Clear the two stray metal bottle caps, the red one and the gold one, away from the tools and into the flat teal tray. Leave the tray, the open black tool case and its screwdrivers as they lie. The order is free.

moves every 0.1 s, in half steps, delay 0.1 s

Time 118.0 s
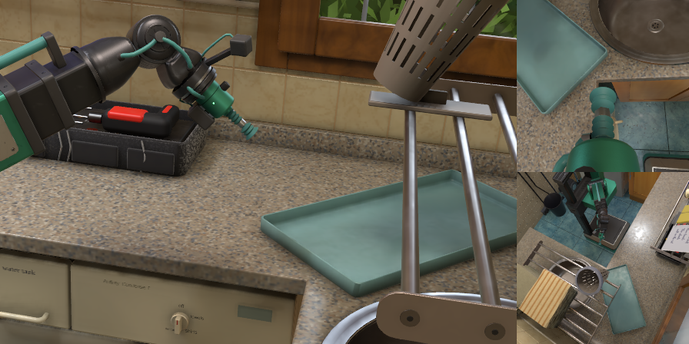C523 R504597526577564500500500400040e447575514

hold
R492502512501500502500
R479508528502498506500
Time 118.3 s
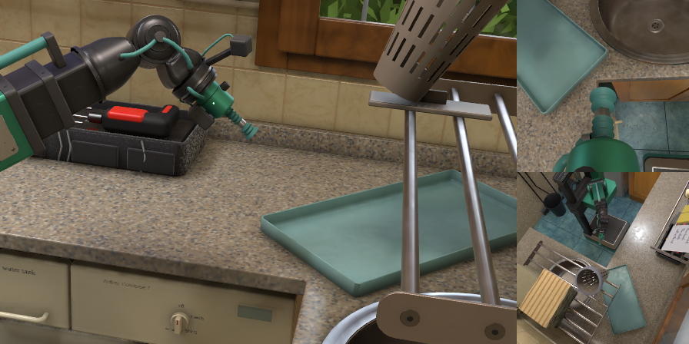C523 R503597527576565500500500400040e447575515

R461514553505496511500
R446520574505492517500
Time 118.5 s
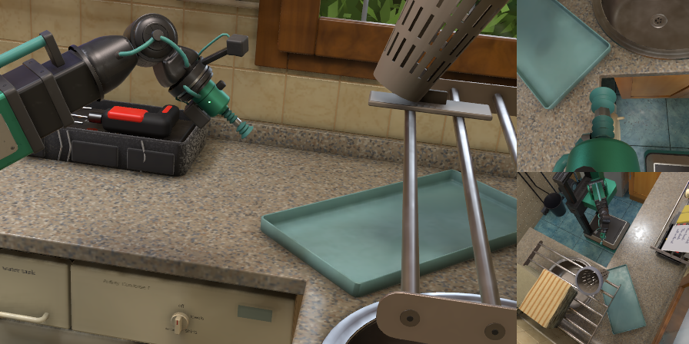C523 R499598532574567502501502400040e445576518

R438522586507490523500
R435524589509490527500
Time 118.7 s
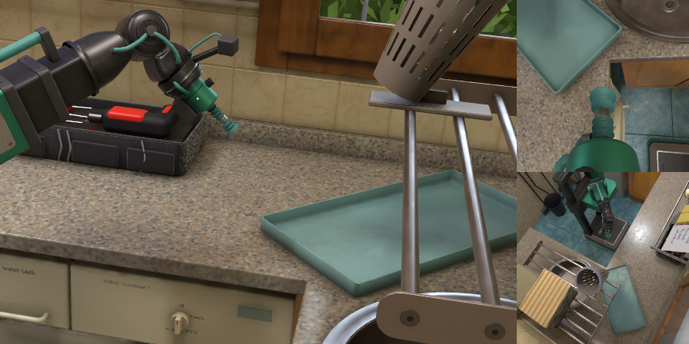C523 R493601541568573506504504400040e442575524

R435524589509490529500
R434524592510488530500
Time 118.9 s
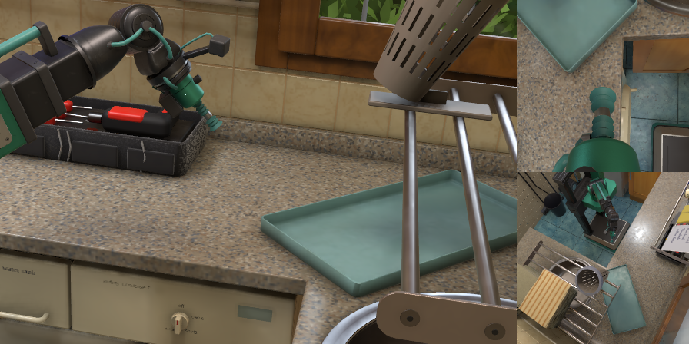C523 R486603550561579511507508401040e440575530

R434524592510486530500
R432526592511486532500
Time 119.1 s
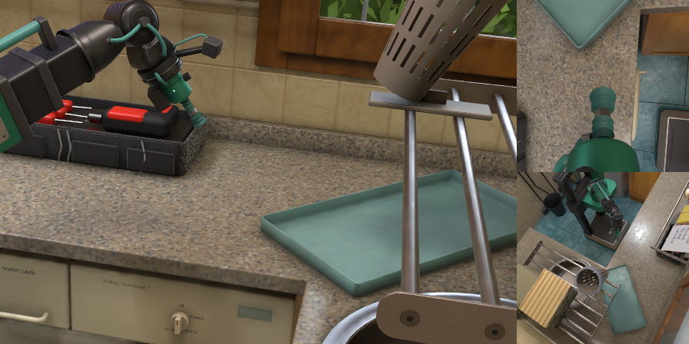C523 R479606560551584516511513401040e438574536

R435526589511488532500
R434526592511488532500
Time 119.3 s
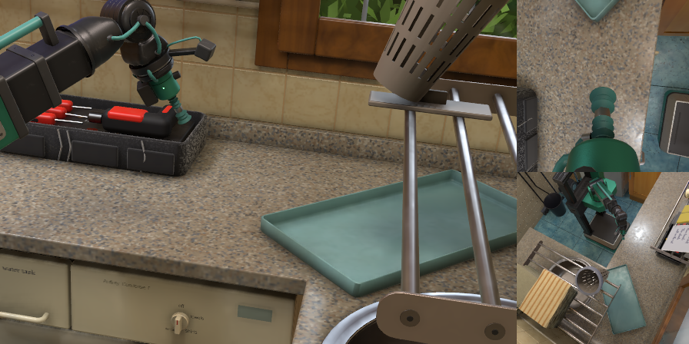C523 R473608569541589522513518402040e437575542

R434524592510488530500
R434524592509488529500
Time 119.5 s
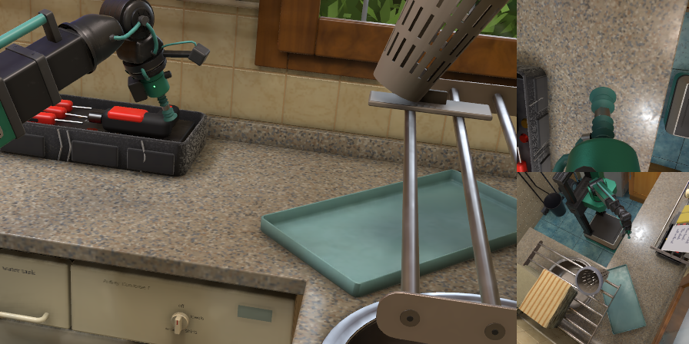C523 R466611579530592526515523404040e436575549

R435524591509488527500
R434524592510490524500
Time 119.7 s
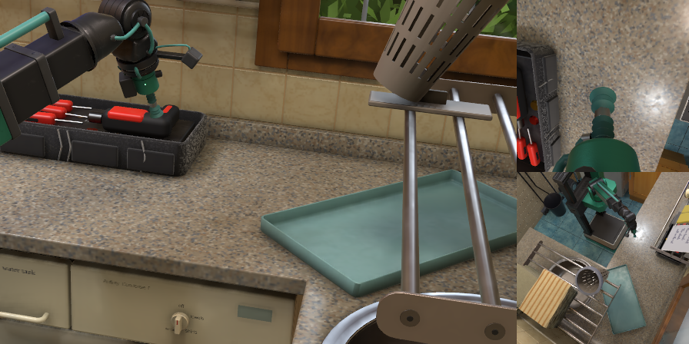C523 R459614589520593530517527405040e435577555

R432524592508494519500
R433526590504496509500
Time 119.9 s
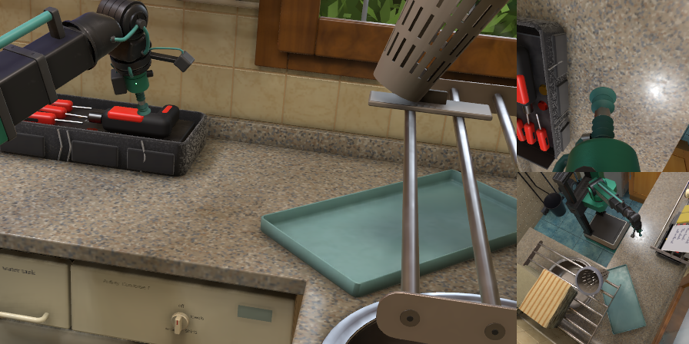C523 R450617601512594533517531407040e432579563

R434526592502498504500
R434528592
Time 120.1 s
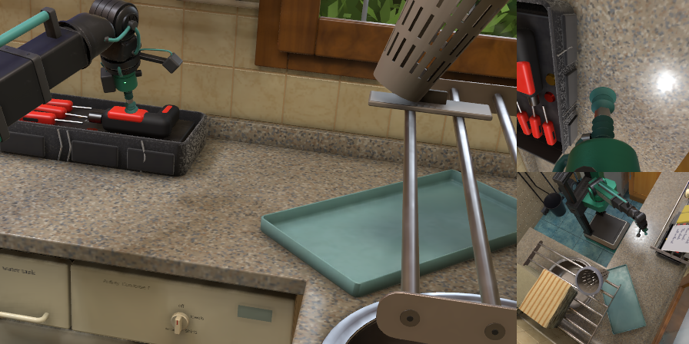C523 R445619608511593534517532407040e427581571

R433530590
R436530587
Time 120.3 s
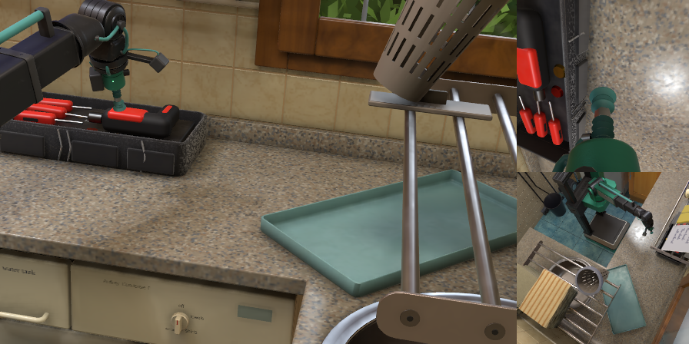C523 R438622617511593534517532407040e422583579

R436534587
R437536588
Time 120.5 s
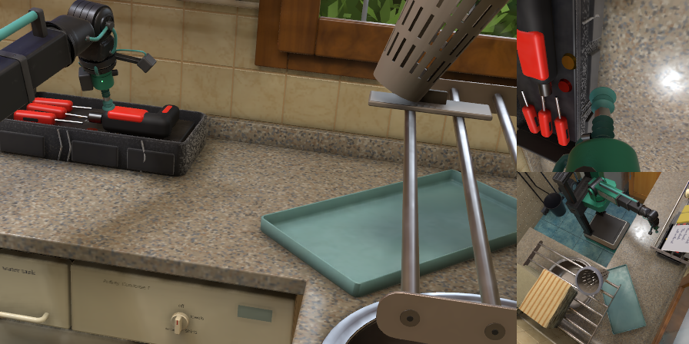C523 R432626626511593534517532407040e417586588

R437538588
R441538582
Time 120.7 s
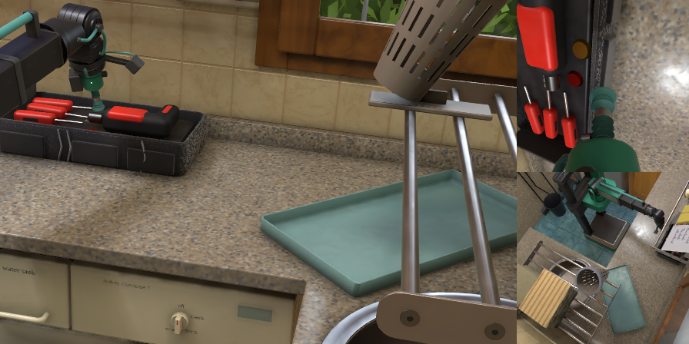C523 R424631638511593534517532407040e411589596

R450534568
R461526553
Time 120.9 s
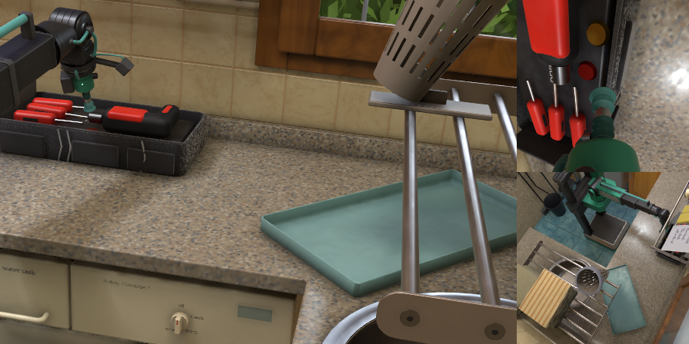C523 R420633644511593534517532407040e407592604

R476514531
R490506513
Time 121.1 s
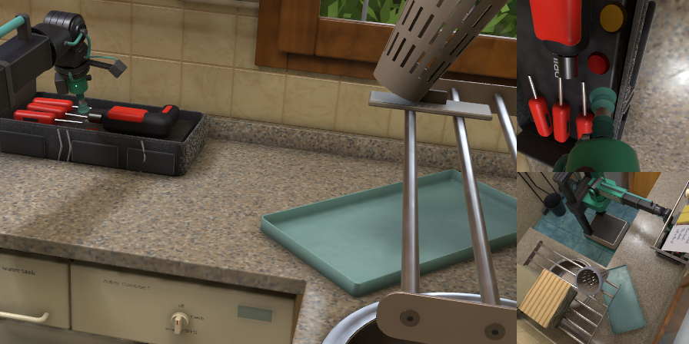C523 R417635647511593534517532407040e404594607

hold
hold
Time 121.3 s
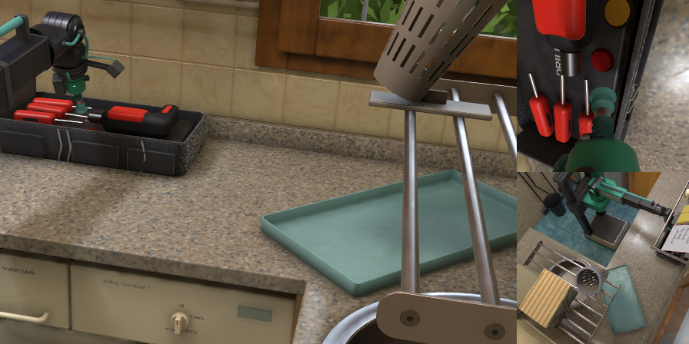C523 R417635648511593534517532407040e404594608

R503502501498498501460
R509514511489500505500
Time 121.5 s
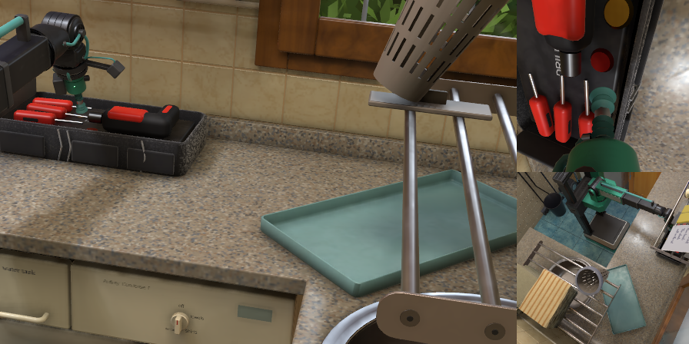C523 R417635648511594534517531407040e405594608

R515526522477500507500
R517536526471500509500
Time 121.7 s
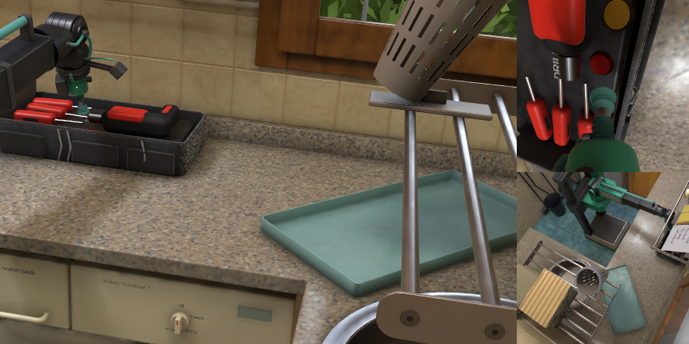C523 R418638650508596526517525405040e407595613

R515540520473500509500
R509538511481500506500
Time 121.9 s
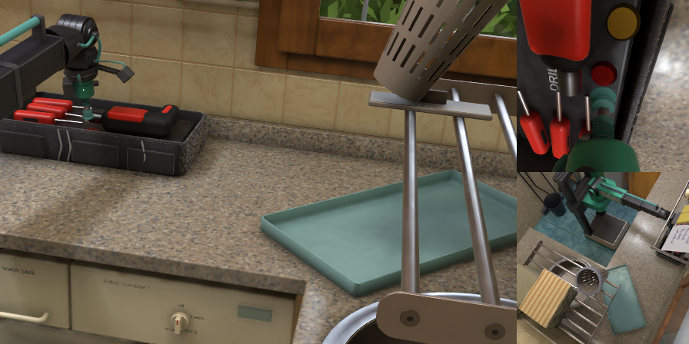C523 R420642652505598517516516403000e410598620

R504532505488500503500
R501524502
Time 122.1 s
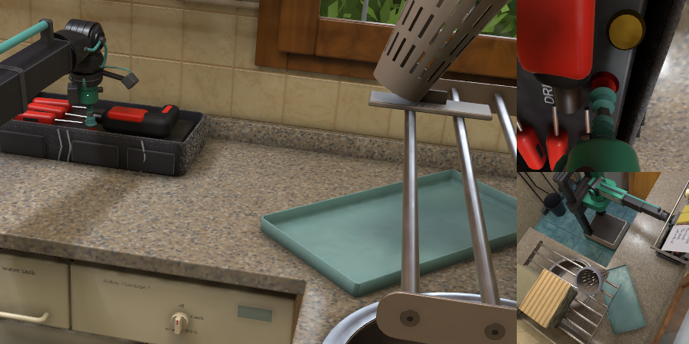C523 R420646653504599512516511402000e411600623

R501516502
R500508500
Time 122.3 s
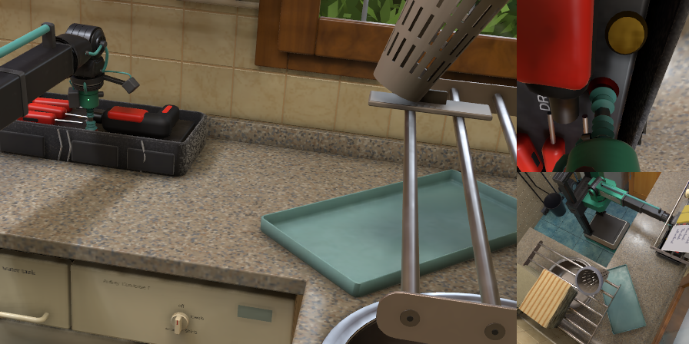C523 R421648653504599512516511402000e411602623

hold
hold
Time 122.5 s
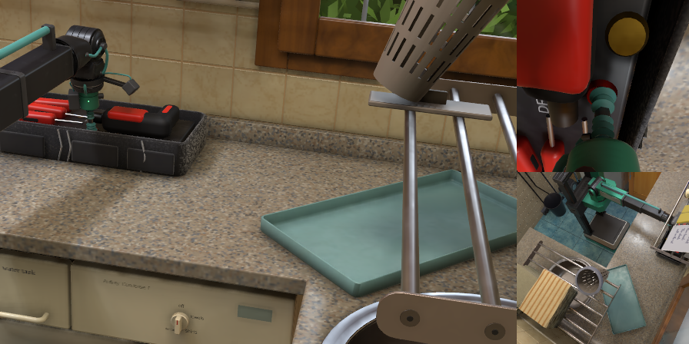C523 R420648653504599512516511402000e411602623

hold
R497486499
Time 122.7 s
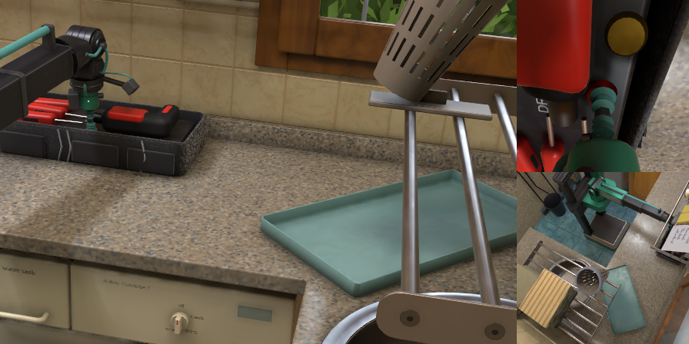C523 R420648653504599512516511402000e411602623

R497468497
R493442494
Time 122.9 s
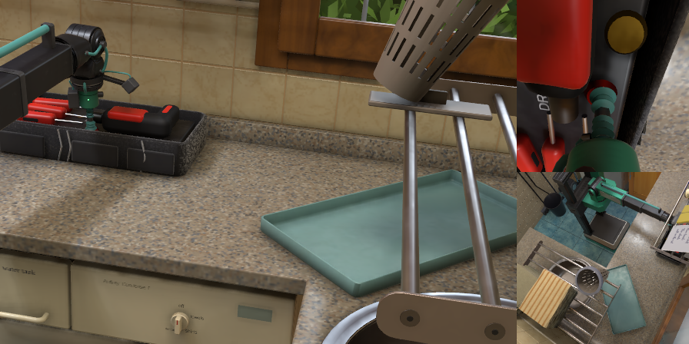C523 R420645652504599512516511402000e411600623

R496424491502500499500
R517420478513500495500
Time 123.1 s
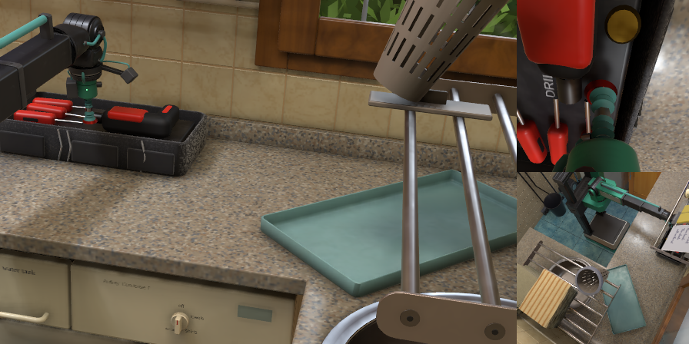C523 R419637652504599512516511402000e410593622

R546428464525500492500
R574456453530500488500
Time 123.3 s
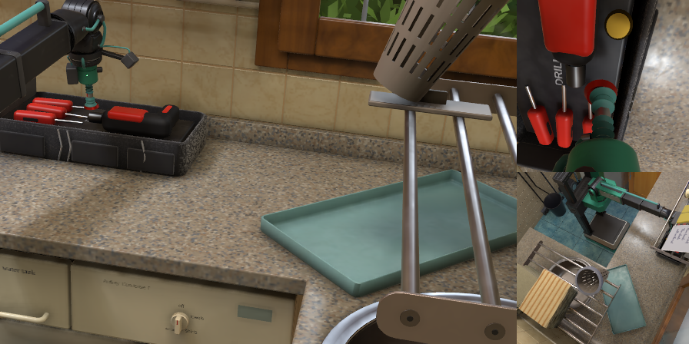C523 R424629648507598520516519403000e413587615

R592484450527500487500
R599500447514502488500
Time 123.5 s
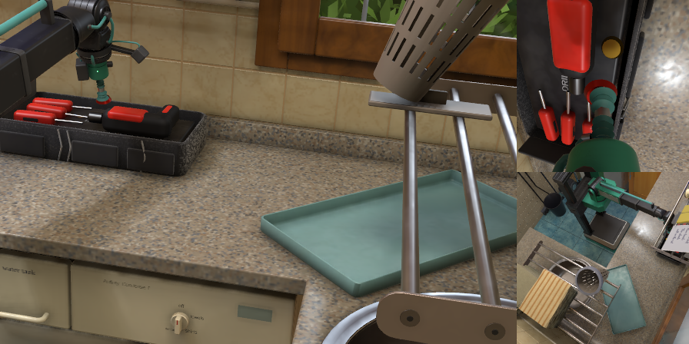C523 R433627643511595530517528406000e418586605

R601502446503502492500
R600504449498502494500
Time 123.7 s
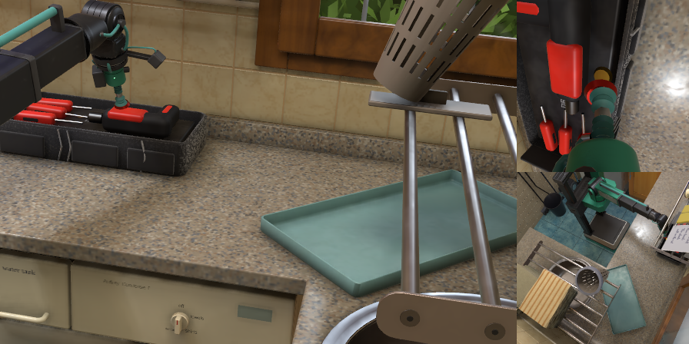C523 R443627637515594532517529406000e426587599

R600506449498502494500
R602508448498502494500
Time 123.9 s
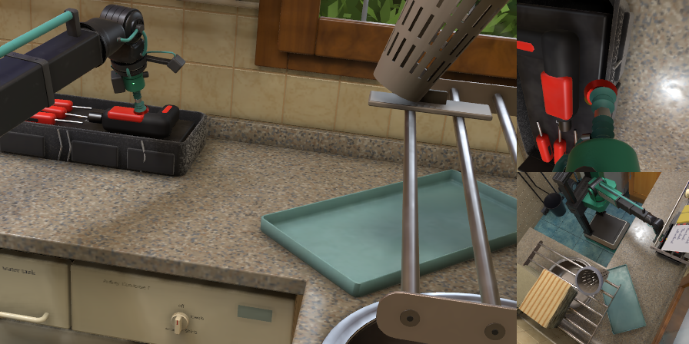C523 R454628631516594531517528406000e434588595

R599510447496502495500
R601514446495502493500
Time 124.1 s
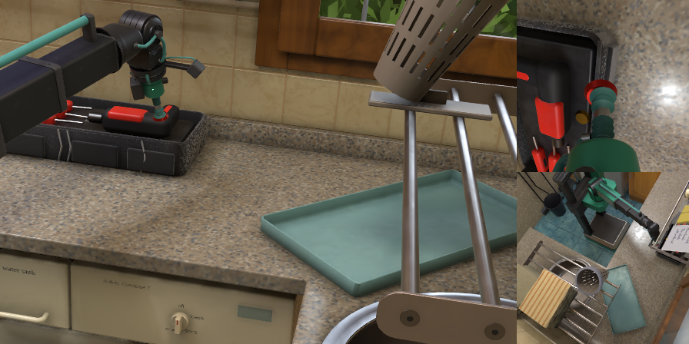C523 R464629626518594530517527405000e443588590

R600516449
R602518448498500494500
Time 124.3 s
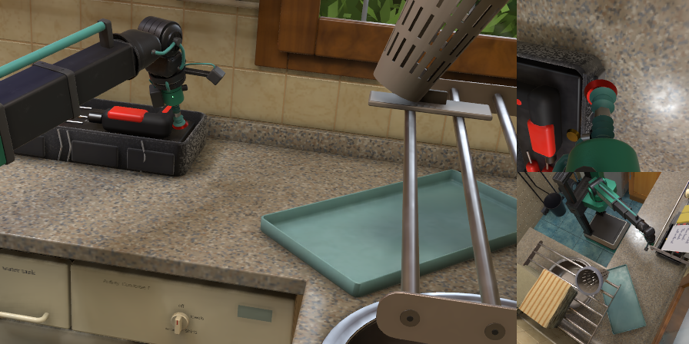C523 R474631620520594529517525405000e451590586

R602520448498502494500
R599522447495502493500
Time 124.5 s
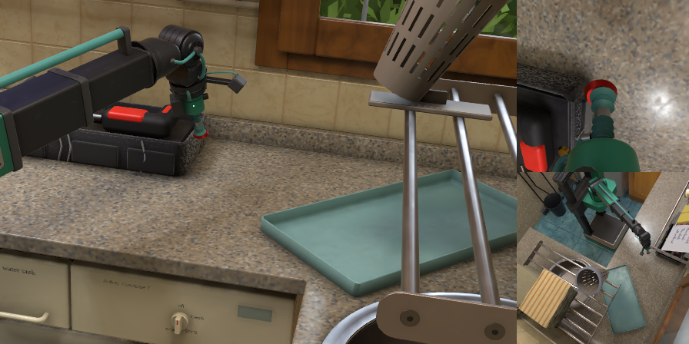C523 R485633614522594528517524405000e459592582

R597524447496502495500
R598526449496502495500
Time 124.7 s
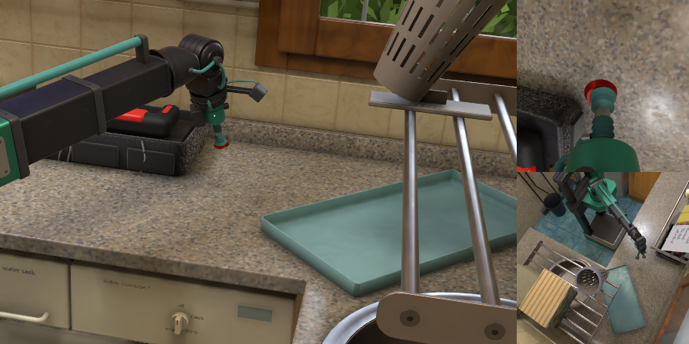C523 R495635609524594526517523404000e467594578

R598526449496502495500
R598526449
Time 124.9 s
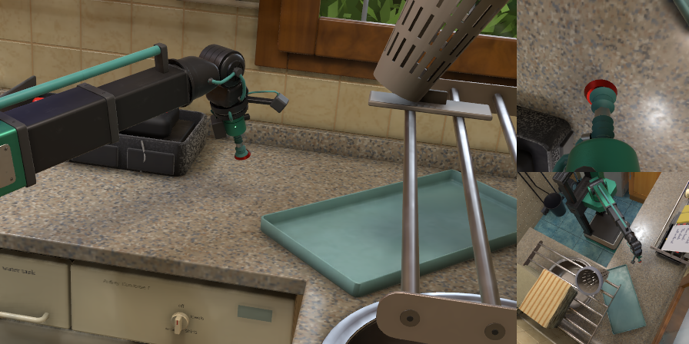C523 R506638603525594525517521404000e476596574

R597526447493500499500
R598528449487500505500
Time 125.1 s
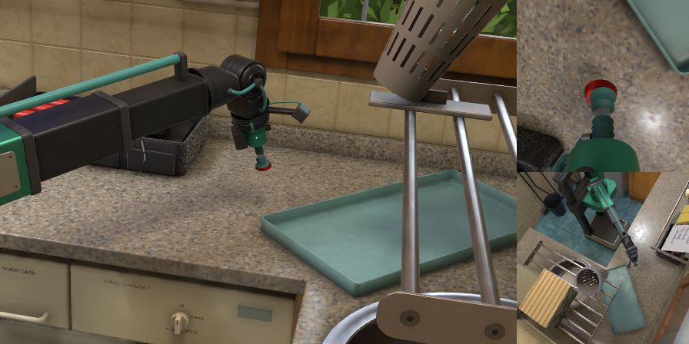C523 R516641598525594523517519403000e485598570

R596530450485500510500
R588538456484500515500
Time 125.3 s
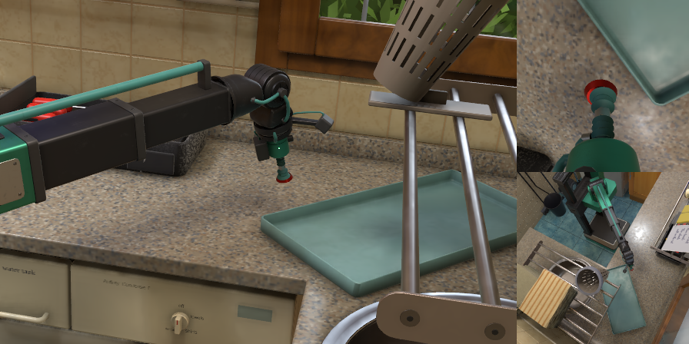C523 R526644592522596518517515402000e496600568

R573546462484500515500
R557554470486500512500
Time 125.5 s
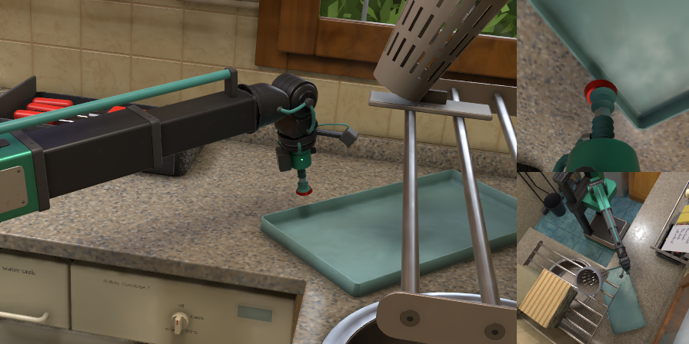C523 R534649588516598513516510402000e506603567

R540554477489500511500
R527550482492500507500
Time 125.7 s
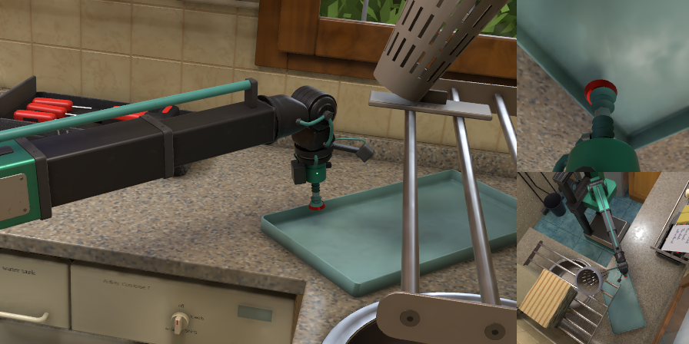C523 R538654586513599509516507401000e512608567

R518542491496500506500
R511530495
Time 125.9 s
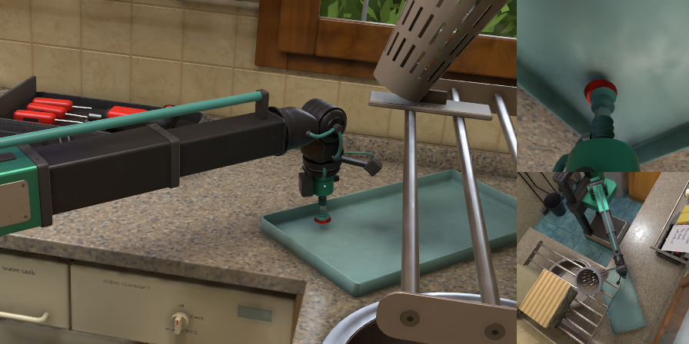C523 R541660584510599507516506401000e515612567

R509522496
hold
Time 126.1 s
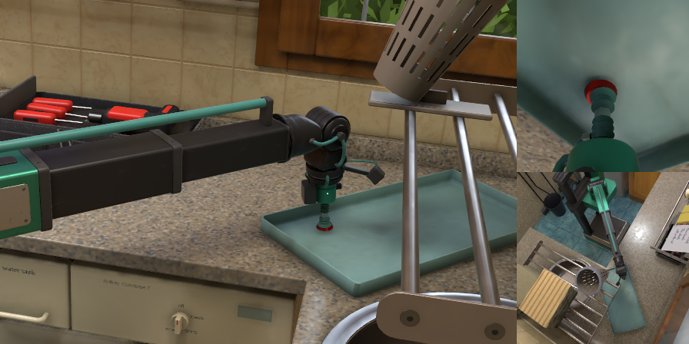C523 R541661584510599507516506401000e516614566

hold
R502502499500500500530
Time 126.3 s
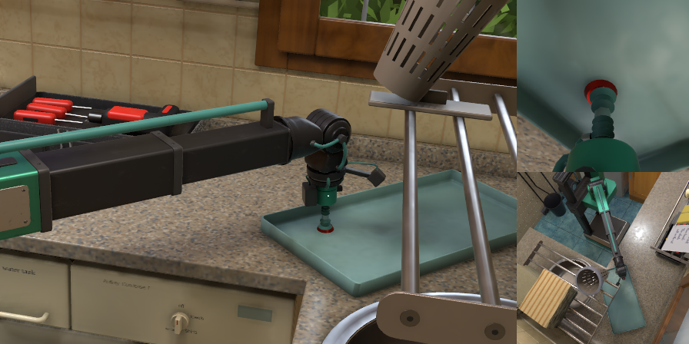C523 R541661584510599507516506401000e516614566

R500498500
R496484502
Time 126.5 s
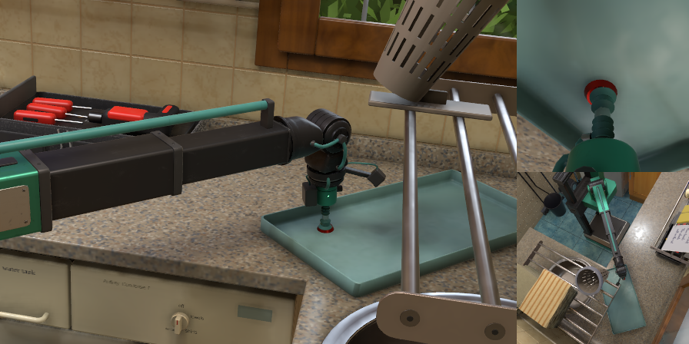C523 R541661584510599507516506401000e516614566

R491464504
R477438512502500499500
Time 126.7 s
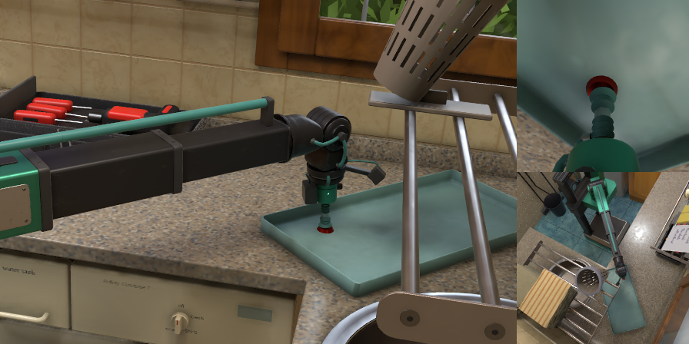C523 R541658584510599507516506401040e515611566

R461422520506500498500
R436428533508500499500
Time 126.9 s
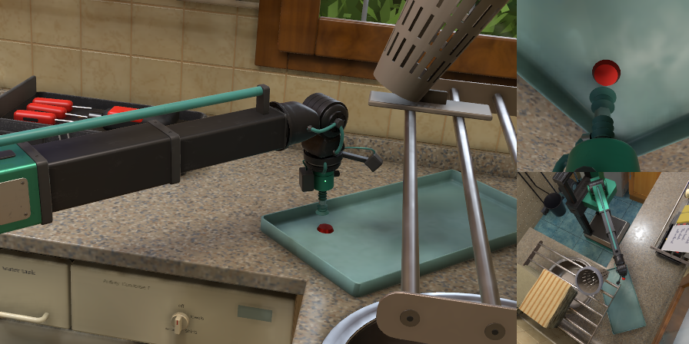C523 R537650586510599509516507401040e512604567

R418444542511500500500
R409460548513498499500
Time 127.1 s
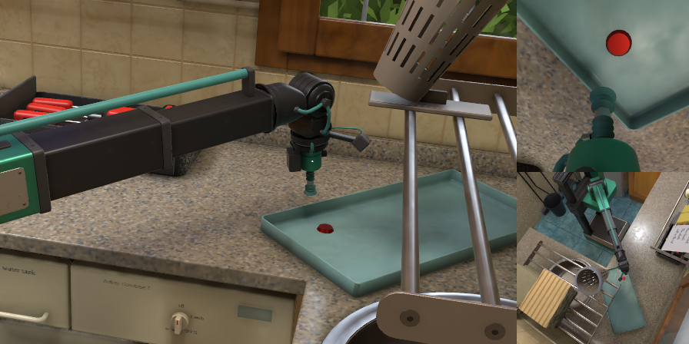C523 R529644590511599512516511402040e504599569

R402466551513498499500
R399468550512498497500
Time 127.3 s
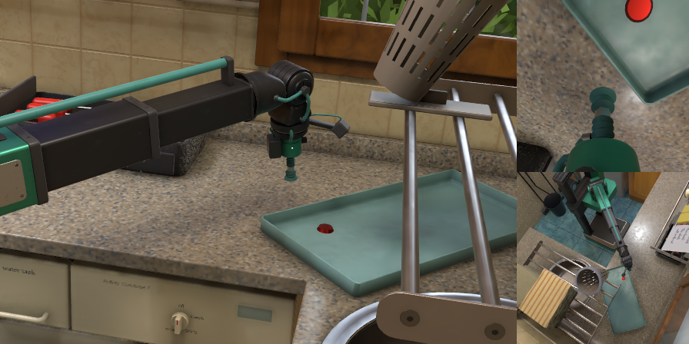C523 R519640596511598517516515403040e495596572

R398470552513500499500
R398470552513500499500
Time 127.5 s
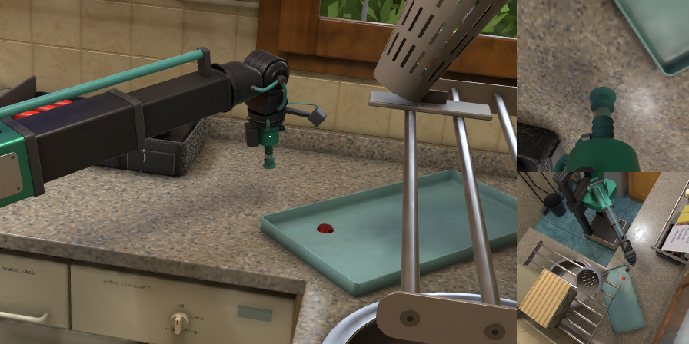C523 R509637601512597521517519403040e485594574

R400470551513498499500
R402474551513498499500
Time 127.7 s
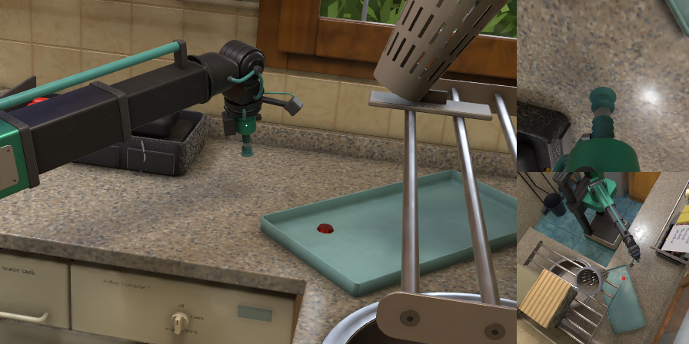C523 R498634606512596525517523404040e475592577

R402476551513498499500
R400480551510500498500
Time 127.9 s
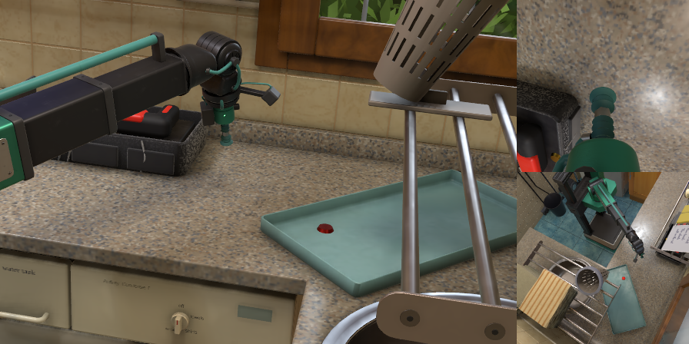C523 R488631612513595530518527405040e465590579

R400482551508500499500
R398488552
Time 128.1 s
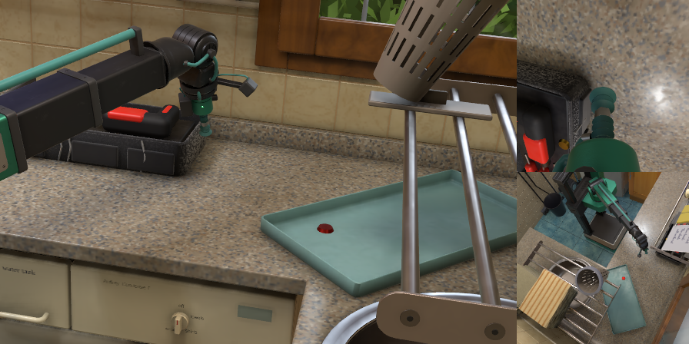C523 R478630617513594532518530406040e456589582

R396492553
R396496553
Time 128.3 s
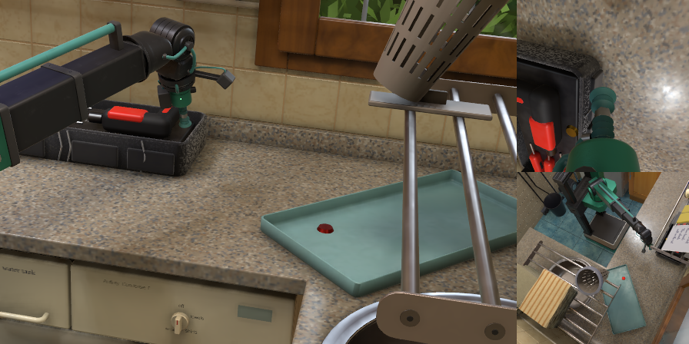C523 R467629623513593533518530406040e446588587

R400500551
R400506551
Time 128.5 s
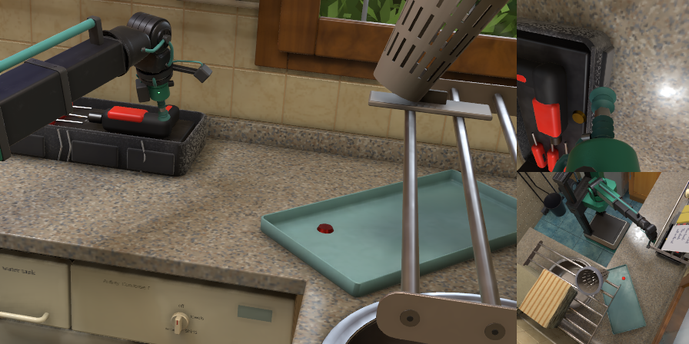C523 R456628629513593533518530406040e437588591

R400508551
R404512550
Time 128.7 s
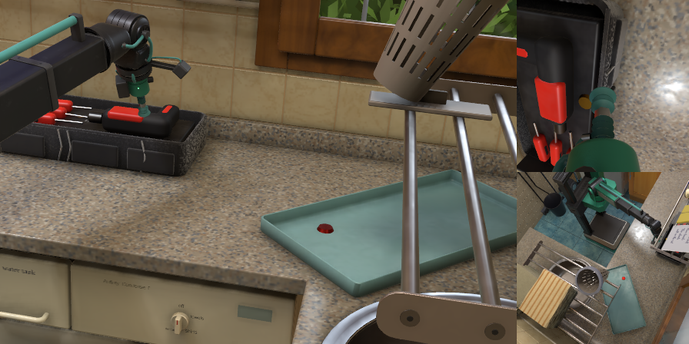C523 R446629634513594533518530406040e429589596

R407514548
R427512538
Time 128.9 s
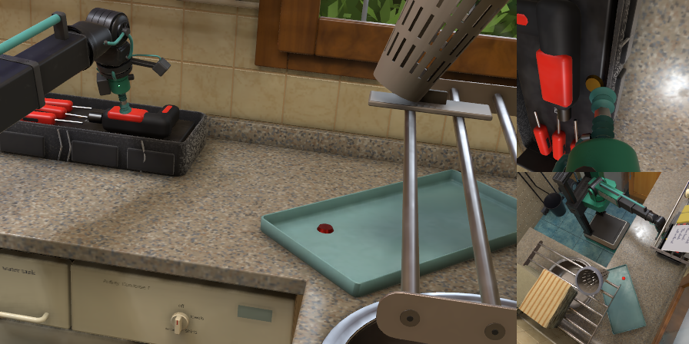C523 R436631639513594533518530406040e420590600

R447508528
R473504513
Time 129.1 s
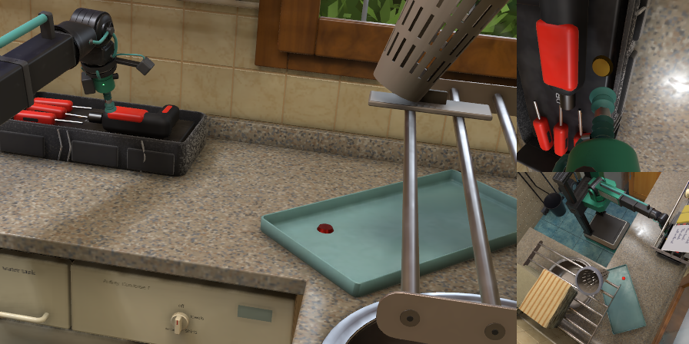C523 R430632642513594533518530406040e415591603

R491502504
hold
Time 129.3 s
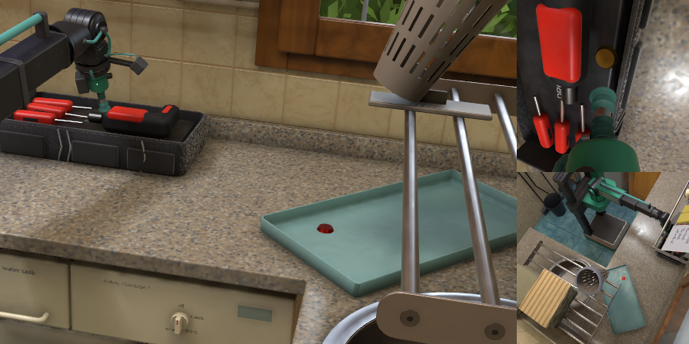C523 R429632643513594533518530406040e414591604

hold
R510518509489500505460
R518538518480500508500
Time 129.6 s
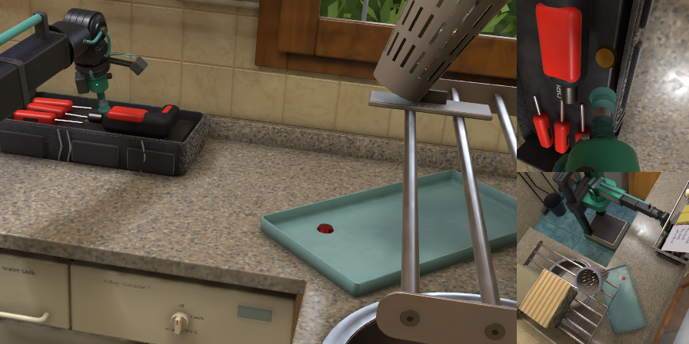C523 R429632643513594532518530406040e415592605

R521552524474500511500
R516552517474500511500
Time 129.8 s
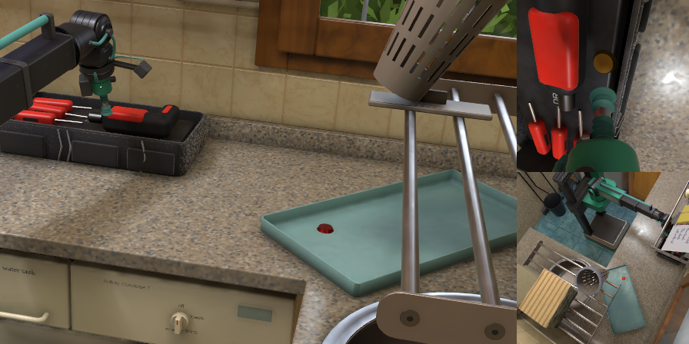C523 R432637645510597524517522404040e419595612

R511546511480500508500
R505538507487500505500
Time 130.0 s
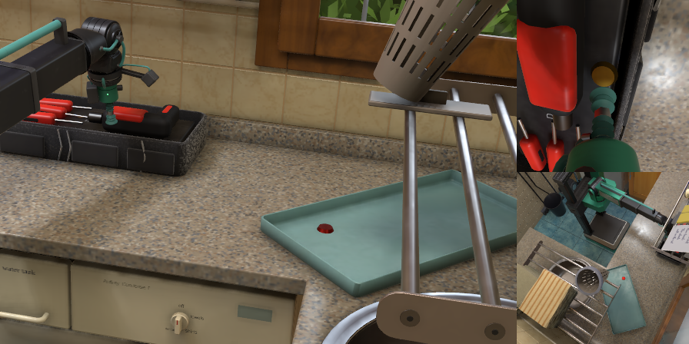C523 R433642647506599515516514402000e422599617

R502528504
R501520502
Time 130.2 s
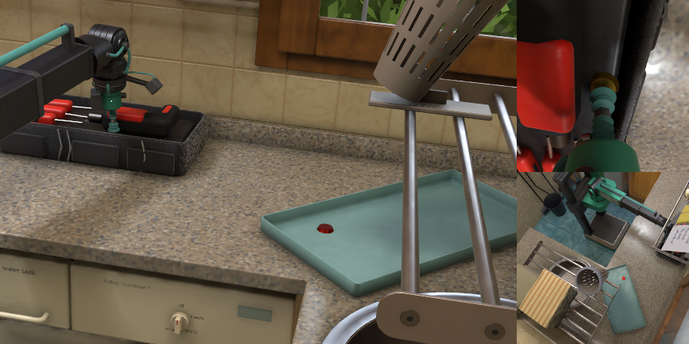C523 R433646647504599512516511402000e422601619

hold
hold
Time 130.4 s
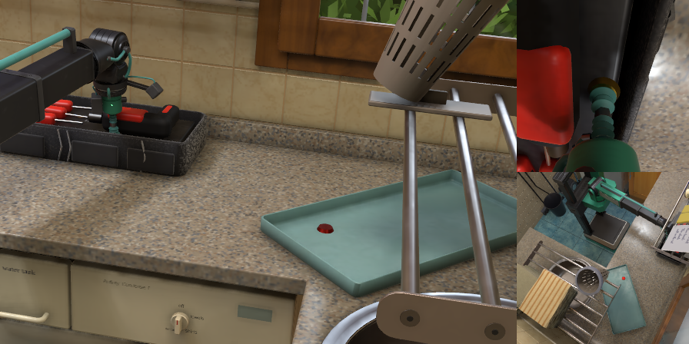C523 R433648648504599512516511402000e422602619

hold
hold
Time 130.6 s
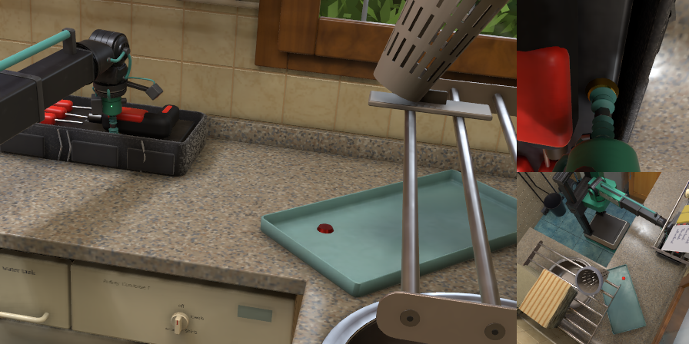C523 R433648647504599512516511402000e422602619

R499486498
R498466496
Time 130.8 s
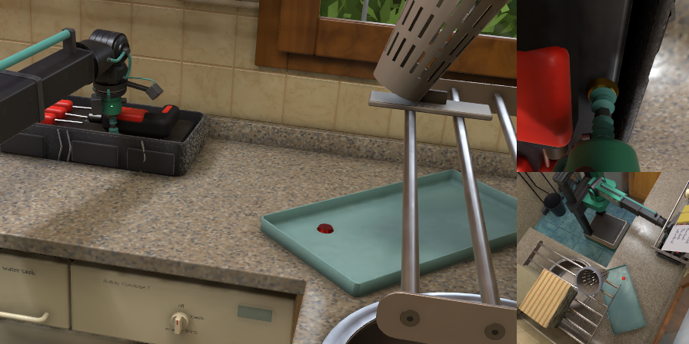C523 R433648647504599511516511402000e422602618

R498440490
R502422484502500499500
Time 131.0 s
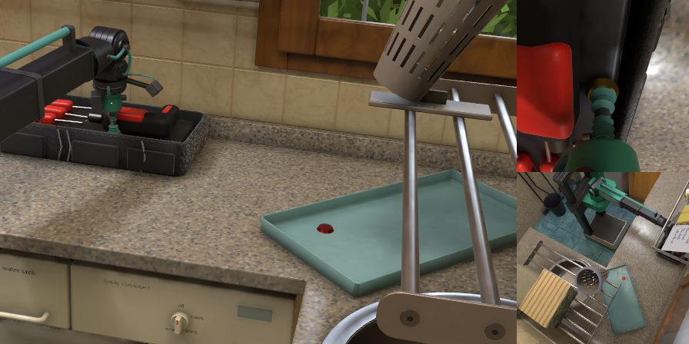C523 R433643647504599512516511402000e422597618

R522420469512500493500
R548428454525500488500
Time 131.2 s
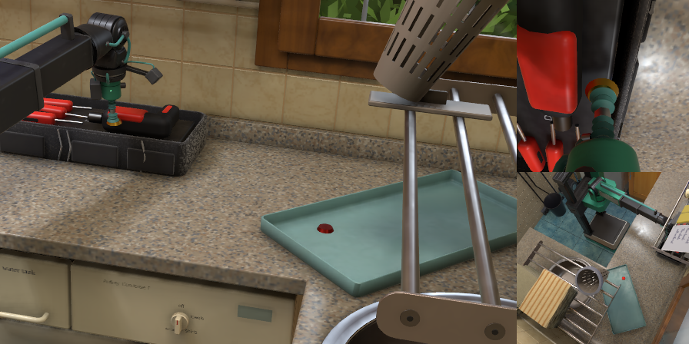C523 R434635645505599513516512402000e423589614

R574458442528500484500
R590484435524500484500
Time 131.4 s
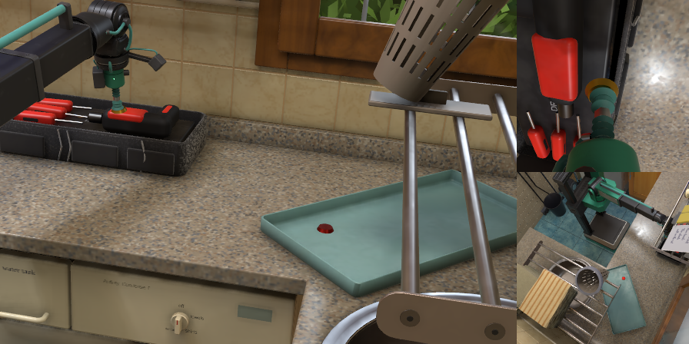C523 R440628639510597523517521404000e426586603

R597502435513500488500
R595504436503502492500
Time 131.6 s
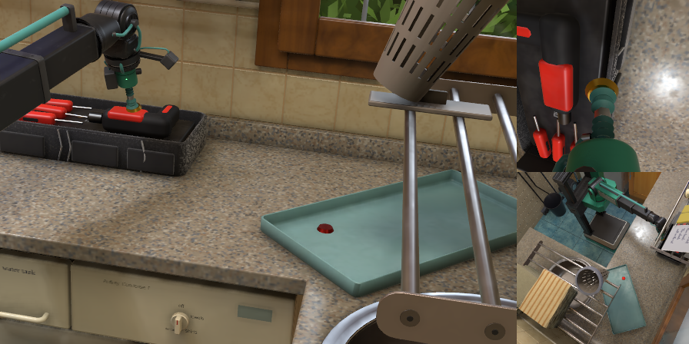C523 R449627632515594530518527405000e433587594

R597508437498502494500
R598512434496502495500
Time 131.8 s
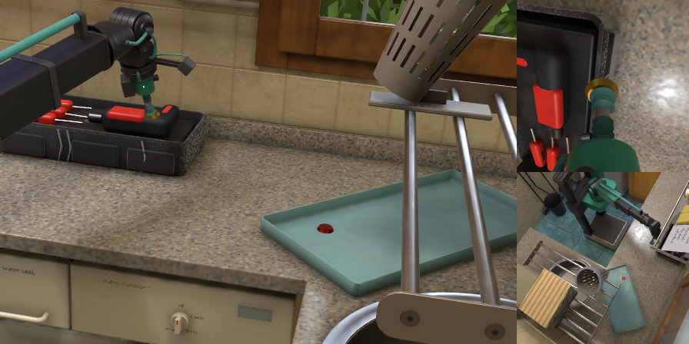C523 R459628626518594530518527405000e440588589

R598516434496502495500
R597518435495502493500
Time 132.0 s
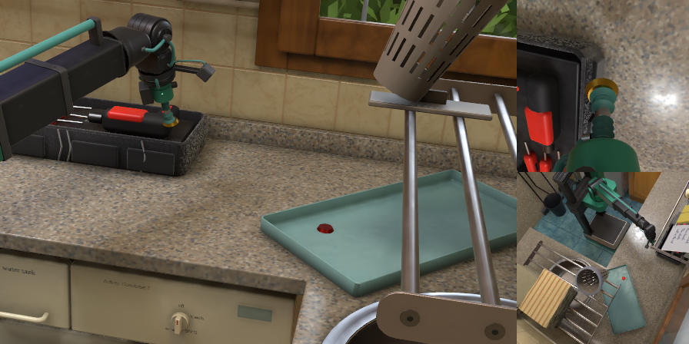C523 R469629619519594529518525405000e448589583

R595520436
R595524436496502495500
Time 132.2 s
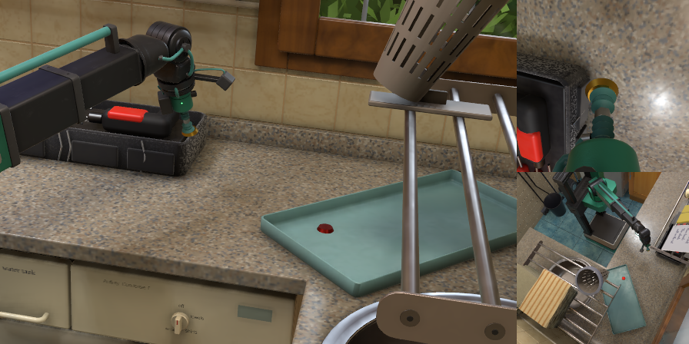C523 R479631612521594527518524405000e456591578

R597526435496502495500
R594528438495502493500
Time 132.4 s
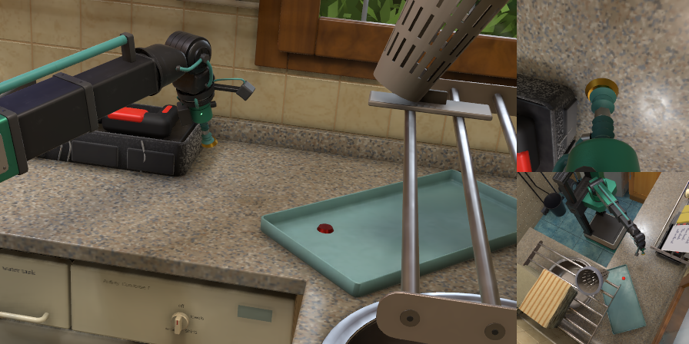C523 R489634605522594526518522404000e464593573

R595530437496502495500
R595532436495502498500
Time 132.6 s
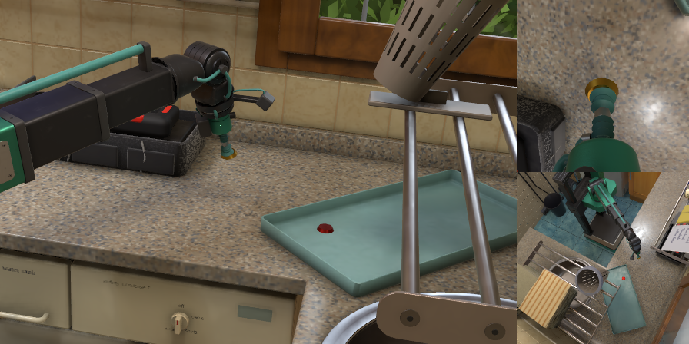C523 R499637598525594524518520404000e472596568

R592532439489500505500
R594534438484500509500
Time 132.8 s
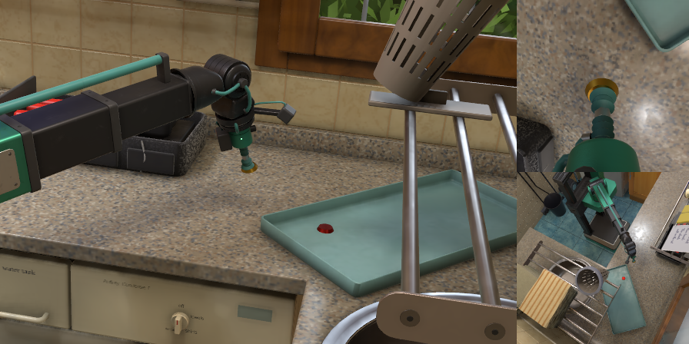C523 R508640592525594523518519403000e480598564

R585542444484500513500
R573548451484500515500
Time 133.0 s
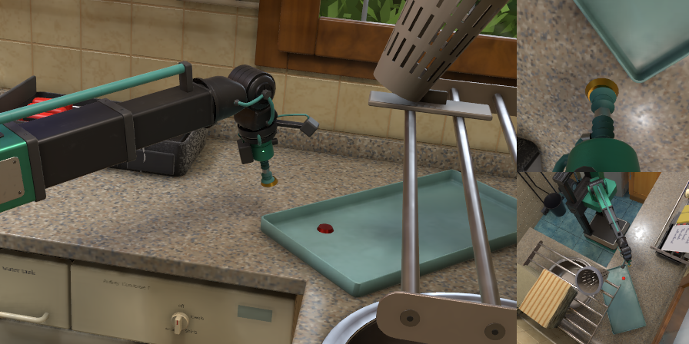C523 R518644585521596517517513402000e491601561

R554554463486500512500
R539558473489500511500
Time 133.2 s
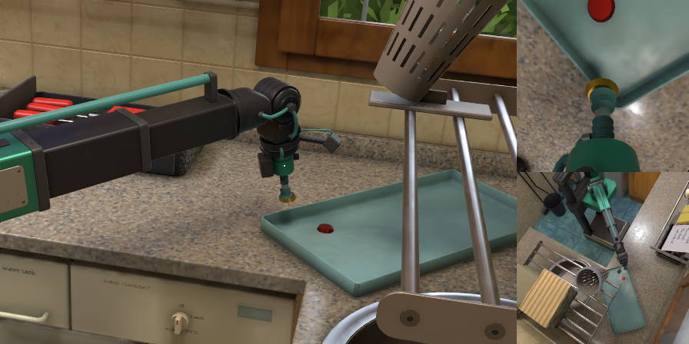C523 R525649580515598512517509402000e499605560

R527552481492500507500
R516544487496500506500
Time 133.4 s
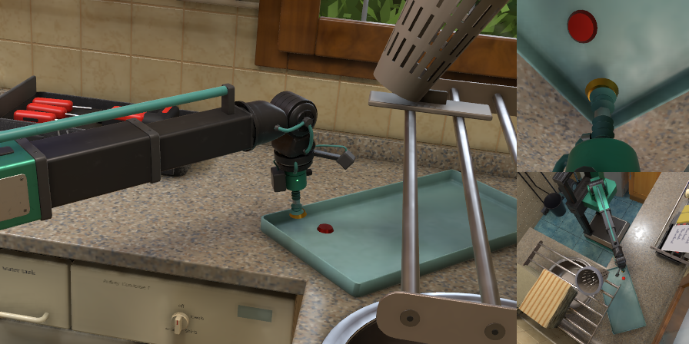C523 R529655578512599509516507402000e503610559

R510532492
R507522495498500501500
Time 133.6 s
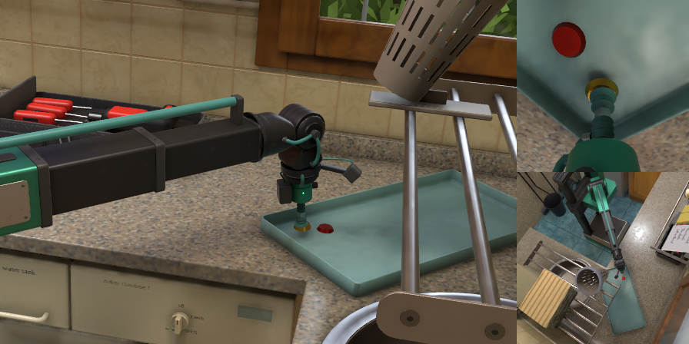C523 R530659577510599507516506401000e505613559

R504512498
hold
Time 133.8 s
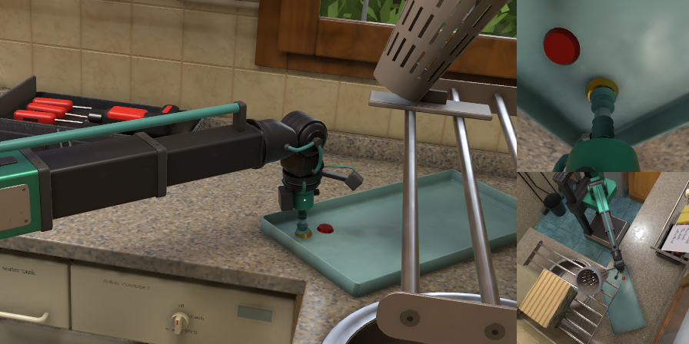C523 R531661576510599507516505401000e505614559

hold
R500500500502500499530
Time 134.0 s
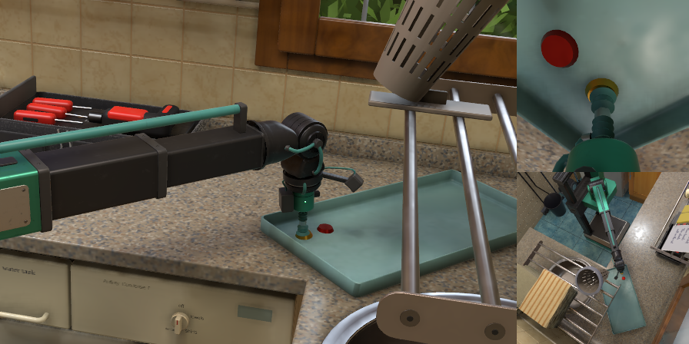C523 R531661576510599506516505401000e505614559

R500496500
R500484500
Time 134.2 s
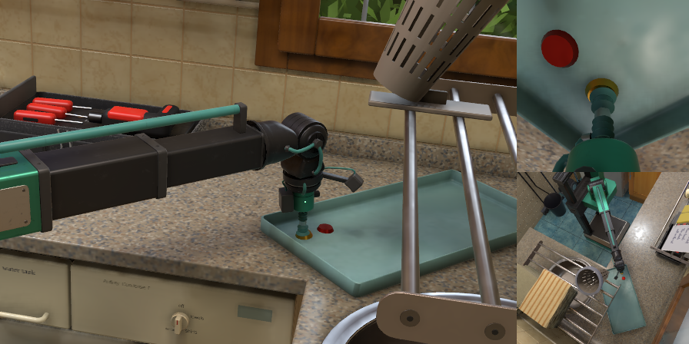C523 R531661576510599507516505401000e505614558

R500468500
R490444497503500497500
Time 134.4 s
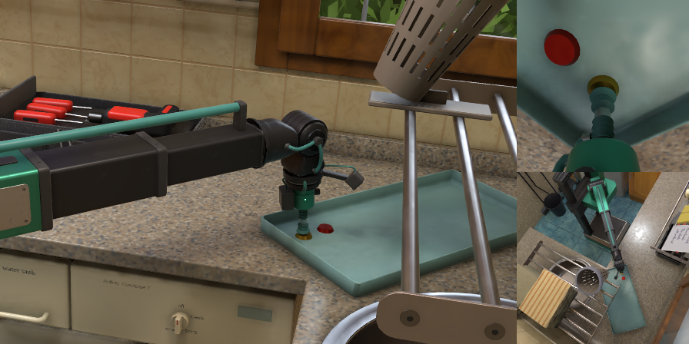C523 R531658576510599507516506402040e505611558

R477424492507500491500
R451422481511500485500
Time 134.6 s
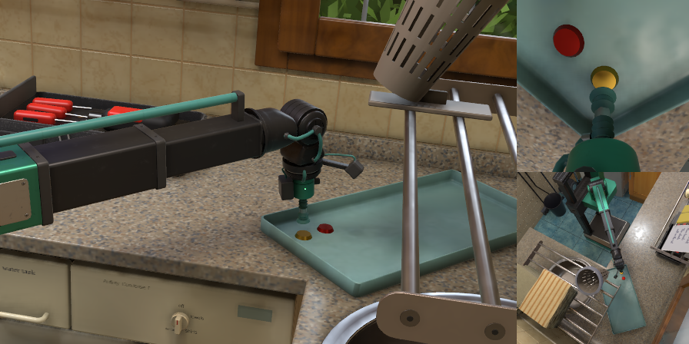C523 R529650576513599509517507402040e502605557

R431434474514500481500
R421446471514500481500
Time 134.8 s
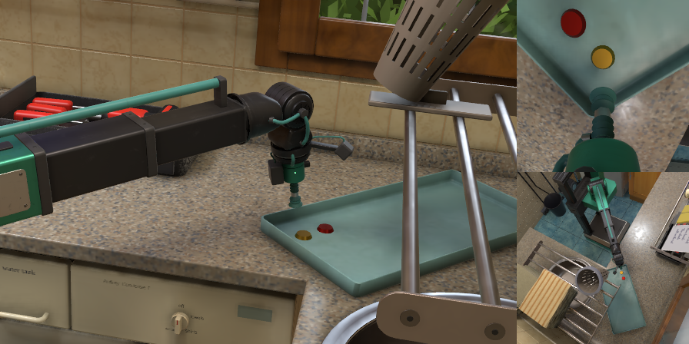C523 R522643573519597514517511402040e492599552

R424454473511500485500
R439466477507500491500
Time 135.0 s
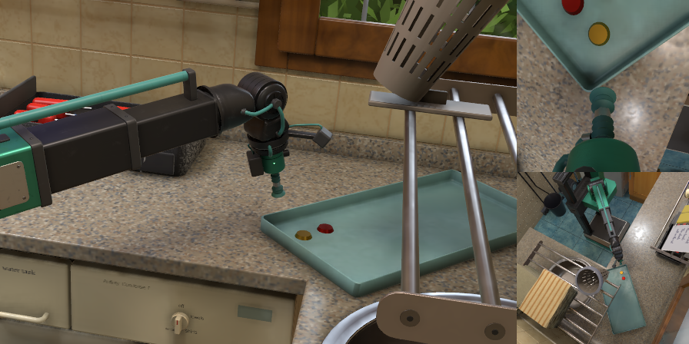C523 R514638570525595518518514403040e481596547

R456476483505500496500
R477488492
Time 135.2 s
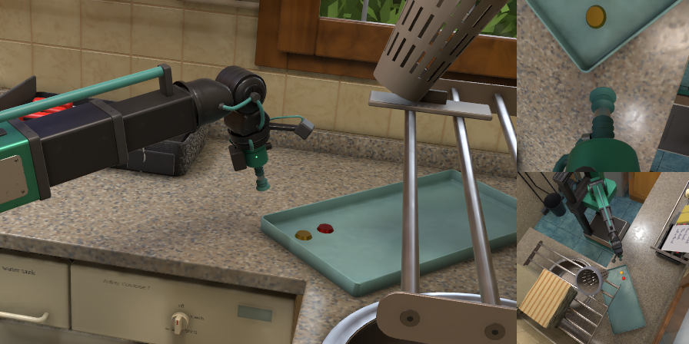C523 R509636568527594520518515403040e476594544

R490496497
hold
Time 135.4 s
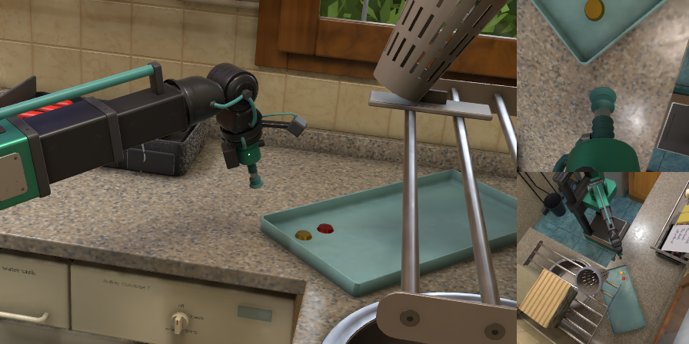C523 R508635568527594520518516403040e475594544

hold
hold
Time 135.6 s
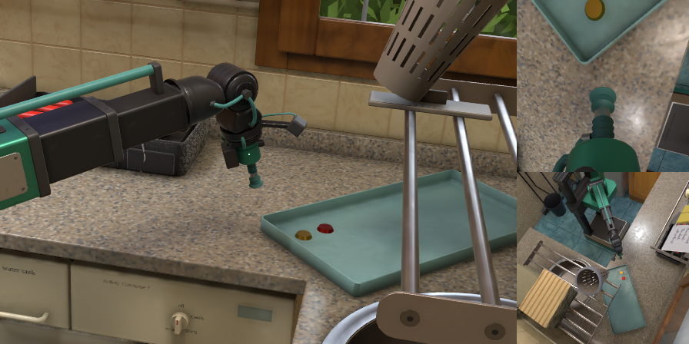C523 R508635568527594520518516403040e475594544

hold
hold
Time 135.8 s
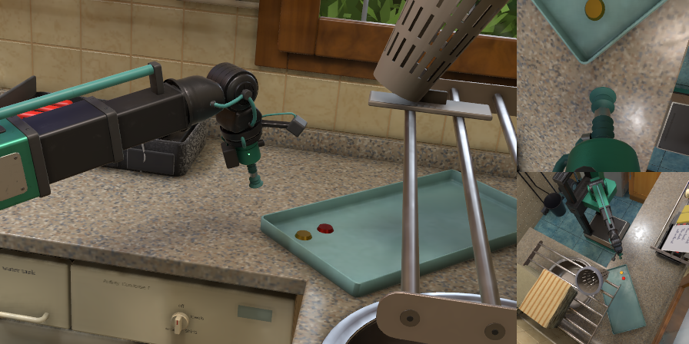C523 R508635568527594520518516403040e475594544

hold
hold
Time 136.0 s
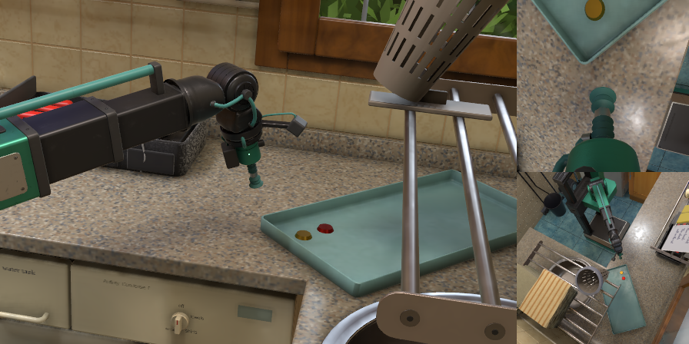C523 R508635568527594520518516403040e475594544

hold
hold
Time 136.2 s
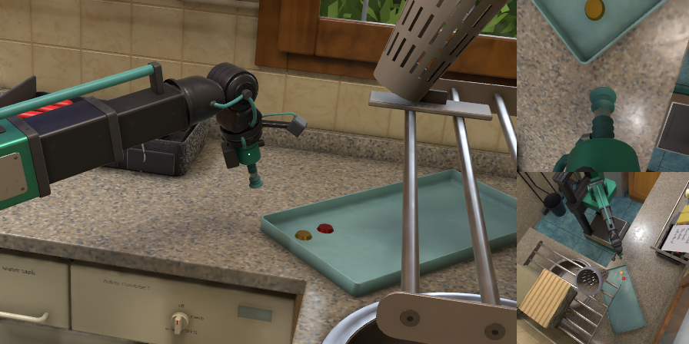C523 R508635568527594520518516403040e475594544

done
